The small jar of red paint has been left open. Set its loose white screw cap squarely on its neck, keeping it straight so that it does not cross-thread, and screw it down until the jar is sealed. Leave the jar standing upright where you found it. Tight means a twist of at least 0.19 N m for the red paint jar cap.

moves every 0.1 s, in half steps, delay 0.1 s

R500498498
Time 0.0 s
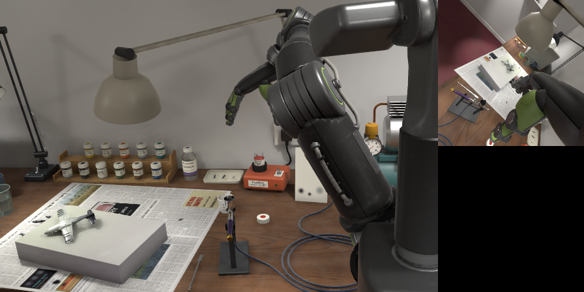C521 R514584493500600500402500521084t516498613i525600610m507602614r489602610l471598591e530554418

hold
Rr499492502l500498501
Rr498467499l501481506
Ri501500500r499447480l502457498
Rr500455457l503450477
Rr501478456l503467463
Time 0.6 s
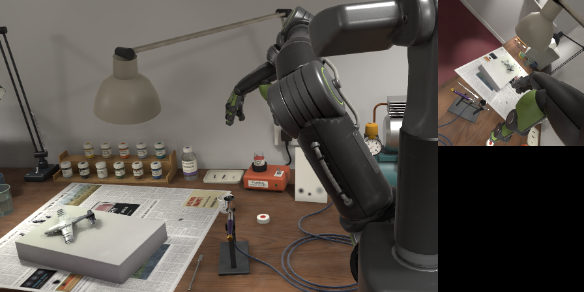C521 R514584493500600500402500521084t516498613i525600610m507602614r487568609l471577597e530554418

Rl501488469
hold
Rr500500497
R502504504498506500500t500506500i500495502m500494500
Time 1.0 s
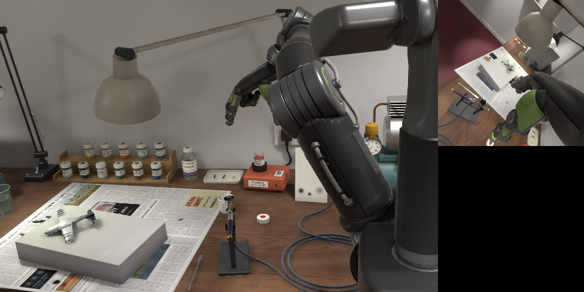C521 R514584493500600500402500521084t516498613i526600610m507602614r488546565l474544560e530554418

R504510514496514502500t500512500i500490503m500488500l500500499
R505518528494524504500t500511500i500490503m500488500
R507524540490532506500t500511500i500490502m500488500
R511528546490538506500t500501500i499500500m500499500
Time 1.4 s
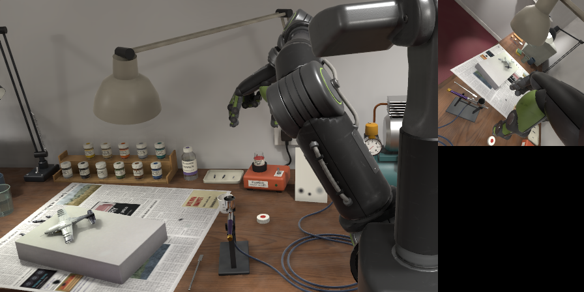C521 R515586496499600497404500529068t516508614i526592612m507592614r488546564l474544558e530554419

R511530548490540508500t500510500i499496501m500496500r500500498l500500499
R511530546492540508500t500501500i500499500r500500499l501500500e489514526
R511530544492540510500t500503500i500497501m500495500e487514526
R511530546492540510500t500501500i500497501r500500501l500500501
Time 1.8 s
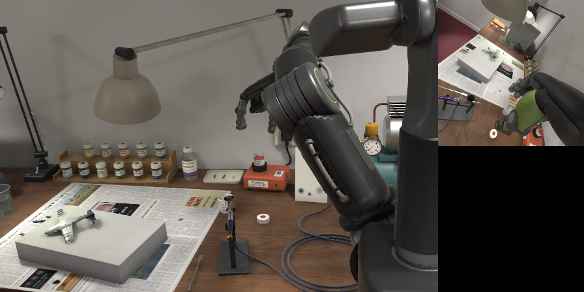C521 R516592505492599491415498552056t516515614i525587613m506586614r488546563l474544558e529556425

R511530546492540510500
R511530546492540510500t500507499m500496499l499500500
R511530544494540512500t501518497i500493501m500491499r500500498l500500498
R511530544496540512500t500502500i500501500m500499500r500501500l500500499
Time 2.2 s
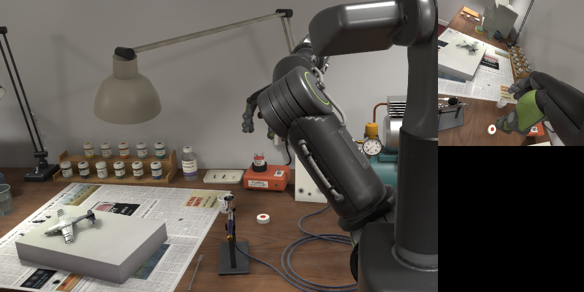C521 R518598515483598488432497573051t516517614i525584613m506583614r488546564l474544558e527559429

R511530544496540512500t500495500i500501500m500504500l501500500e487518520
R511528544496540512500r500500501l500500501
R511528544498540512500m500503500
R511530544500540512500
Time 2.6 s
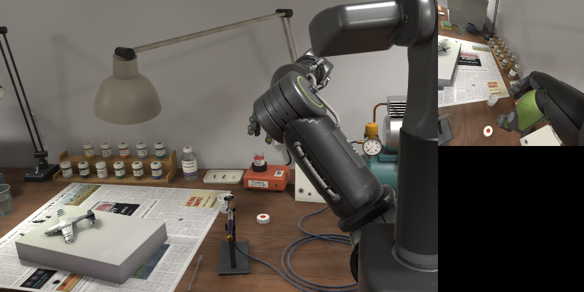C521 R520604524472596490454496589048t516519613i525584614m506583614r488547563l474544558e526562433

R511530544500542514500
R511530542500540514500
R511530544500540514500e486522518
R511530544502540512500
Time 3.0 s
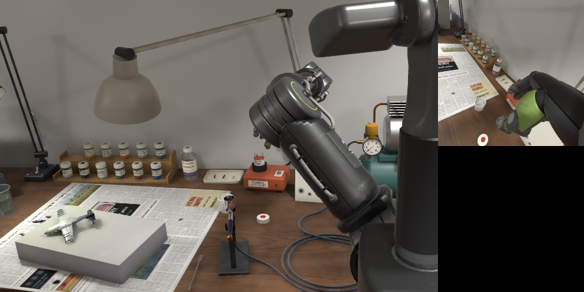C521 R522610533462593498480494598051t516517613i525584614m507584614r488546564l474544558e524564436

R509530544504540512500
R509530542504540512500
R511528542504540514500
R509530542506540512500
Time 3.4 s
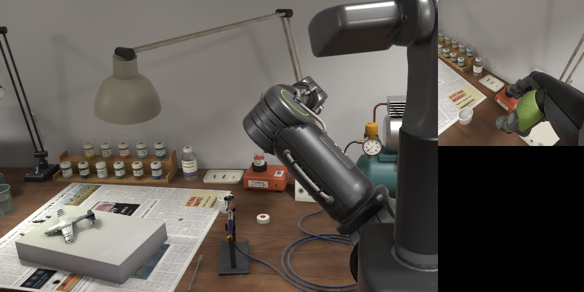C521 R524616543455589510508492599051t516517613i525584614m506584614r488546564l474544558e521569439

R509530542508540512500
R509532544508542512500e480538515
R511532546508540512500e481542522
R511536554508534508500
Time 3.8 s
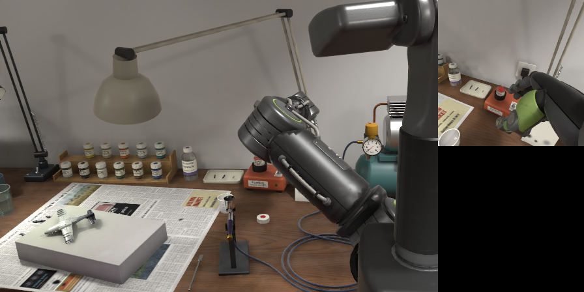C521 R526622552453584526535491593051t516517613i525584614m506584614r488546564l474544558e519574442

R512542564506528506500
R512540560504518504500
R511532546
R505516526
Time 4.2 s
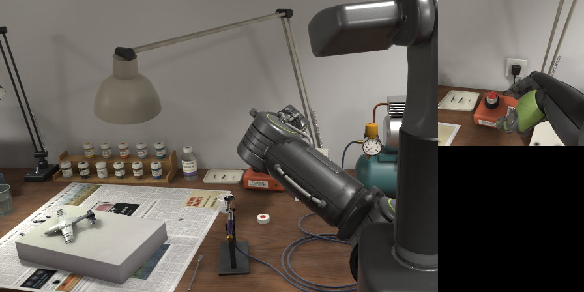C521 R528630564455581538553490584051t516517613i525584614m506584614r488546564l474544558e519583450

hold
hold
hold
hold
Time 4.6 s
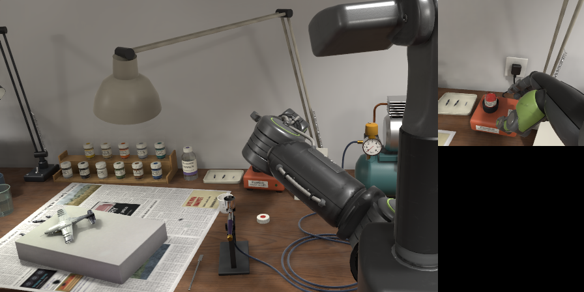C521 R529633567455581539553490584051t516517613i525584614m507584614r488546564l474544558e520585453

hold
hold
R500496496
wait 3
R496498510t500502500i500497500m500497500
R491500522t500505500i500498500m500498500
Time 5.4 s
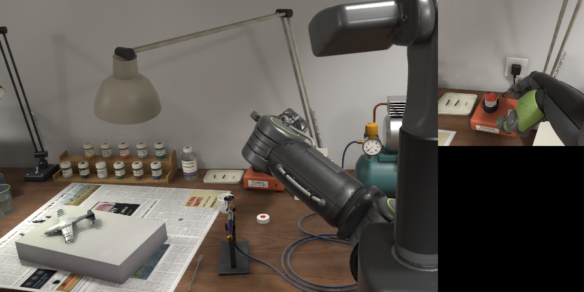C521 R529632567455581539553490584051t516517613i525584614m506584614r488546564l474544558e520585453

R483502544500502500500t500502500
R477504557t500504500m500498500
R472512563t501510499i500497501m500495500r500500498l500500498
R474520559t501517497i500494500m500492499l501500498
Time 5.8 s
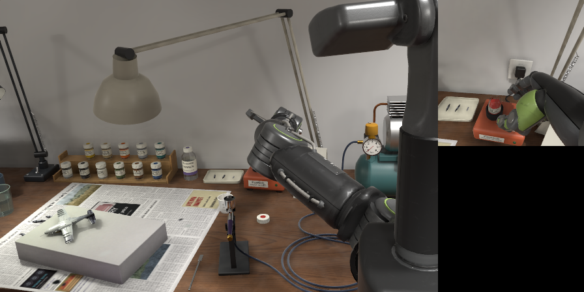C521 R527633573455581538554490584046t516520613i525582614m506582614r488546564l474544558e523591458

R481530540t500497500i500499500m500501500r500500501l500500501
R487534520t499491501r500500501
R492534506l500500501
R494526502
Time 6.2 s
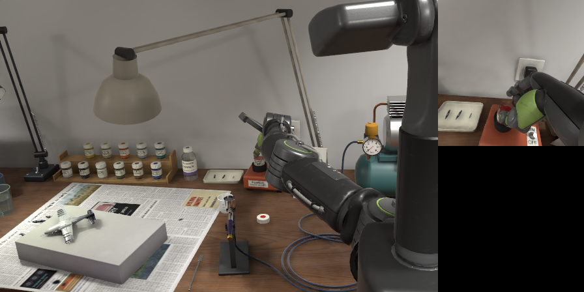C521 R522639584456581538554490584037t517524612i525577614m506579614r488546563l474544558e531602465

R498516500
hold
hold
hold
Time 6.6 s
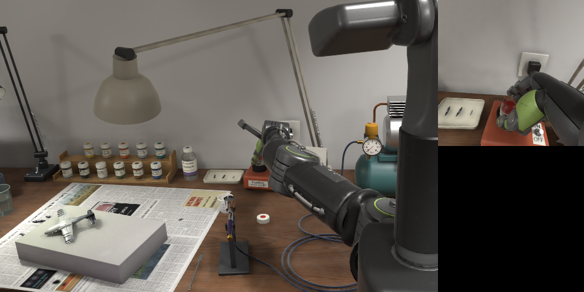C521 R521643584455581539554490584044t516519613i525578614m506581614r488546563l474544558e532604466

hold
Rt500503500i500496500m500498500
Rt500505500i500494500m500495500
Rt500505500i501494500
Rt500504500i501495500m500496500
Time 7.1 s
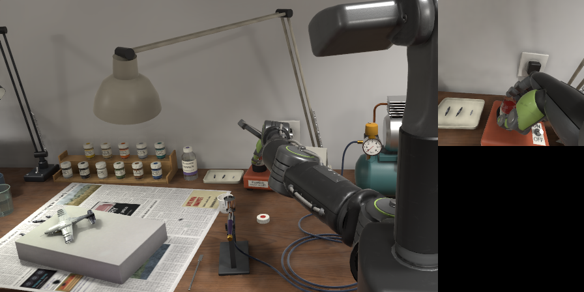C521 R521643584455581539554490584037t516522613i525573614m506578614r488546563l474544558e532604466

Rt500504500i500495499m500496500
Ri500495499m500496500
Rt500504500m500496500
Rt500504500i500501500m500496500
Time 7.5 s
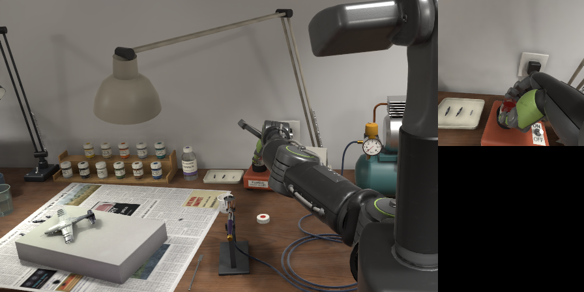C521 R521643584455581539554490584028t516526613i526567613m506573614r488546563l474544558e532604466

Rt500499500i500506501m500496500
Rt500499500i500507501m500496500
Rm500496500
Rm500498500
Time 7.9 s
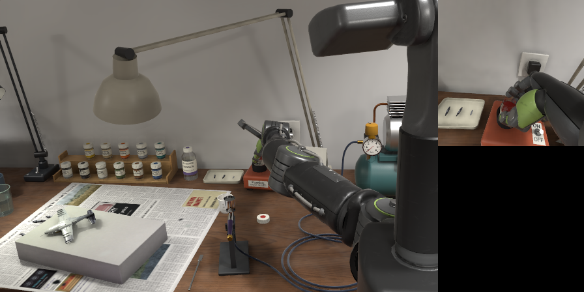C521 R521643584455581539554490584029t516526613i526574614m506569614r488546563l474544558e532604466

Rt501505499i500498500
Rt501506499r500500498l500500498
Ri500497500
Rm500498499r500500498
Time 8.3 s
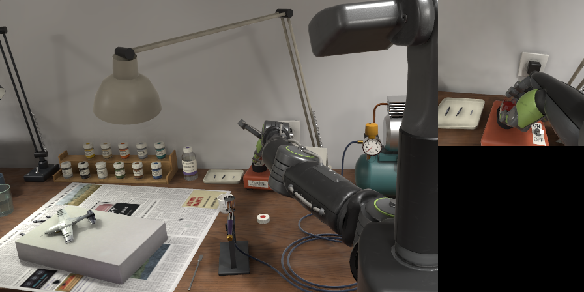C521 R521643584455581539554490584027t516528613i526573614m506569615r488546563l474544557e532604466

Rt500503500m500497499r500500498l500500498
hold
Ri500499500r500500498l500501499
Rt500504499i500498500m500496499
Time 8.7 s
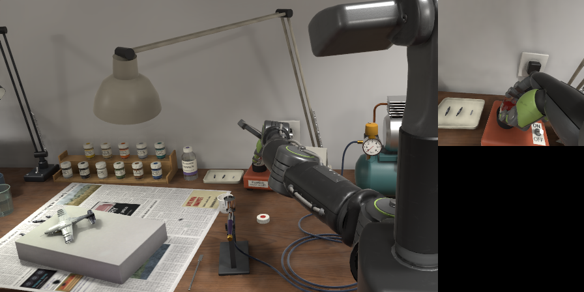C521 R521643584455581539554490584026t516528613i526571614m506569614r488546560l474544555e532604466

hold
hold
hold
hold
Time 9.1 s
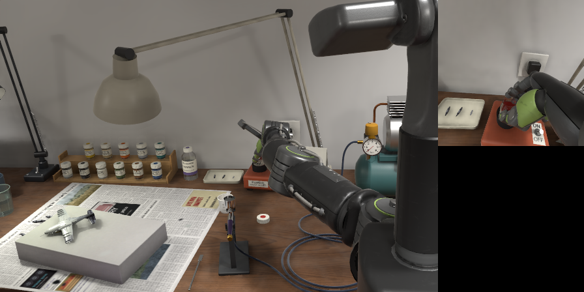C521 R521643584455581539554490584025t516528613i526570614m507568614r488546559l474545554e532604466

hold
R500486496t500505499
R500472496t500509498i499498500m500495499
R500456496t500514497i499496500m500493498r500501498l500500498
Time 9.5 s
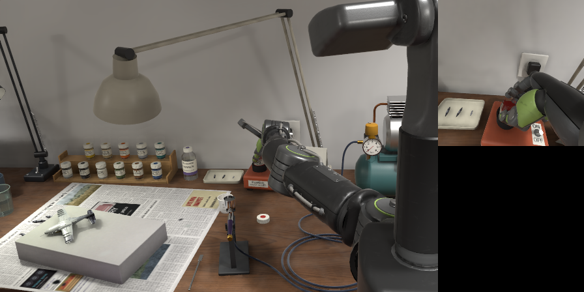C521 R521642584455581539554490584025t516528613i526570614m507568614r488546559l474545554e532604466

R498450490t501514496i499495499m500492497r500500498
R489452464t501514496m500491497r500500498e457464471
R480462433500498500500r500501498l500500498e428448440
R472478407502490500500t502514496m499492498r500501498e426430424
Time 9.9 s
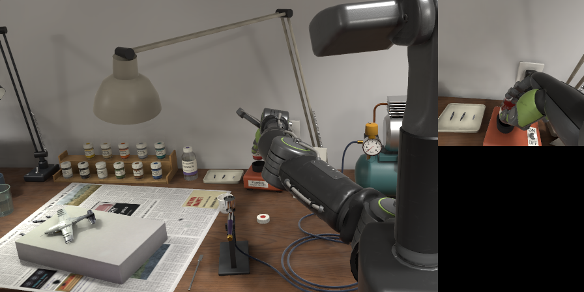C521 R520633581455581539554490584022t516530613i525568613m507568614r488547557l474545553e529599464

R473496399500480500500e452420427
R482508404500470500500e481422444
R490512414498462500500
R504514420498456498500
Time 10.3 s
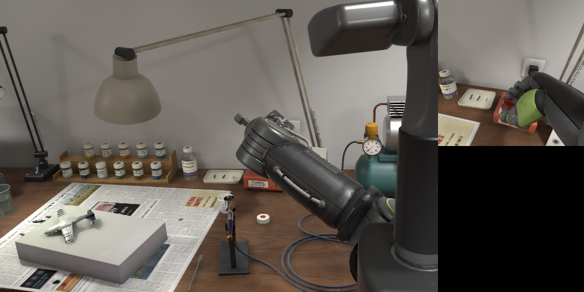C521 R515632563450580533542489590022t516530613i525568613m506568615r488547556l474545551e518584450

R512514424500456498500
R518514424500456500500
R518514424500456500500
R520514424500454500500e518486504
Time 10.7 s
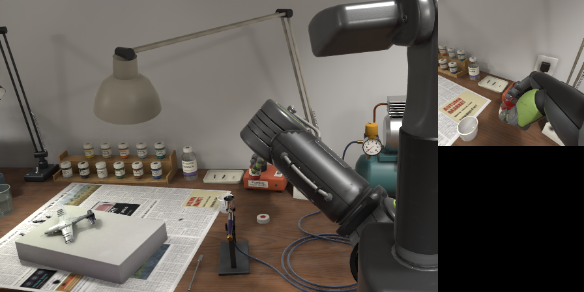C521 R517635548443580517514489598022t516530613i525568613m506568615r488547555l474545551e520575446

R522516425500454500500e518490508
R522516427498456500500
R520516424498456500500
R520514424498456500500
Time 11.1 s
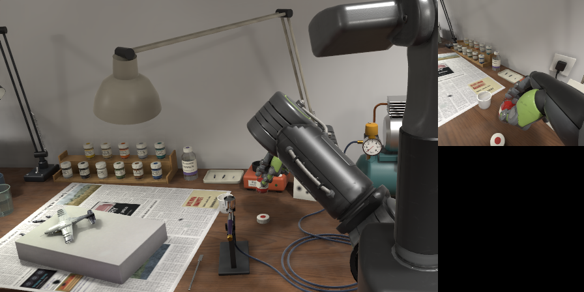C521 R521638533441581500486489598022t516530613i525569613m506568615r488547555l474545551e523573446

R520518424500456502500
R518528424500456502500
R516540426498460500500e513512522
R510556436498472500500e505518522
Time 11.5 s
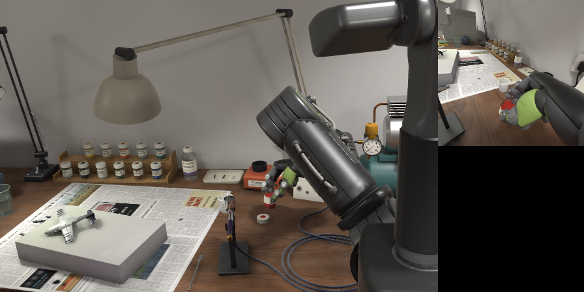C521 R524643519443580484459488590022t516530613i525569613m506568615r488547555l474545551e528571449

R505564448e501520520
R503556462
R503538476
R500522486
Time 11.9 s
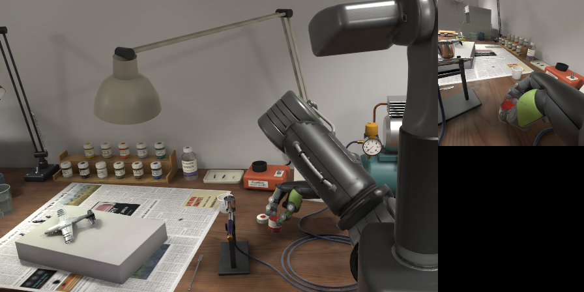C521 R525654510444580479451489586022t516530613i525569613m506568615r488547555l474545551e529574452

R500514494500498498500
R500508498
R500506500
R500502498
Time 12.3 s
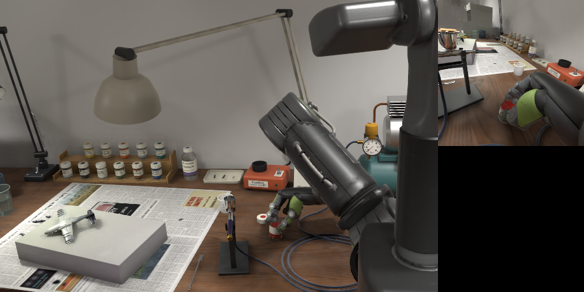C521 R525657509445580478450489586022t516530613i525569613m506568615r488547555l474545551e529575453

hold
hold
hold
hold
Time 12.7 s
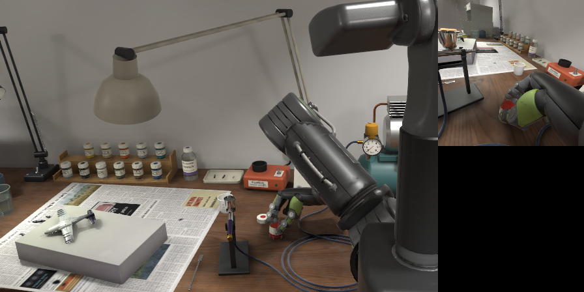C521 R526657509445580478450489586022t516530613i525569613m506569615r488547555l474545551e529575454

hold
hold
hold
hold
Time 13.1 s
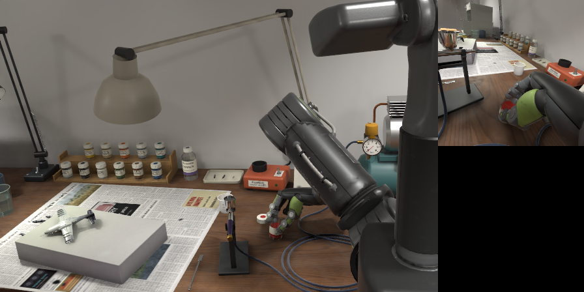C521 R526657509445580478450489586022t516530613i525569613m506569615r488547555l474545551e529575454

hold
hold
hold
hold
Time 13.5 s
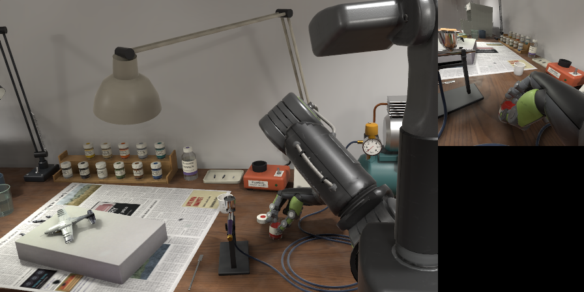C521 R526657509445580478450489586022t516530613i525569613m506569615r488547555l474545551e529575454

hold
Rt501512497m500493498l500501500
Rt500505499i500498500m500497499
Rt500499500i500501500m500501500l500499500
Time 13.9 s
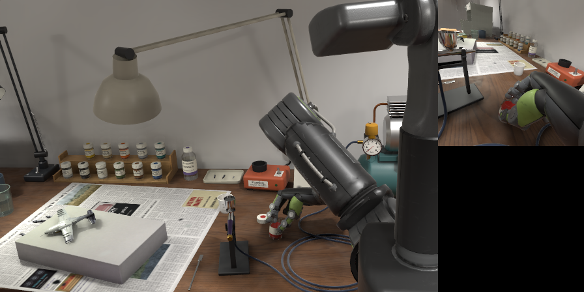C521 R526657509445580478450489586022t516530613i525569613m506569615r488547555l474545551e529575454

Rt500499500i500501500m500501500l500499500
Rt500498500i500502500m500502500
Rt500498500i500502500m500502500
Rt500495500i500505501m500505500
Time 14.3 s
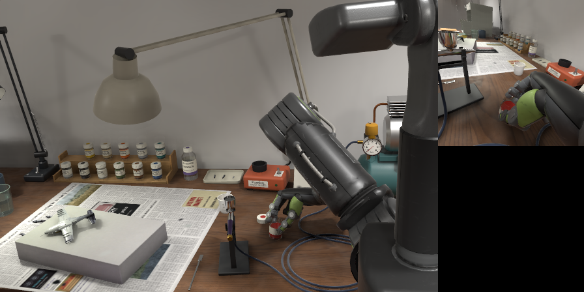C521 R526657509445580478450489586027t516528614i525571614m506571615r488547555l474544551e529575454

Rt500491500i500512500m500512500r500499504l500500503
Rt500490500i500513500m500512500r500499503
Ri500509500r500498504l500500505
Ri500502500m500503499r500500504
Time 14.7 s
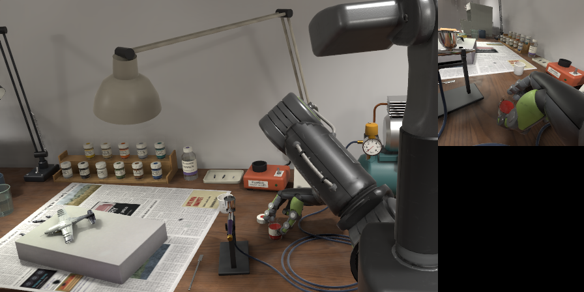C521 R526657509445580478450489586047t516519614i525583614m506582615r488546558l474544554e529575454

Rl500500503
Rr500501503l500500502
R500486498r500500502
R498472500
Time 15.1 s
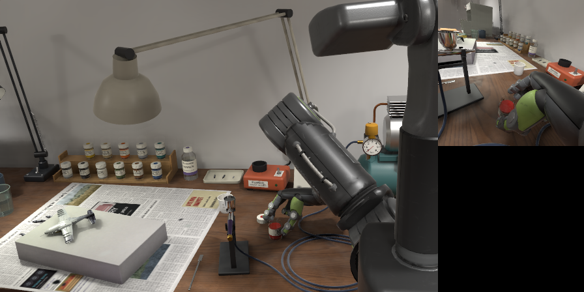C521 R526657509445580478450489586050t516517614i525583614m506583614r488547562l474544557e529575454

R496454508502488494500
R492444518506474486500
R485454536513458478500
R479474545517446474500e495530520
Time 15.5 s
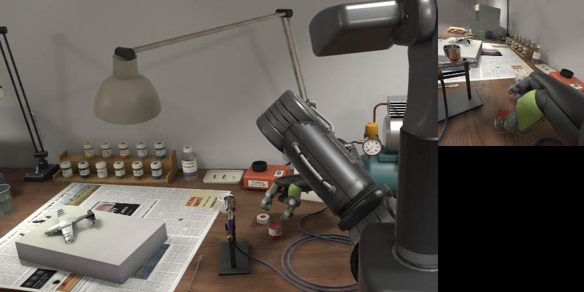C521 R525648511452584475440490580051t516517614i525583614m506583614r488546563l474544558e528574451

R477492553523440473500e501544532
R477500553527438473500
R479504549529438477500
R479510545531438481500
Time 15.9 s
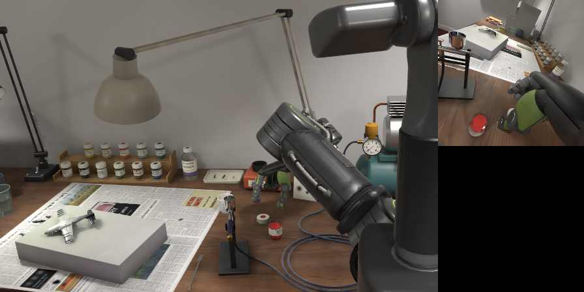C521 R521647522480594474412495548051t516517614i525583614m506583614r488546563l474544558e528580456

R481524538534438485500
R485536530536440489500
R490536518532448493500e504538518
R496530508524460495500
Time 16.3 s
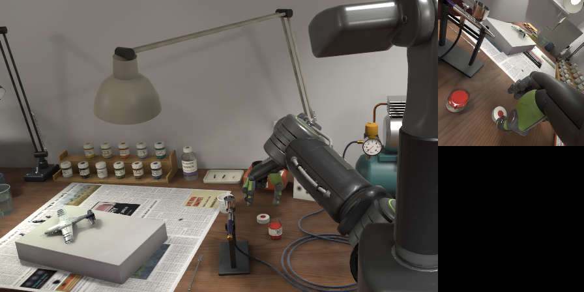C521 R518653529497600491400498508051t516517614i525583614m506583614r488546563l474544558e531588462

R498518502514476498500
hold
hold
hold
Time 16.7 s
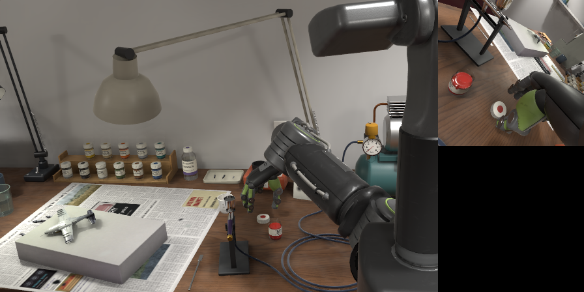C521 R518656530500600499400500492051t516517614i525583614m506583614r488546563l474544558e531592464

R502512496502502500500
R502528494
R502536494
R500532496502500498500
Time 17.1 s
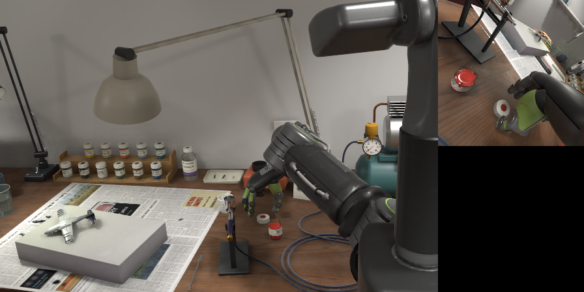C521 R518660530499600500400499493051t516517614i525583614m506583614r488546563l474544558e531592464

R502518498
R500506498
hold
hold
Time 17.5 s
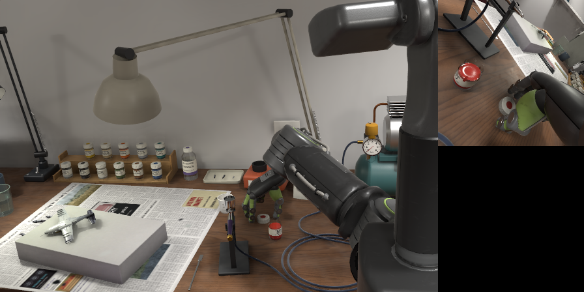C521 R518663530500600501400500493051t516517614i525583614m506583614r488546563l474544558e531594464

Rt500506500i500495500m501495500
hold
Rm500495500
Rt500505500m500495500
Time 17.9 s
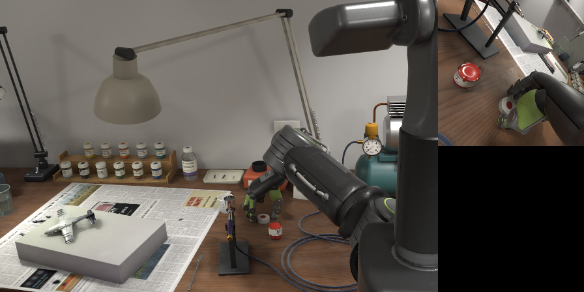C521 R518663530500600501400500493042t516521614i525578614m507579614r488546563l474544558e531594464

Rt500505500m500495500
Ri500503500m500495500
Rt500505500i500505500m500495500
Rt500505500m500495500
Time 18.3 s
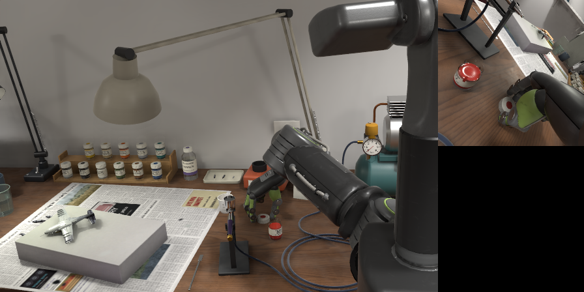C521 R518663530500600501400500493035t516526614i525580614m507574614r488546563l474544558e531594464

Rt500505500i500503500m500495500
Rt500504498i500499500m500498499
Rt501510496i500496500m500496498r500500498l501500499
Rt502516494i500493500m500493497l501500498
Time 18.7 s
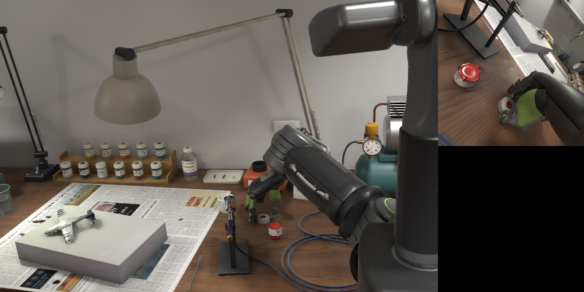C521 R518663530500600501400500493033t516528614i525582614m507572614r488546563l474544558e531594464

R500494498t501515496r500500498
R500484498t501511497m499490497r500500498l500500498
R500466498t500507498r500500498l500500498
R500446498r500500498
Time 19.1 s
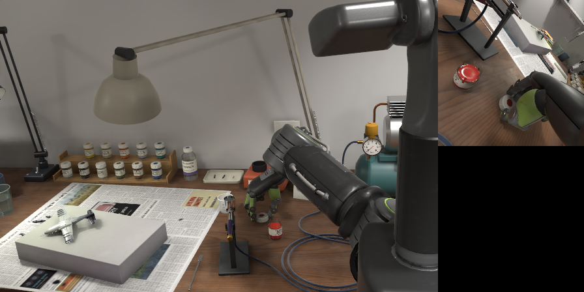C521 R518662530500600501400500493027t517532612i526577614m507574614r488546561l474544555e531593464

R502428490500482500500i499500500m500491498r500500498l500500498
R507418478498454500500t500509498r500500498e520492507
R513432456498432500500e516498508
R520462432498420500500t500511497i500499501m500490498r500500498l500500498e506486498
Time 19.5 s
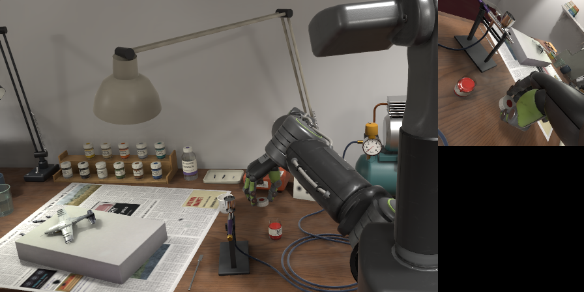C521 R519648528500600501403500475028t517531613i525577614m506573614r488546558l474544553e532589463

R522486417498418500500r500500498e500466486
R522500413498422500500t500512496i500497500m500489497e499458480
R520508428498434500500t500514496i500496500m500487496r500501499l500501499e504464484
R513514452498452500500e510478494
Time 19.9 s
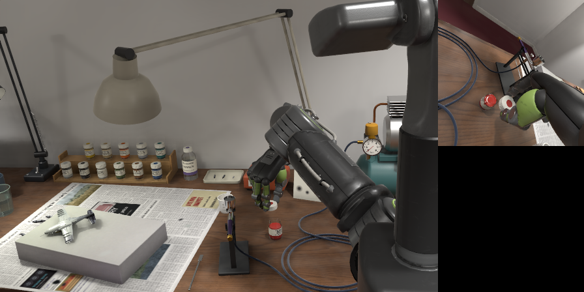C521 R523645513500600500428500430026t517531613i525575614m506573615r488546556l474544552e532584461

R507514476498470500500e512492502
hold
hold
hold
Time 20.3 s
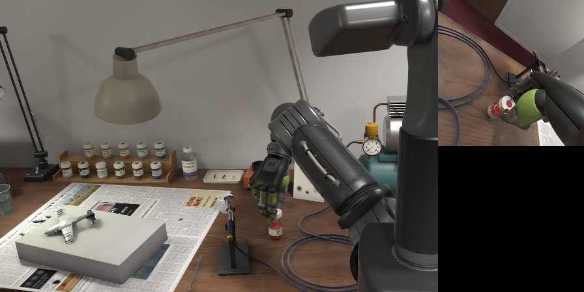C521 R524648509500600500442500418026t516531613i525575614m507572614r488547556l474545551e533580460

R500504498
R500508498e508502506
R500510498e512500506
R500508498e512500506
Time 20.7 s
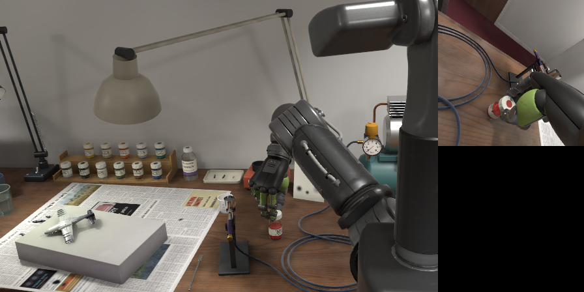C521 R524649509500600499442499418026t516531613i525575614m507572614r488547556l474545551e534581460

Re508500504
R500502498
hold
hold
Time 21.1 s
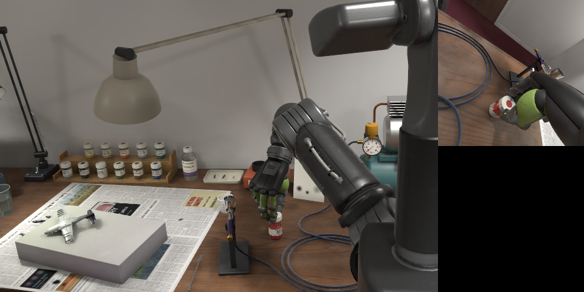C521 R524650509500600499442499419026t516531613i525575614m507572614r488547556l474545551e535580460

R500498498
hold
hold
R500500498e512498504
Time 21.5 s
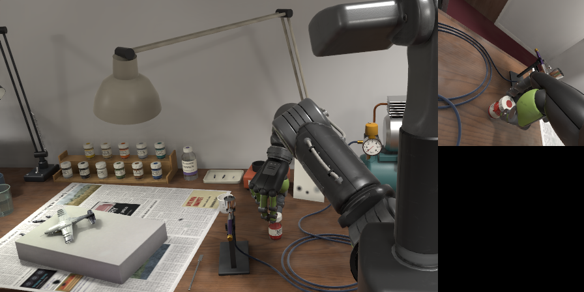C521 R524650509500600499442499419026t516531613i525575614m507572614r488547556l474545551e535580461

R500504498e516498504
R500506498e514498504
R500506498
R500506498
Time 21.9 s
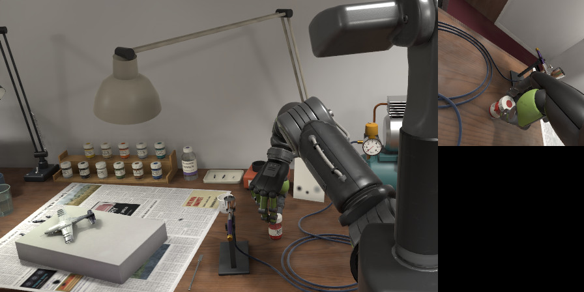C521 R524651509500600499442499419026t516531613i525575614m507572614r488547556l474545551e537580461

R500508498
R500498498
hold
hold
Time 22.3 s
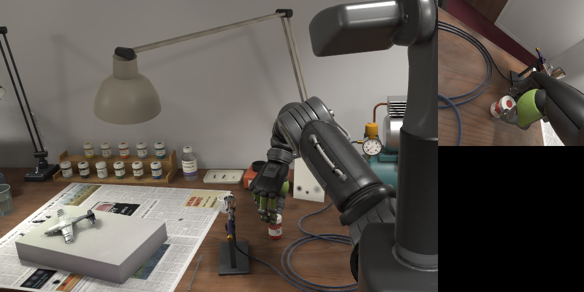C521 R524651509500600499442499419026t516531613i525574614m507572614r488547556l474545551e538580461

hold
hold
hold
hold
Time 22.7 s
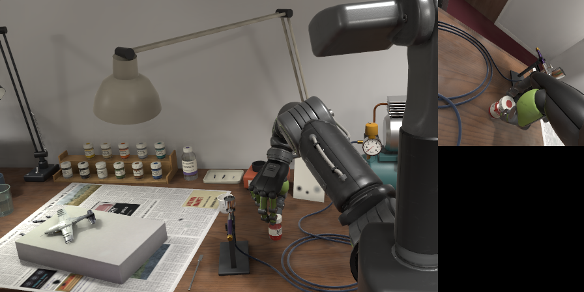C521 R524651509500600499442499419026t516531613i525574614m507572614r488547556l474545551e537579461

R500496498
R502492498
R502490498
R502496498
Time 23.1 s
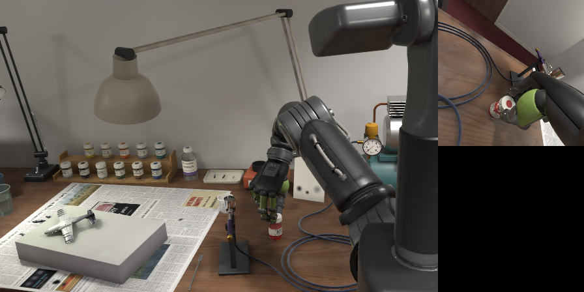C521 R525650509500600499442499419026t516531613i525574614m507572614r488547556l474545551e538579461

R500504498
R500508500
R500508498
R500506498
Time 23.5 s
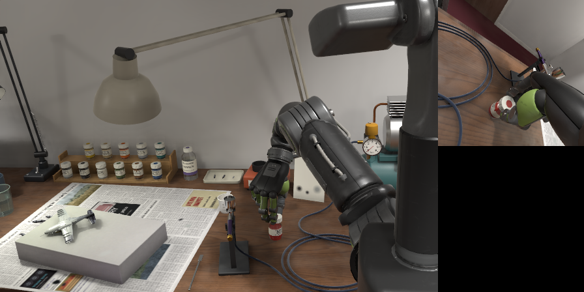C521 R525651509500600499442499419026t516531613i525574614m507572614r488547556l474545551e538579461

R500508498
R500498500
hold
hold
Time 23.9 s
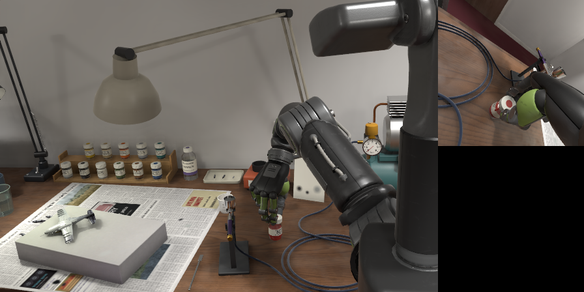C521 R525651509500600499442499419026t516531613i525574614m507572614r488547556l474545551e538580461

hold
hold
hold
R498496498500500496500
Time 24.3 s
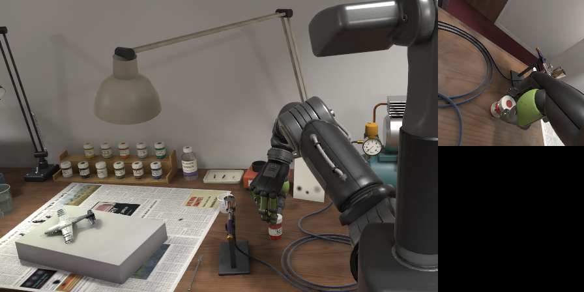C521 R525651509500600499442499419026t516531613i525574614m507572614r488547556l474545551e538580461

R496492496502500488500
R496492496502500484500
R498496496502500488500t502515496i499499500r500501499
R498502498
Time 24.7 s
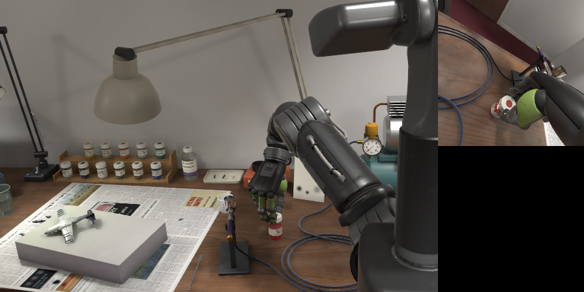C521 R524650509507600500442504419026t516531613i525574614m507572614r488547556l474545551e536579460

R500508500
R500508498
R500508498
R500506496
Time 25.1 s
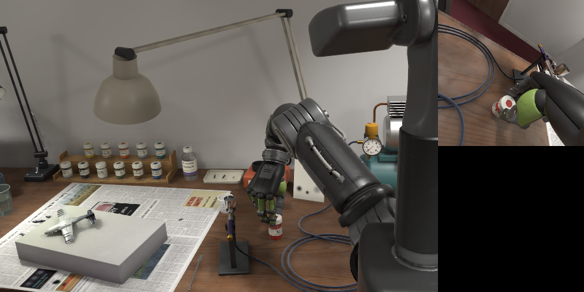C521 R524652509508600501442505419026t517531613i524575614m507572614r488548555l474545551e535580460

R500506498
R500498498
hold
hold
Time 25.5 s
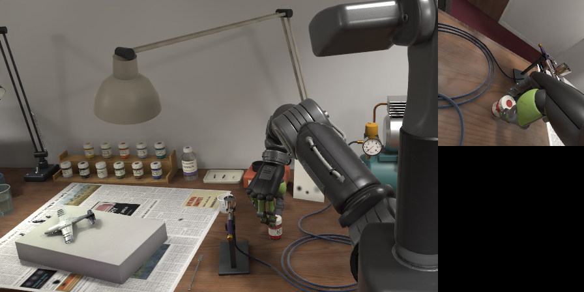C521 R524652509508600501442505419026t517531614i524575614m507572614r488548555l474545551e535580461

hold
hold
hold
R502500498t501517494i500497500m500487497
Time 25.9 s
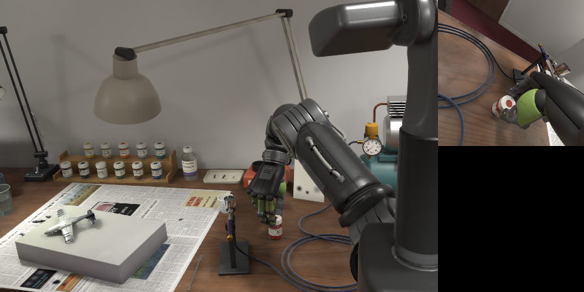C521 R524652509508600501442505419026t517531614i524575614m507572614r488548555l474545551e535580460

R502508498t502526489i500492499m500483494
R502516498t502528488i500491499m499482494
R502518498t502529488i499490499m499480493
R502514498
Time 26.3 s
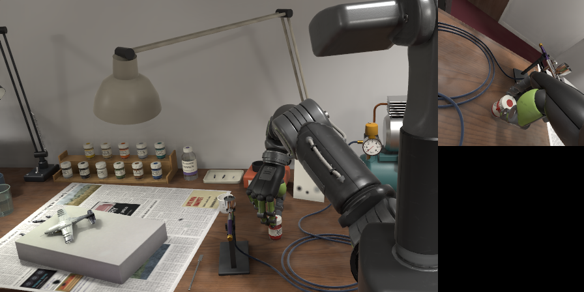C521 R524653509508600501442505418025t516531613i525574614m506571614r488548555l474545551e535580461

R502512498500512500500
R502510500500526498500
R502510500500548498500
R504512500500568498500t505530488m499481494
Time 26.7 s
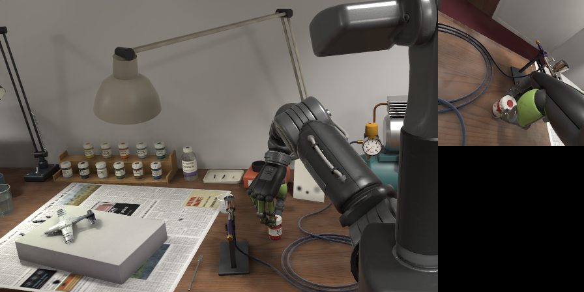C521 R524653508508600500434505425025t514531613i525573614m507571614r488548555l474545551e536579460

R504510500500582500500
R504510500500586500500
R504510500498588500500
R504510498498586498500
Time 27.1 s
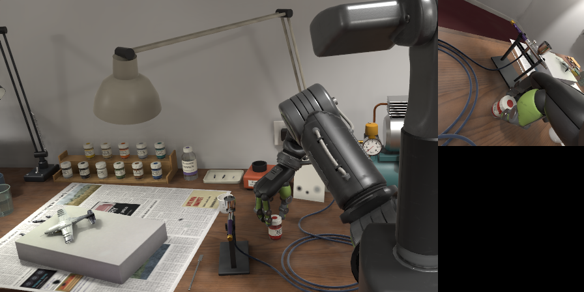C521 R524653508506600496405504469025t514531613i525573614m506571614r488548555l474545551e538572456

R504510498498582498500
R504510498500580498500t506529487
R504512498500580498500
R504510498500578498500
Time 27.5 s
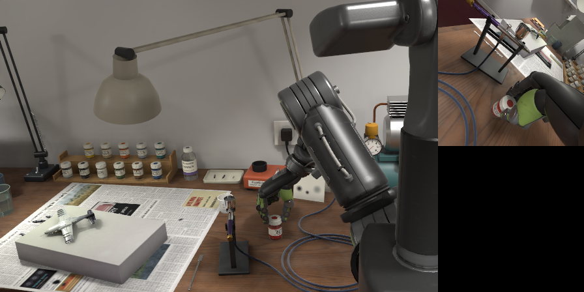C521 R525653508503600493403504522025t515532613i525573614m506571614r488548555l474545551e537565449

R504510496498580498500
R504510496498580498500
R502512494498582498500
R502512494498584498500
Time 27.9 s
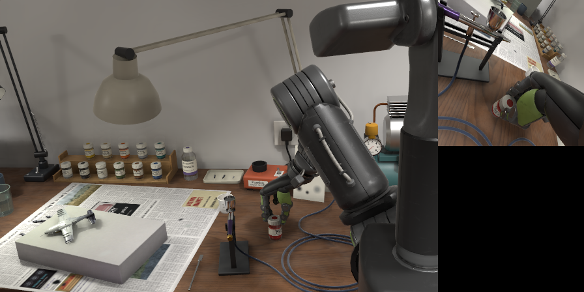C521 R525653508499600492427504568024t516532613i525574614m506571614r488548555l474545551e533560439

R502512494498586498500
R502512494498588498500
R502512494498588498500
R502512494498590500500
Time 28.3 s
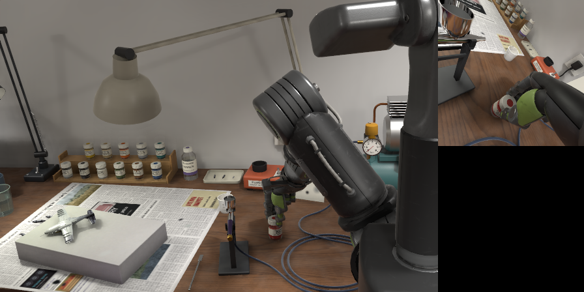C521 R525653508495600494476505597024t516532613i525574614m506571614r488548555l474545551e525560428

R500512494498590500500
R498512494498590500500
R498512494498586498500
R498514496498580498500
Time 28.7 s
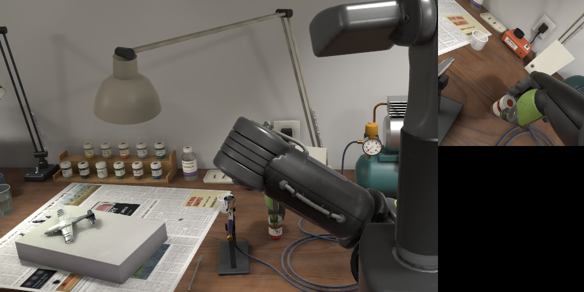C521 R525653507491600498534505594024t516532613i525574614m506571614r488548555l474545551e509573415

R500512496498566498500t503528488i499490499m500480493
R500512496498550500500
R500512496498528500500
hold
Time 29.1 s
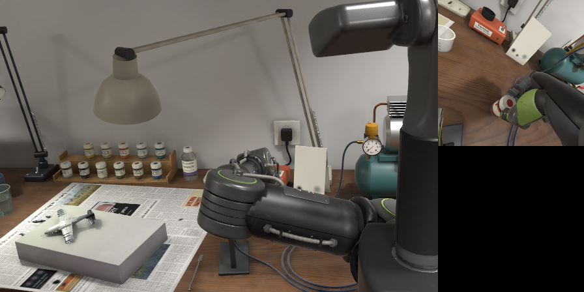C521 R524653507492600501566504575025t516532613i525574614m506571614r488548555l474545551e500590411

hold
hold
R500498498t502516495i499495500m500489497
R502498496t500502500i500499500m500499500
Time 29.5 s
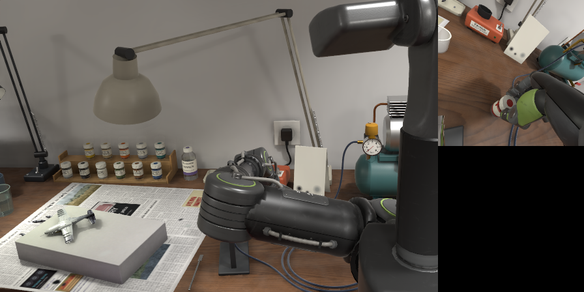C521 R524653507492600502569504572025t516532613i525574614m507571614r488548555l474545551e499591411

Rt500499500i500501500m500501500
R500500498t500499500i500502500m500502500
R498498502498500492500t500499499i500503500m500502500
R498496508496498484500t500499499i500504500m500502500
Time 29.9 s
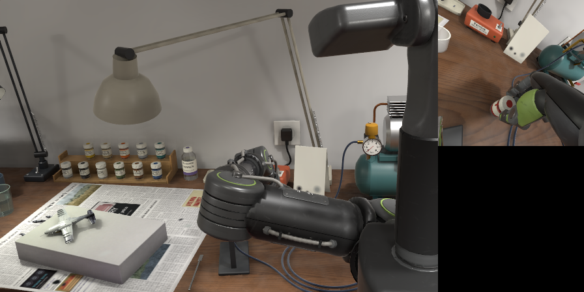C521 R524653507492600501569505572029t516528614i525575614m507573615r488548555l474545551e500591411

R498496508496488484500t500491499i500510499m500508499r500500501l500499502
R498498502498472492500t501486500i500512499m500511500r500499505l500499504
R500498498500448500500t501489500i500508499m500508500r500499504
R500498498500430502500t500495500i501503500r500499506
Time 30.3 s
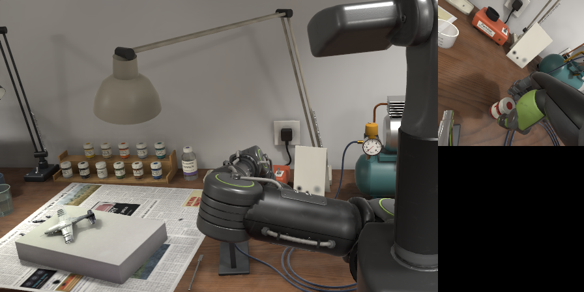C521 R524653508501600498560501580047t516519613i525583614m507582614r488547558l474544553e499592411

R502496498500420502500t500499500i501499500l500500501e559384526
R502498500502418500500r500499504l500500503
R504498498502424500500
R502498496500426500500r500500501
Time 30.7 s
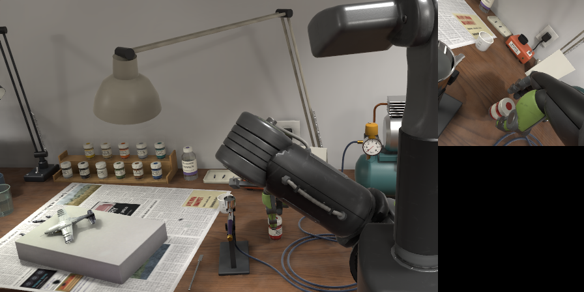C521 R524653509500600499512501599051t516516613i526583614m507584615r488546563l474544556e510571416

R500498496500424500500
R498498496500420500500e682450581
R498500496500418500500e607488555
R498498498502414500500e529508535
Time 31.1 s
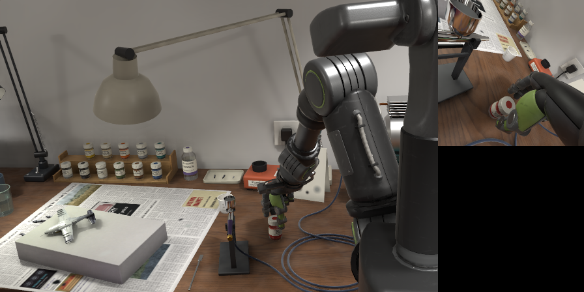C521 R524653508501600499462502593051t516516613i526583613m507584615r488546563l474544558e545552432

R498498500502412500500e481518534
R500496500502412500500e457528537
R502498500500412500500e445538543
R502498498500412500500e443548549
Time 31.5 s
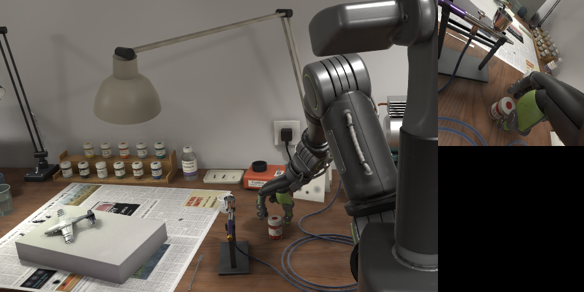C521 R524652508501600500417501556051t516516613i526583613m507584615r488546563l474544558e546555438

R500500498500412500500e467548553
R500500498500410500500
R500500498500406500500e515544556
R502498498500404500500
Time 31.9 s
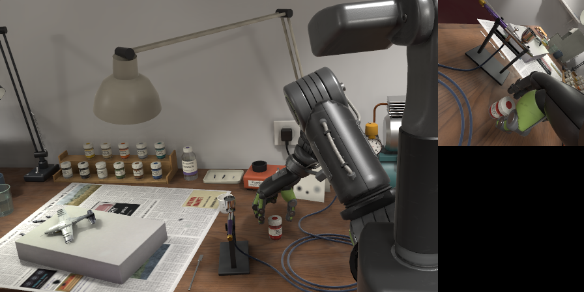C521 R524653508501600501400501499051t516516613i526583613m507584615r488546563l474544558e539563448

R500498498500402500500
R500498498500406500500
R500500498500414500500
R500500498500432500500
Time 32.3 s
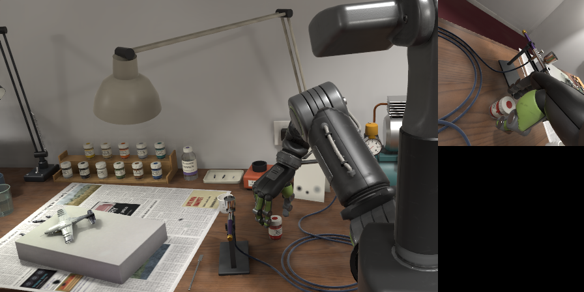C521 R524652508500600502421501439051t516516613i526583613m507584615r488546563l474544558e542572457

R500498498500454500500
R500498498500476500500
hold
hold
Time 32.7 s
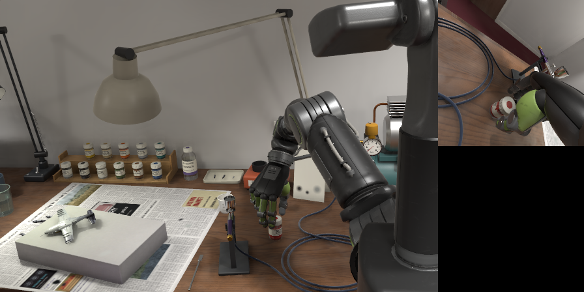C521 R524653508500600502442501419051t516516613i526583613m507584615r488546563l474544558e542577461

hold
Rt500505500i500499500m500495500
hold
Rt500505500m500495500
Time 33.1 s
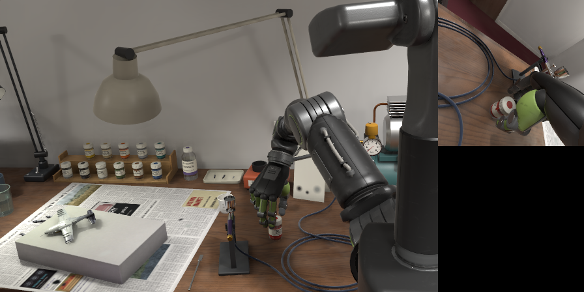C521 R524653508500600501442501419048t516518613i526583613m507581615r488546563l474544558e542577461

Rt500504500m500494500
Rt500504500m500494500
Rt500504500i500503500m500494500
Rt500504500i500505500m500494500
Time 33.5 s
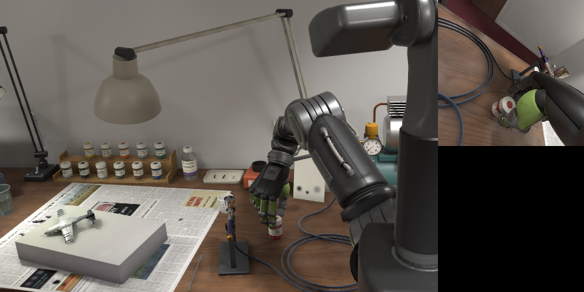C521 R524653508500600501442501419039t516523613i526582613m507574615r488546563l474544558e542577461

Rt500504500m500494500
Rt500504500m500494500
Rt500502499i500498500m500498499
Rt501509498i500495501m500495498r500500499l500500499
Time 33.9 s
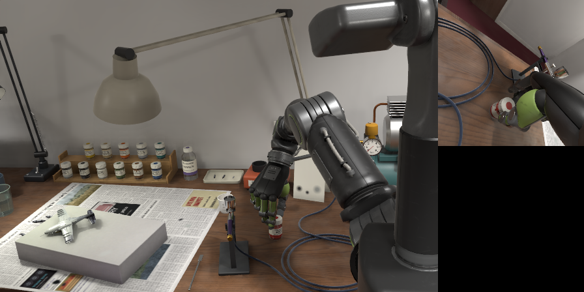C521 R524653508500600501442501419036t516526614i526586613m507570615r488546563l474544558e542577461

Rt501515496i499493501m500493497r500500498l500500498
Rt501517495i499494500m500491497l501500498
Rt501516495i499494500m499489497r500500498l501500498
Rt501515496i500496500m499486496r500500498l501500498
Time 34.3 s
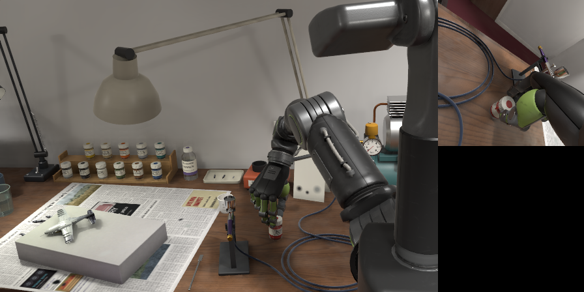C521 R524653508500600502442501419029t517529613i525578614m507571615r488546562l474544556e542577461

Rt500515496i500498500m499484496r500500498
Rr500500498l500500498
Rt500513496i500501500m500487496r500500498l500500498
R500500498r500500498
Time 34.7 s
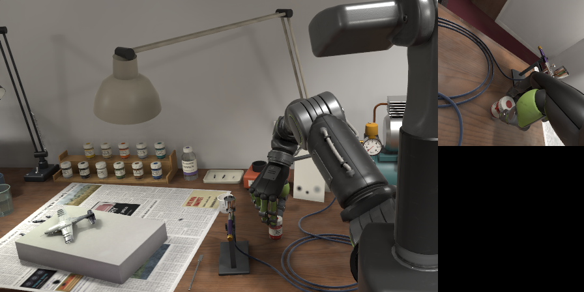C521 R524653508500600502442501419026t517529613i525574614m506570615r488546560l475544554e542577461

R500510498t500515496r500500498l500500498
R498520500t500513496m500488496r500500498
R500522500t500514496r500500498
R502518498498502498500t501517495i500499500m500487496r500501498l500501500
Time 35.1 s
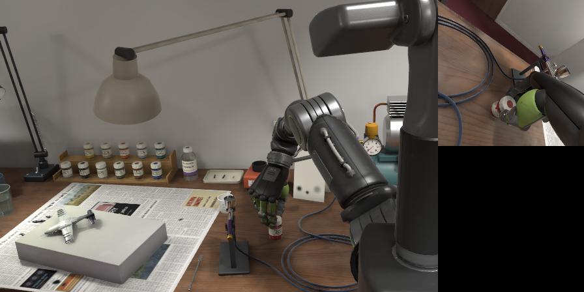C521 R524654508499600502442501419026t516529613i525574614m506569615r488546557l475544551e542578462

R502510498498514498500t502520493i500497500m500486495
R502508498498528498500t503523492i500495500m500485495
R502510498500550500500t503526490i500494499m500484494r500501499l499501500
R502510498500568500500t504528488i499493499m500482493
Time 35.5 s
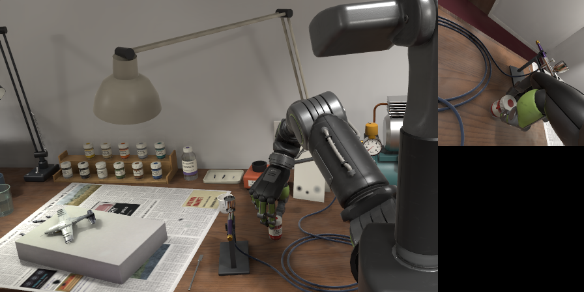C521 R524654509500600501432501426025t515530613i525573614m506569614r488547556l475545551e542577461

R502510496500578500500
R502510496498580498500
R502510496498578498500t505527489
R502510498498576500500
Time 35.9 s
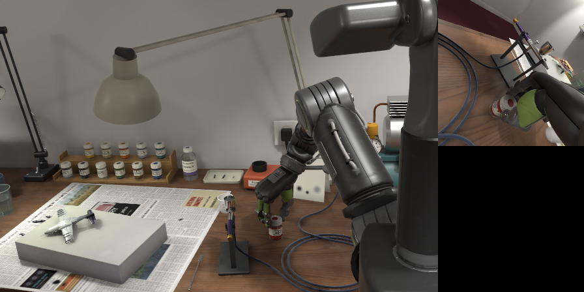C521 R524654509500600502407501462024t515530612i525572614m507569614r488548555l474546551e544569456

R502510498500574500500
R502510498500572500500
R502510496498570498500
R502510496498570498500
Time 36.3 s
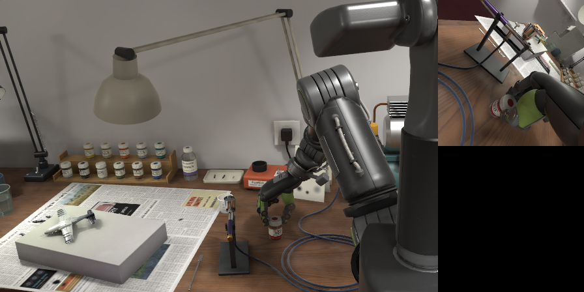C521 R524654508500600502401500516024t515530613i525573614m507569614r488548555l474546551e544562449

R500510496498570498500
R500510496500570500500
R500512496498570500500
R500512496498572500500
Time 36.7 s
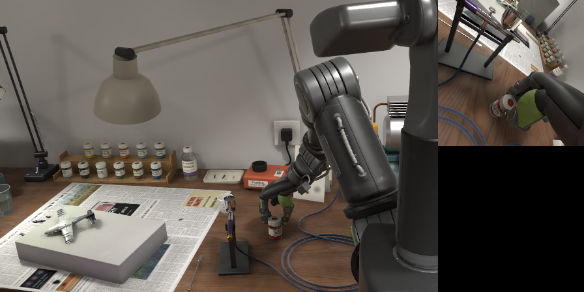C521 R525655508501600501418500558024t516530613i525573614m507569614r488548555l474546551e542557441

R500512498498578500500
R500510496498584498500t506527489
R500512496498588498500
R500512496498580498500
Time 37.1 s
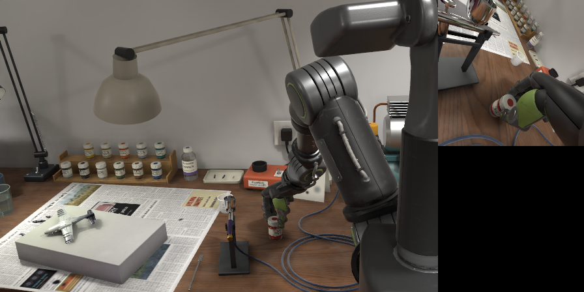C521 R525655508501600500458501591024t517530613i525573614m507569614r488548555l474546551e538555433

R498510498500550500500
hold
hold
hold
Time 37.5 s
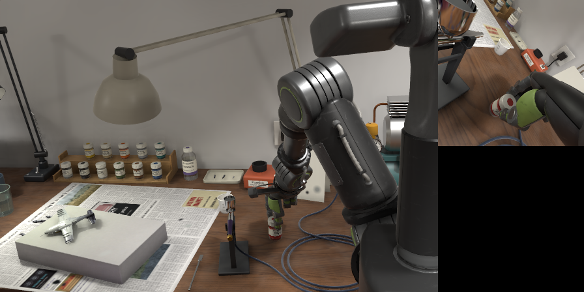C521 R525655508501600500487500599024t518531613i525573614m507568614r488548555l474546551e535554429

R498510500498502500500
R498508500498506500500t502527489
R498508500498512500500
R496506500498520500500
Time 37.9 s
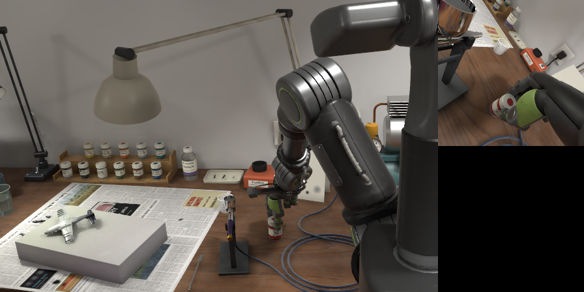C521 R525655508500600500489500599024t518531613i525573614m507568614r488548555l474546551e534555429

R496508500498524498500
R498508498498528498500
R498508498498530500500
R498508498498534500500
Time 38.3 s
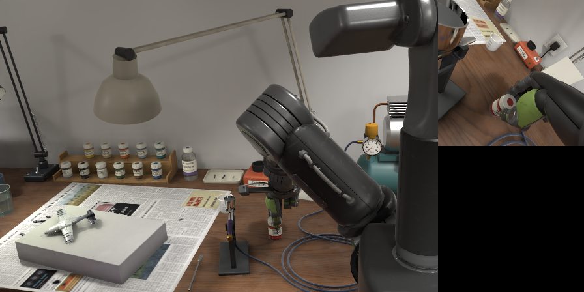C521 R525655508501600499505500600024t517531613i525573614m507568614r488548555l474546551e519563421

R498510498500536500500
R498510496500536500500
R498510496500532500500
R498510498498526500500
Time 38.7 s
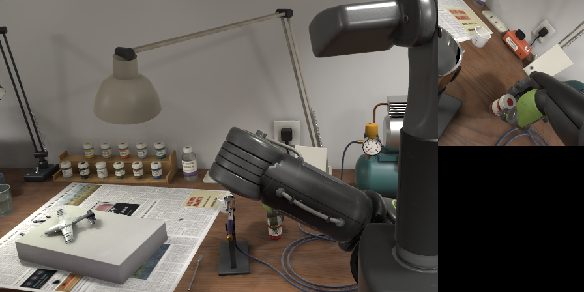C521 R525655508501600500527500596024t517531612i525573614m507569614r488548555l474546551e507576414

R498510498498520500500
R500510498498512500500
hold
hold
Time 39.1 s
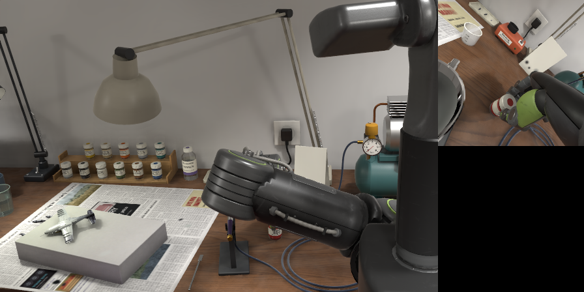C521 R525655508501600499538500593024t517531612i525573614m507568614r488548555l474546551e503583412

R500502500t502520493i500494500m499487496
R500504498t501507498i500498500m500495499
R500502498t500499500i500501500m500501500
R500500498t500499500
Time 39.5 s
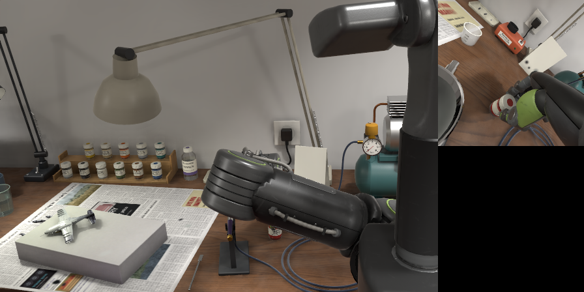C521 R525655508501600499538501592025t517530613i525573614m507569615r488548555l474546551e503583412

Rt500499500i500502500m500501500
R500498498t500498500i500502500m500502500
R500488498t500494500i500506500m500507500r500500501l500500501
R500478498500496500500t499488500i500511499m500515499
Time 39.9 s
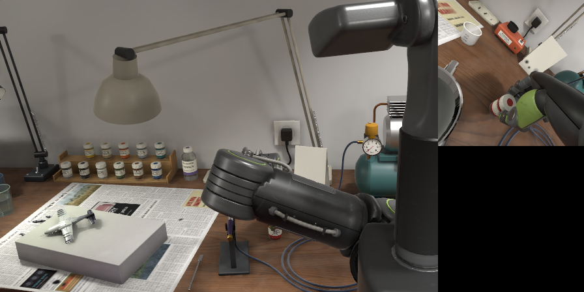C521 R525655508501600498538501592030t517527613i525576614m507572615r488548555l474546551e503583412

R500472498500476500500t499490500m500512499r500499505l500499503
R500474498500454500500i500505500m500507500r500499503l501498505
R500478498500436502500i500502500m500501500r500498506
R502484500500426502500i501500500r500500504l500499503e627374557
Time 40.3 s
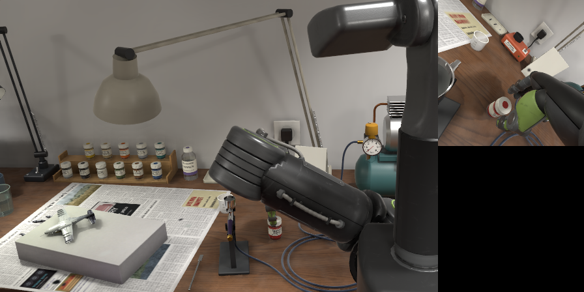C521 R524650508501600499519501598051t516517613i525584614m507584614r488547559l474544555e507575412

R502486498500420502500i500499500r500500504l500500502
R500488498502420500500e656420568
R498488498502420500500e615458555
R498488498502420500500e555490543
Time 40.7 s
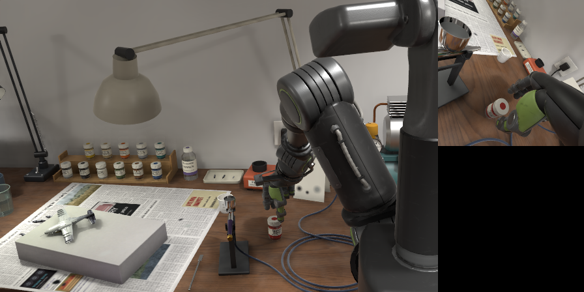C521 R525648508500600499474501597051t516516613i526583614m507584614r488547563l474544558e534553424

R496488500500420500500e511508538
R498488502500420500500e487520540
R500490502500420500500e475528545
R500490500500424500500e479530547
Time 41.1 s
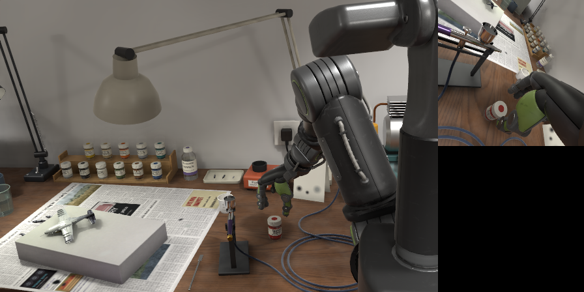C521 R524645508501600500424501565051t516516613i525583613m507584614r488547563l474544558e540553432

R498490500500436500500e481528544
R498492498500450500500e489524536
R500496498500472500500e495514522
hold
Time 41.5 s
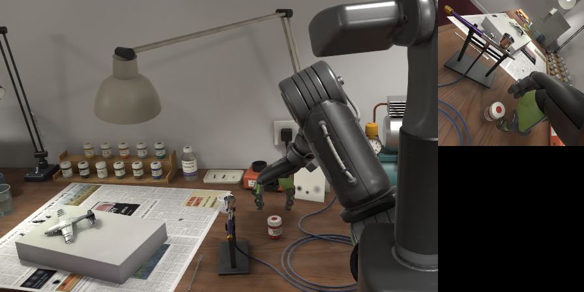C521 R524644508501600500404501530051t516516613i525583613m507584614r488547563l474544558e536559439

R500498498500498500500
hold
hold
hold
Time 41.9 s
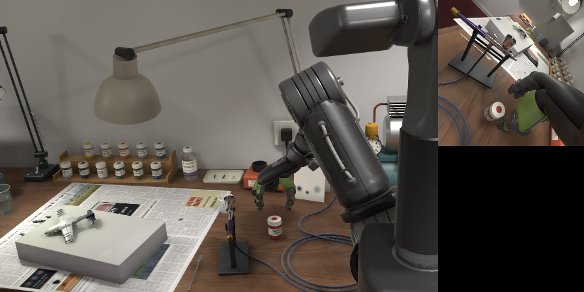C521 R524644508501600500404501527051t516516613i525583613m507584614r488547563l474544558e536559440

hold
Rt514507501i501509499m500504500r500499501
Rt538525494i502526492m500516500r499500513l500499505
Rt548544480i503539482m499533494r497522538l497506522
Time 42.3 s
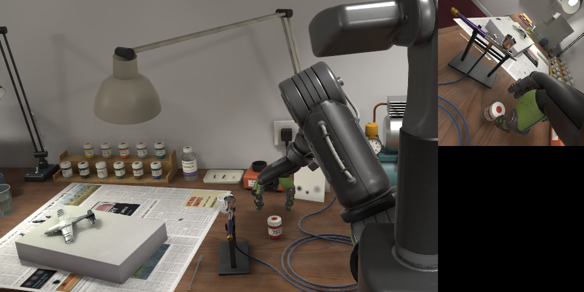C521 R524644508501600500404501527052t524519614i526588613m507586614r488546564l474544558e536559440

Rt534557465i502537477m498544484r494564537l489535534
Rt500559461m498540478r495580513l482562518
Rt489538473r496563490l486559500
Ri500505494r499529485l494537487
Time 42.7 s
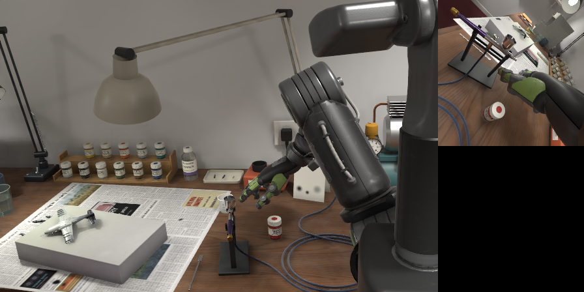C521 R524644508501600500404501527033t566582576i528628591m505634598r483612602l460587593e536559440

Rt492506497m500503496r500510492l499515489
R500500498500500502500t496503499r500506494l501505495
R496510496502500510500l501503496
R492522496503500520500e513506520
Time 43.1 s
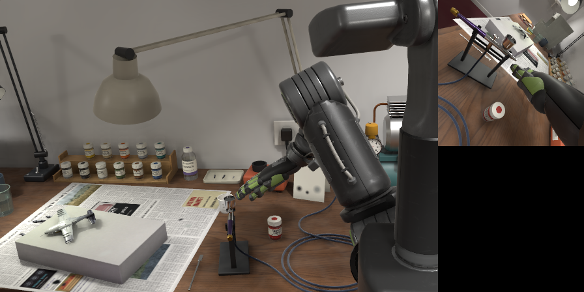C521 R524644508500600500404500527026t556593570i528632587m505640592r482631589l458611579e537559441

R490532494505500530500t500500499e511516530
R488540494507502536500t500501499e511524540
R486544494509502540500t498501499e521528549
R486544494509502542500e523536555
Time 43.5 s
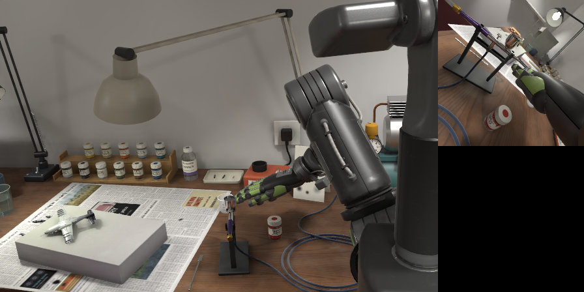C521 R521651508479598504406479528026t555594569i528632587m505640591r482632588l458613577e539561446

R486544494509500542500e529542557
R488544494509500538500e527550557
R492550496505500526500e515550548
R496554496e507546538
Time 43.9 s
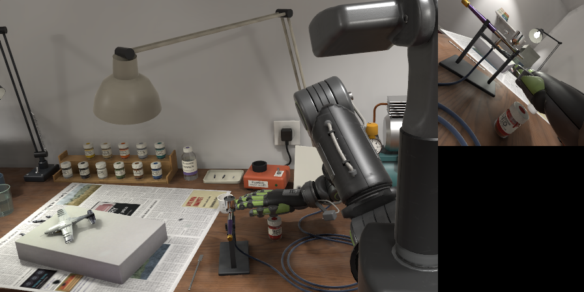C521 R518658507457590509414456526025t553594568i528632587m505640591r482632588l458613576e544569456

R498544496
R500528496
R500518498502500500500
R500516498
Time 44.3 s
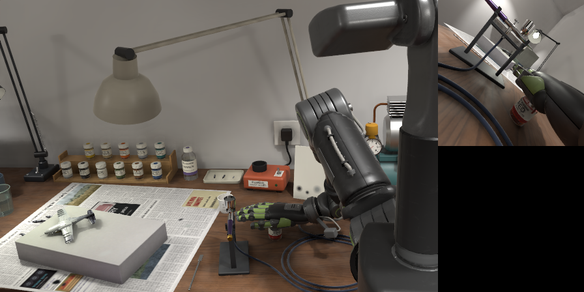C521 R518667507452587510416451526025t553594568i528632587m505640591r482632588l458613576e546576462

R500516498
R500518498
R500524498
R500528498
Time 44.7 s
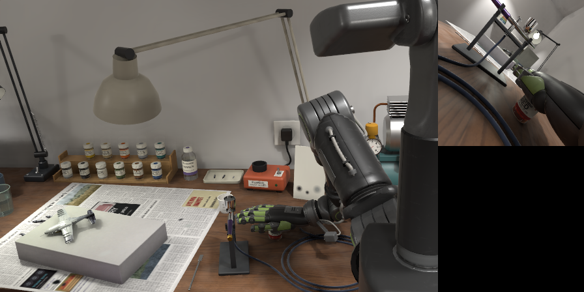C521 R518669507452587511417451525025t553594568i528632587m505640591r482632588l458613576e546578463

R500528498
hold
hold
R500534500496508500500
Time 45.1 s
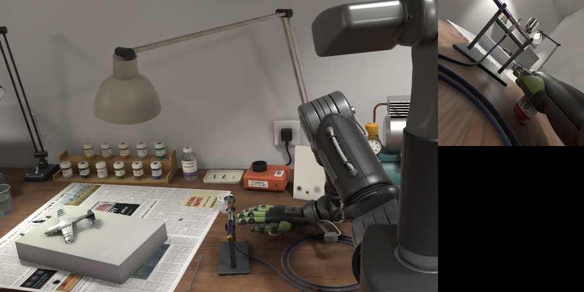C521 R518669507452587512416451524025t553594568i528632587m505640591r482632588l458613576e546578463

R500538500496514500500
R500538502496526500500
R498538504494534502500
R498538504494538502500e498506502
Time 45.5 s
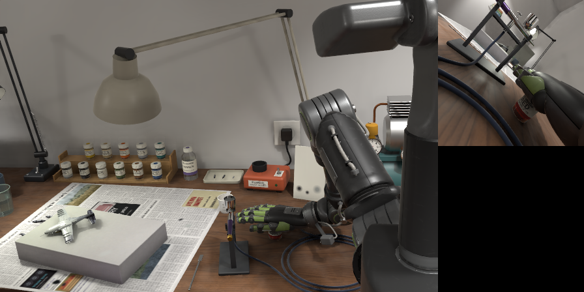C521 R518669508454587517419451533025t553594568i528632587m505640591r482632588l458613576e546577462

R500538506496538502500e488510502
R500538504496532502500e490512506
R500538502496524502500
hold
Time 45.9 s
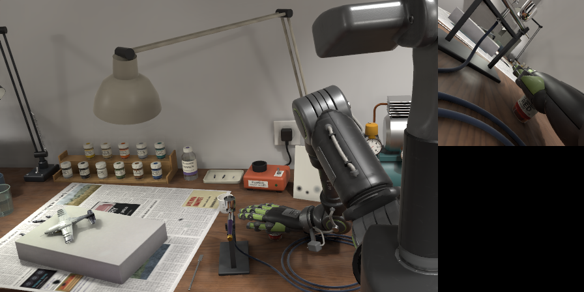C521 R518669509458587527429450550025t553594568i528632587m505640591r482632588l458613576e543574460

hold
hold
R500540500496508502500
R502544502496516502500e500524516
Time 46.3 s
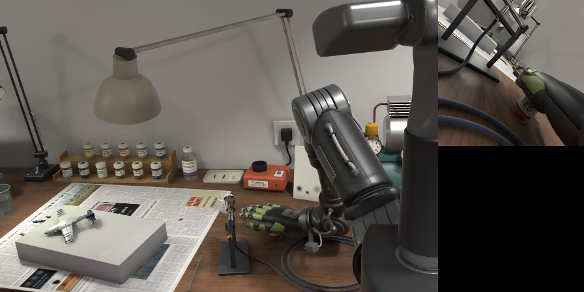C521 R518669509459587528430451552025t553594568i528632587m505640591r482632588l458613576e543573459

R502544504496526502500e488522510
R502544504494532502500e488518508
R502544504494530502500e496518510
R502544502496524502500e498522514
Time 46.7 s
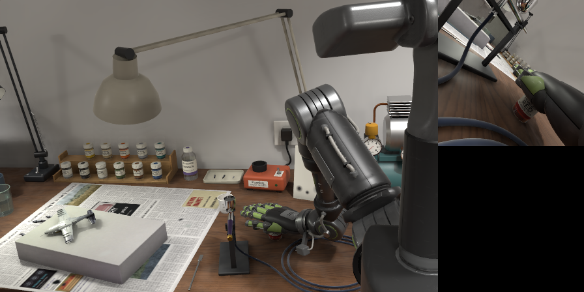C521 R518669510464587534439451562025t553594568i528632587m505640591r482632588l458613576e540573457

Re500524518
R502544500
hold
hold
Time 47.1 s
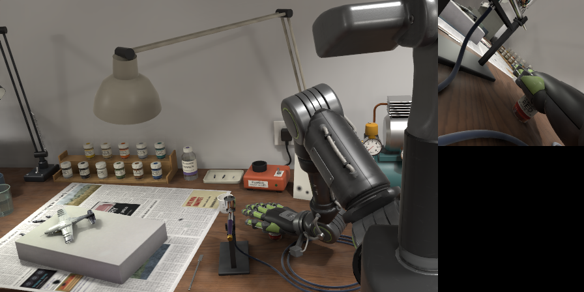C521 R518669510467587537444451566025t553594568i528632587m505640591r482632588l458613576e538572456

R500534498
R500524498
R500510500
R500494500
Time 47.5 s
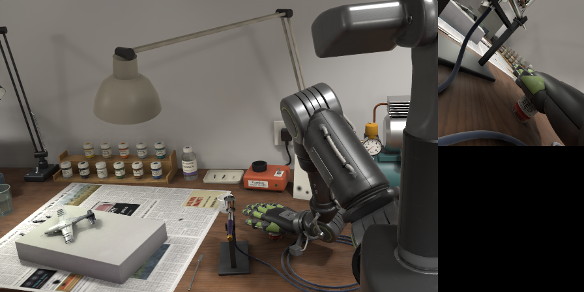C521 R518669510467588536443452567025t553594568i528632587m505640591r482632588l458613576e538571455

R500474498498504504500e489484480
R500454498496504502500e473472459
R502440494488508492500
R506440490480512483500
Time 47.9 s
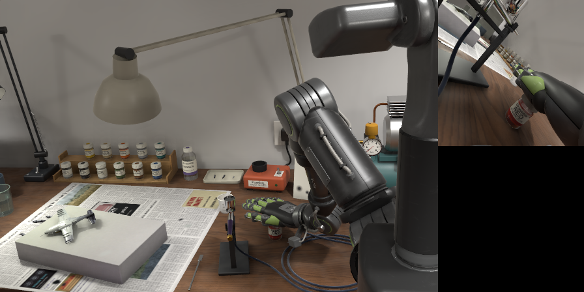C521 R518663510468589534445454569025t553594568i528632587m505640591r482632588l458613576e535568451

R512440492477514479500e486448414
R516442494475516479500e488460416
R516442494473516479500e494466420
R516442492472516481500e504472432
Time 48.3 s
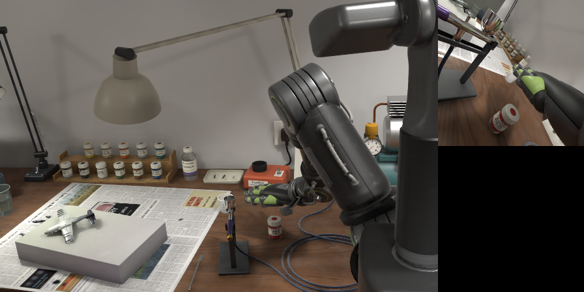C521 R521652509483596520447473581025t553594568i528632587m505640591r482632587l458613576e532558434

R514450496478514483500e505482452
R510464498486510488500e501490470
R504482498e498498486
R502494498496502498500
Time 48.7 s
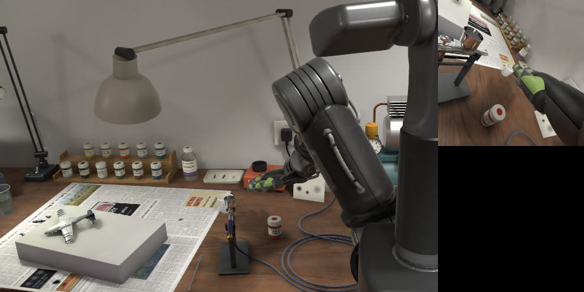C521 R524644508494599509452489587025t553594568i528632587m505640591r482632587l458613576e532554424

hold
R500500498
hold
Rt503498501i500498502
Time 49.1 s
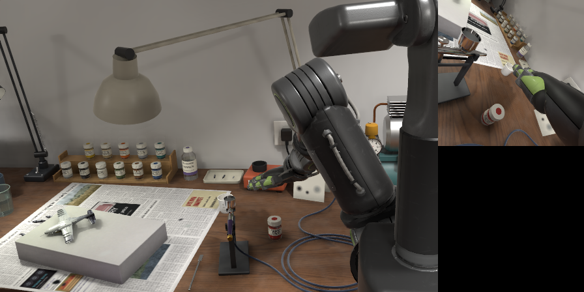C521 R524644508494600507453491588025t553594568i528632587m505640591r482632587l458613576e532554423

Rt515485510i499492509m500495506r500493506l501499502
Rt518462526i498482517m501484514r501464519l502486511
Rt501439539i498474519m501473519r504428506l509451513
Rt466425538i499480514m501470517r506426475l514435490
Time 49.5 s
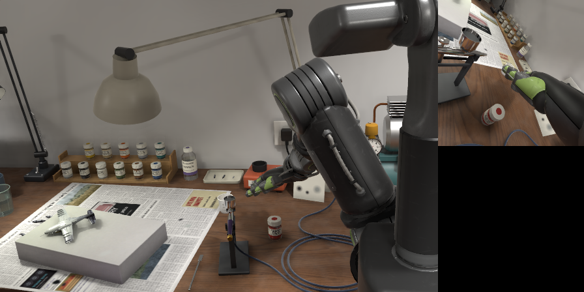C521 R524644508494600507453491588036t570573584i527621598m506630601r482611602l460605584e532554423

Rt448436522i499485507m501477510r505450461l512449472
Rt460462508i500494503l510478471
Rt476481498r501497489l505497485
Rt490492498i500499501r500499495l502498495
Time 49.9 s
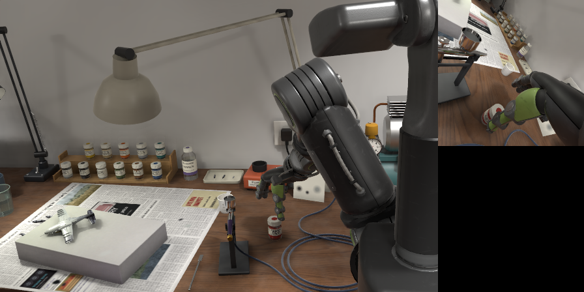C521 R524644508494600507453491588082t524504615i526601609m507603614r488546568l473544563e532554423

Rr500500496l501500496
R502502500498498506500t497503499i500495502m500494500e500502510
R506506500492498516500t499510500i500490503m500488500e501506528
R510512504487496526500t499511500i500489503m500487500e501514546
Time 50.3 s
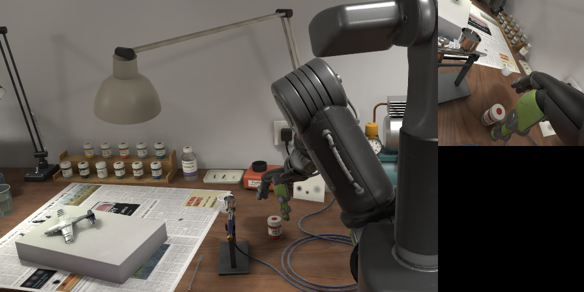C521 R524644508492599506452490587081t517501614i526598610m507599614r488546564l474544558e532554424

R510514506483494534500t500510499i500489502m500488500e506518560
R510516506481494536500t500510500i500489502m500489500e522518571
R510516504481494538500t500509500i500497501m500495500e524520573
R508518502481494538500t500503500i500499500m500495500e526526571
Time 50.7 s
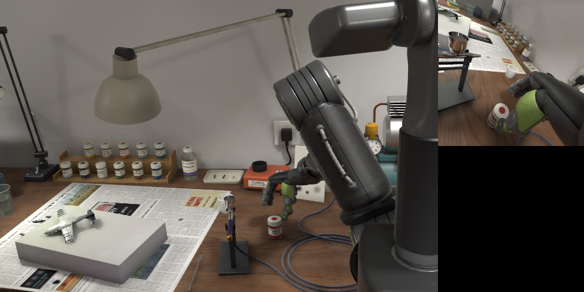C521 R525647509470595494451490587054t516514613i526584613m507584614r488546563l474544558e534557434

R506520500479494537500t500502500i500497500e536530569
R502524500481496534500t500499500i500499500m500499500e536530563
R498532498485496528500t500507499i500497500m500497500r500500499e521536557
R494536496492498518500t500502500i500501500m500499500r500500501e505536544
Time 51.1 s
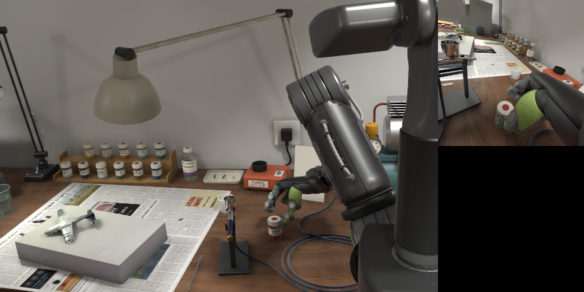C521 R526650509451585482451490586048t516516613i526580614m507581614r488546563l474544558e540562447

R492536496t500502500i500502500r500500501
R492524496m500501500
hold
hold
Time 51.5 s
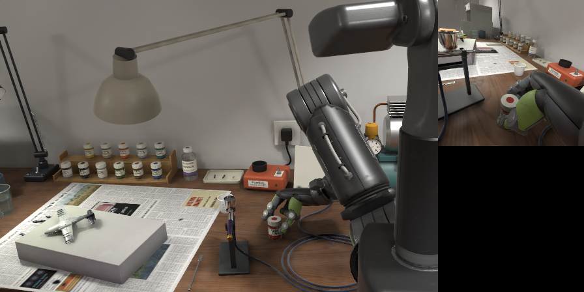C521 R524657508445580479451489586045t516519613i526580614m507581614r488546564l474544558e541567453

R500500498
hold
Rt500503500i500497500m500497500
Rt500505500i500495500m500495500
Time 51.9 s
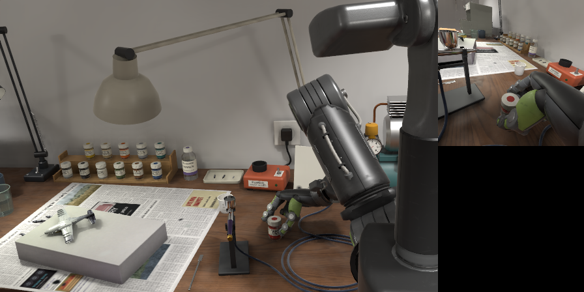C521 R524657508445581479451489586045t516519613i526581614m507581614r488546564l474544558e541568454

Rt500505500m500495500
Rt500505500m500495500
Rt500504500i500499500m500495500
Rt500504500i500499500m500495500
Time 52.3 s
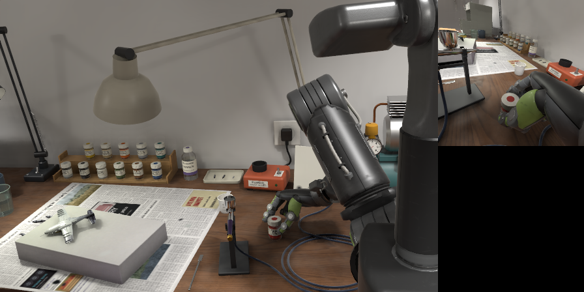C521 R524657508445581479451489586035t516525613i526576614m507575614r488546564l474544558e541568454

Rt500504500m500495500
Rt500504500i500499500m500495500
Rt500504500i500499500m500495500
Rt500499500m500500499
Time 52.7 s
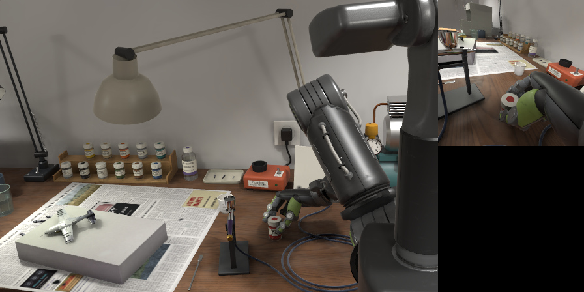C521 R524657508445581479451489586028t516529614i526575614m507570615r488546564l474544558e541568454

Rt500499500i500499500m500501500
hold
Rt500505499i500502500m500498500r500500499
Rt500507498m500497499r500500498l500500499
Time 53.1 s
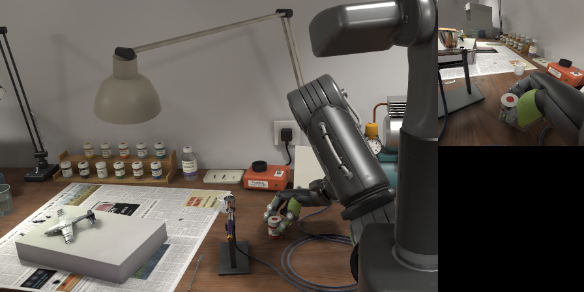C521 R524657508445581479451489586029t516528614i526575614m507571615r488546564l474544558e541568454

Rt500506499l500500498
Rm500497499r500500498
Rt500503499r500500498l500500498
Rr500500498
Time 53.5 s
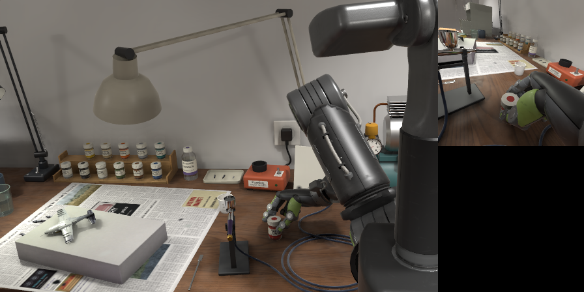C521 R524657508445581479451489586027t516530613i526577614m507570614r488546562l474544556e541568454

Rr500500498
hold
R500492498t501508498i500497500m500494498r500501499l500500499
R500482498t502514496i499494500m500491498r500501498
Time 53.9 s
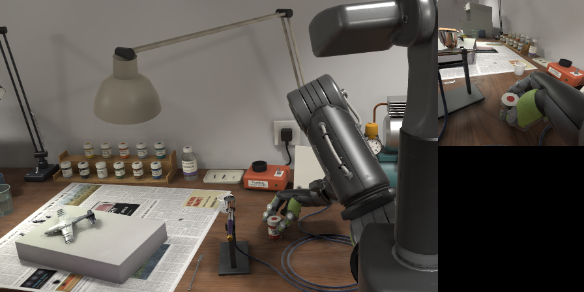C521 R524657508445581479451489586028t516530613i526577614m507570614r488546560l474544555e541568454

R498462500t502518494i499493500m499490497r500500498l500500498
R498440500t502518494r500500498
R498424506500508500500t502519494i500494500m499490497r500500498l500500498
R498424516500520500500
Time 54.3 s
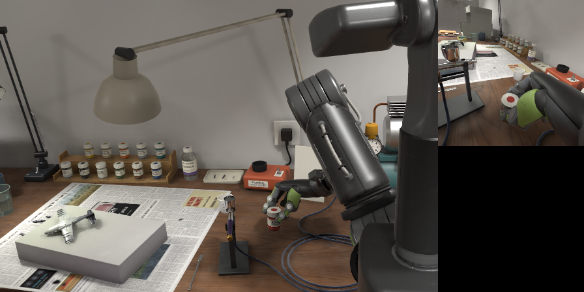C521 R524649509445581479451489587025t516531613i525574614m506569614r488547558l474544553e540565450

R495434526500530500500r500501498l500501499
R491452536500536500500e473486461
R491468544500540500500
R489480548500542500500
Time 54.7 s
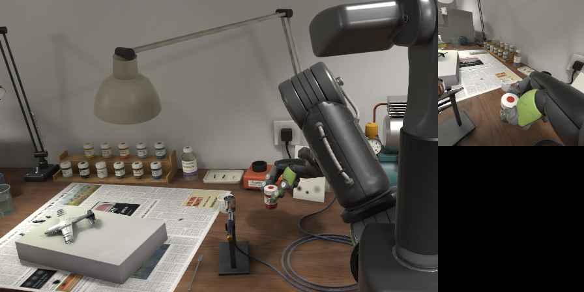C521 R524639514442581489467489594025t516531613i526574614m506569614r488548556l474545552e536559441

R489486550500540500500
R487492550500540500500
R487494552500542500500
R487494552500542500500
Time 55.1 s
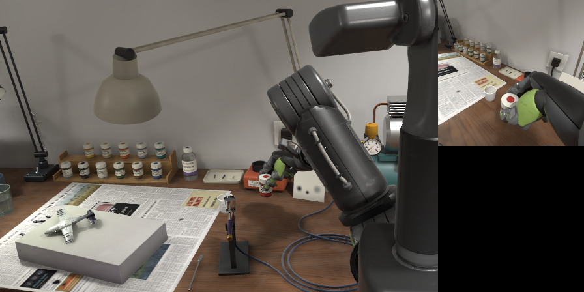C521 R521636525441580506497490599024t516531613i526574614m506569614r488548555l474545552e532560437

R487492552502542500500
R487492552502540500500
R489492552500542500500
R487494552500540500500
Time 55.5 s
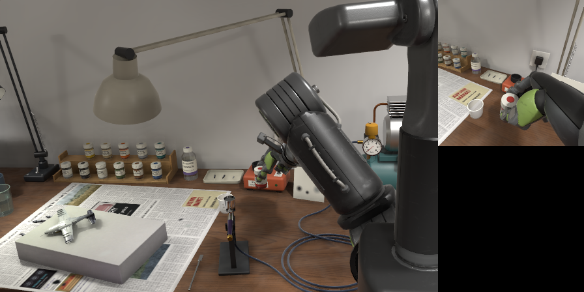C521 R519635536445580522524490597024t516531613i526574614m506569614r488548555l474545552e527562436

R487494554500540500500
R487494558500540498500
R486490574502532498500
R488486596502520500500e633512603
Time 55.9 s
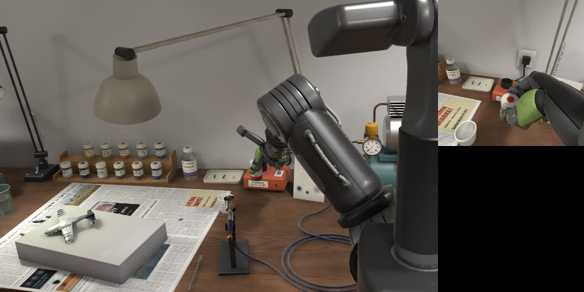C521 R517634546452581534546491588024t516531613i526574614m506569614r488548555l474545552e528563439

R497488614
R513496618e593586604
R521504611e552602585
R524514597e526610569
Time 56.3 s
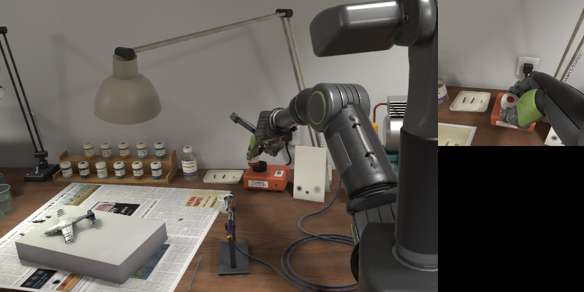C521 R517633569455581538554491584024t516531613i526574614m506569614r488548555l474545552e551571459

R524518577
R525518555
R517510530
R510504512
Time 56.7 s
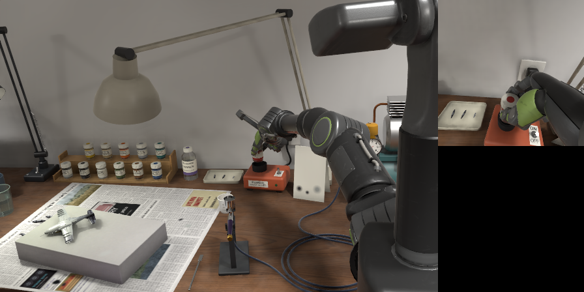C521 R521636583455581538554491584024t516531613i526574614m506569614r488548555l474545552e554590470

hold
hold
R500498496502500500500
hold
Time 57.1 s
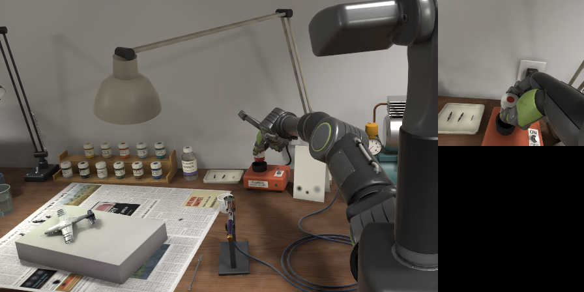C521 R522637584455581538554490584024t516531613i526574614m506569614r488548555l474545552e554593471

hold
hold
R498500498498500500500
R498504498494500500500
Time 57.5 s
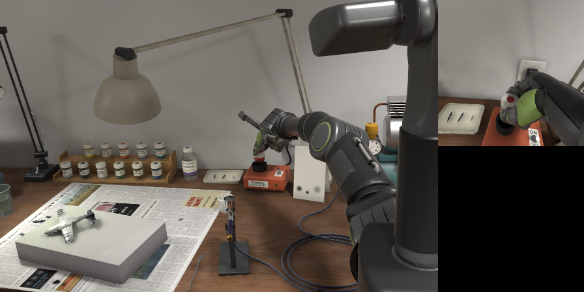C521 R522637584455580539553490584024t516531613i526574614m506569614r488548555l474545552e554593471

R500510496492500498500
R500510496494500498500
R500510496
R500508496
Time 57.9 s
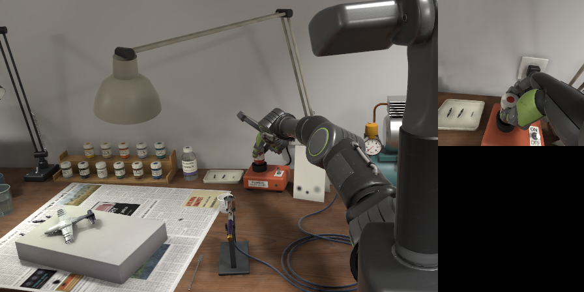C521 R521639585456582535553493584024t516531613i526574614m506569614r488548555l474545552e553596471

R500508496
R500510496
R500510496
R500510496
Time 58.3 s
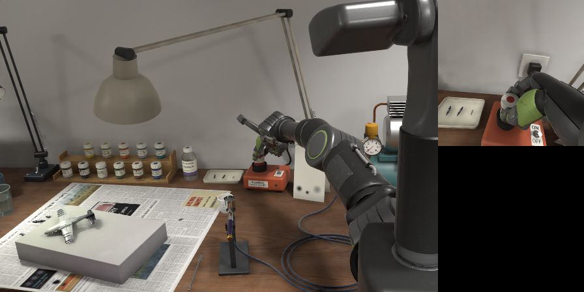C521 R521641585456582535553493584024t516531613i526574614m506569614r488548555l474545552e552598472

R500510496
R502508496
hold
R502502494
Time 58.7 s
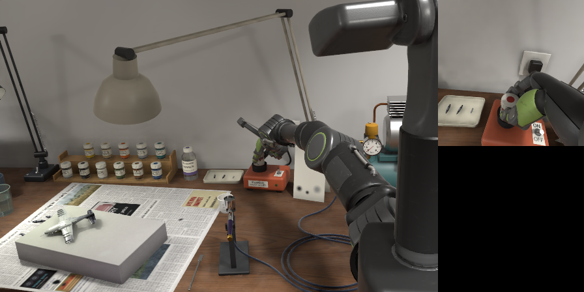C521 R521643585456582535553493584024t516531613i526574614m506569614r488548555l474545552e552599472

hold
R500498496
hold
hold
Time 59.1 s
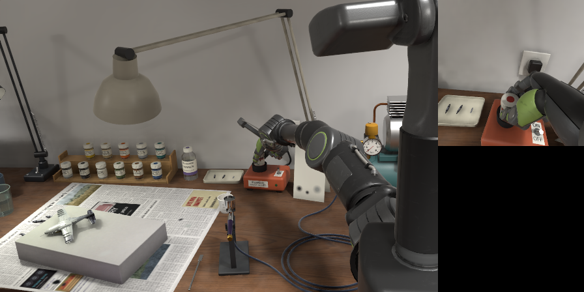C521 R521643584456582535553493584024t516531613i526574614m506569614r488548555l474545552e552598472

hold
hold
hold
Rt502511497i499496500m500494498
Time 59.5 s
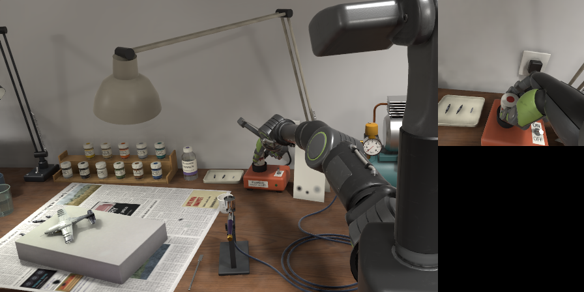C521 R521643585456582535553493584024t516531613i526574614m506569614r488548555l474545552e552598472

Rt500502500i500499500m500499500
Rt500499500i500501500m500501500
Rt500499500i500502500m500502500
Rt500499500i500502500m500502500
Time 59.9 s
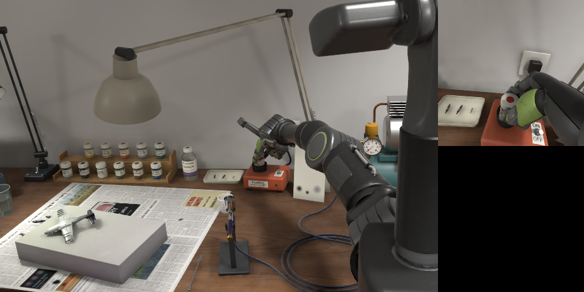C521 R521643585456582535553493584027t516529614i526575614m506570615r488548555l474545552e552598472

Rt500498500i500503500m500503500
Rt500492500i500508500m500509500r500500501l500500501
Rt500488500i500512499m500512500r500498503l500500503
Ri500508500r500499505l500499503
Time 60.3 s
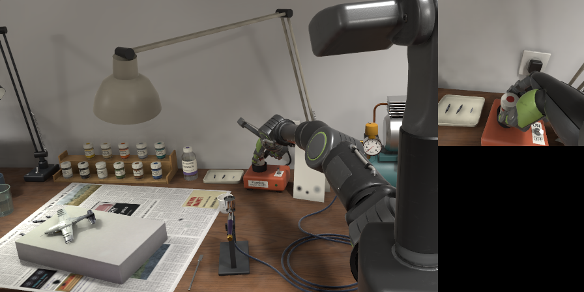C521 R521643585456582535553493584038t516524614i526580614m506576615r488548556l474545552e552598472

Ri500503500r500499503l501498503
Ri500498501r500500502l500499503
Rr500500504l500500503
R500492496r500500502l500500501
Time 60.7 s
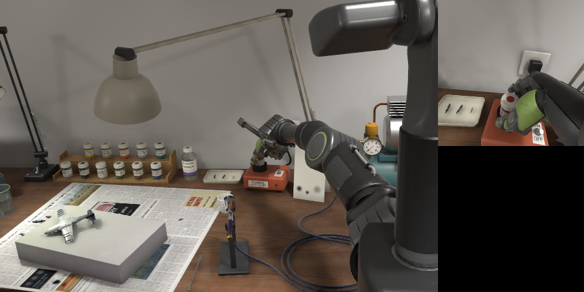C521 R521643585456582535553493584052t516516614i526585613m506583614r488546560l474544556e552598472

R500480496r500500503l500500501
R500460496l500500501
R500434492
R496422482
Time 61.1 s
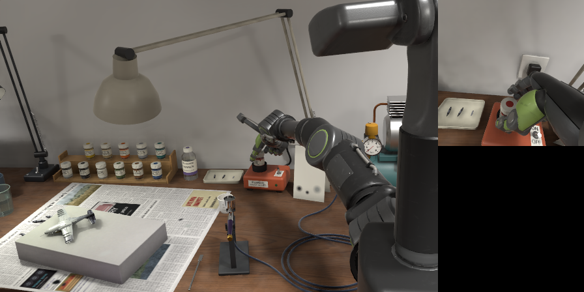C521 R521639585456582535553493584050t516516614i525582614m506583614r488546563l474544558e552597471

R497430468e522434483
R499448456e523420475
R503456450e515416466
R504454438498500500500e505410454
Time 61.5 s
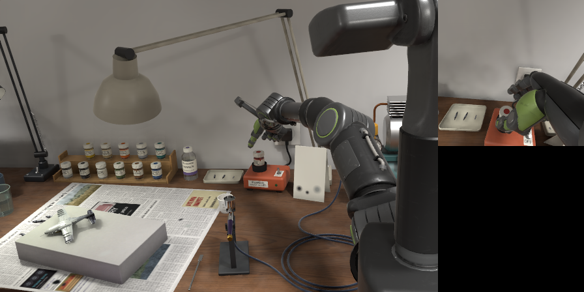C521 R520626579455582535553493584050t516516614i525582614m506584614r488546564l474544558e556585468

R504452430e495410442
R504456436e491426446
R501468452e489452460
R499486474
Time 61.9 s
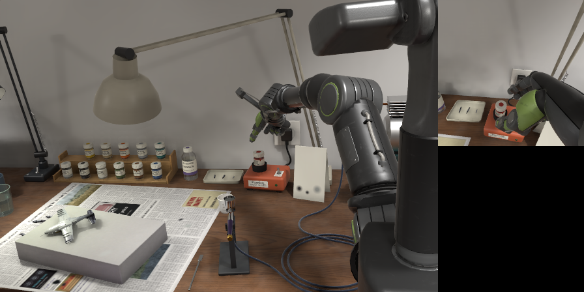C521 R521618567455582535554493584050t516516614i525582614m506584614r488546564l474544558e556568458

hold
R498500498
R498496498500500500500
hold
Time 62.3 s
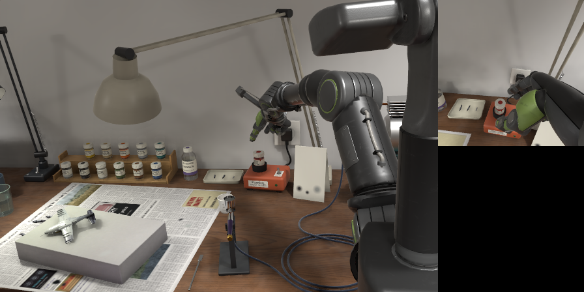C521 R521617565456583535553493584050t516516614i525582614m506584614r488546564l474544558e555565455

hold
hold
hold
hold
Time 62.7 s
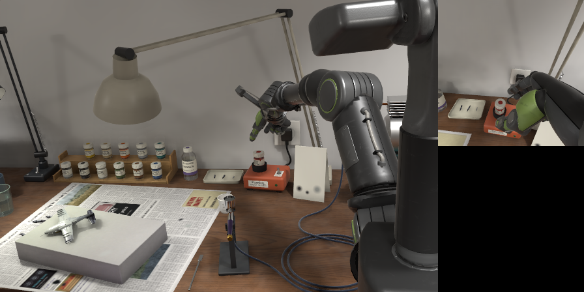C521 R521617565456583535554493584050t516516614i525582614m506584614r488546564l474544558e555565455

hold
hold
hold
hold
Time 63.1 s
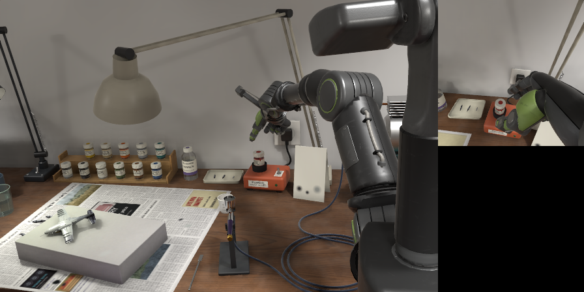C521 R521617565456583535554493584050t516516614i525582614m506584614r488546564l474544558e555565455

hold
hold
hold
hold
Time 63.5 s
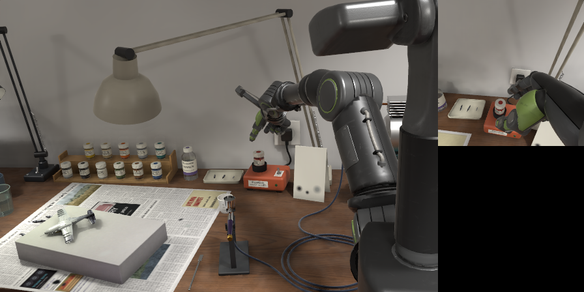C521 R521617565456583535554493584050t516516614i525582614m506584614r488546564l474544558e555565455

hold
hold
hold
hold
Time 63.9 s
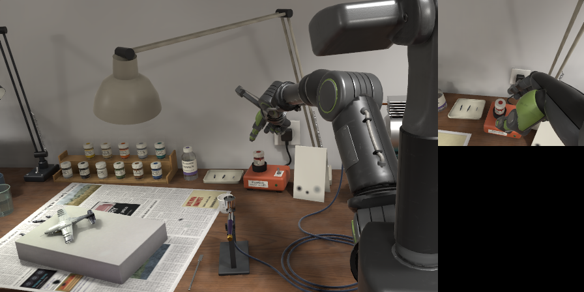C521 R521617565456583535554493584050t516516614i525582614m506584614r488546564l474544558e555565455

done
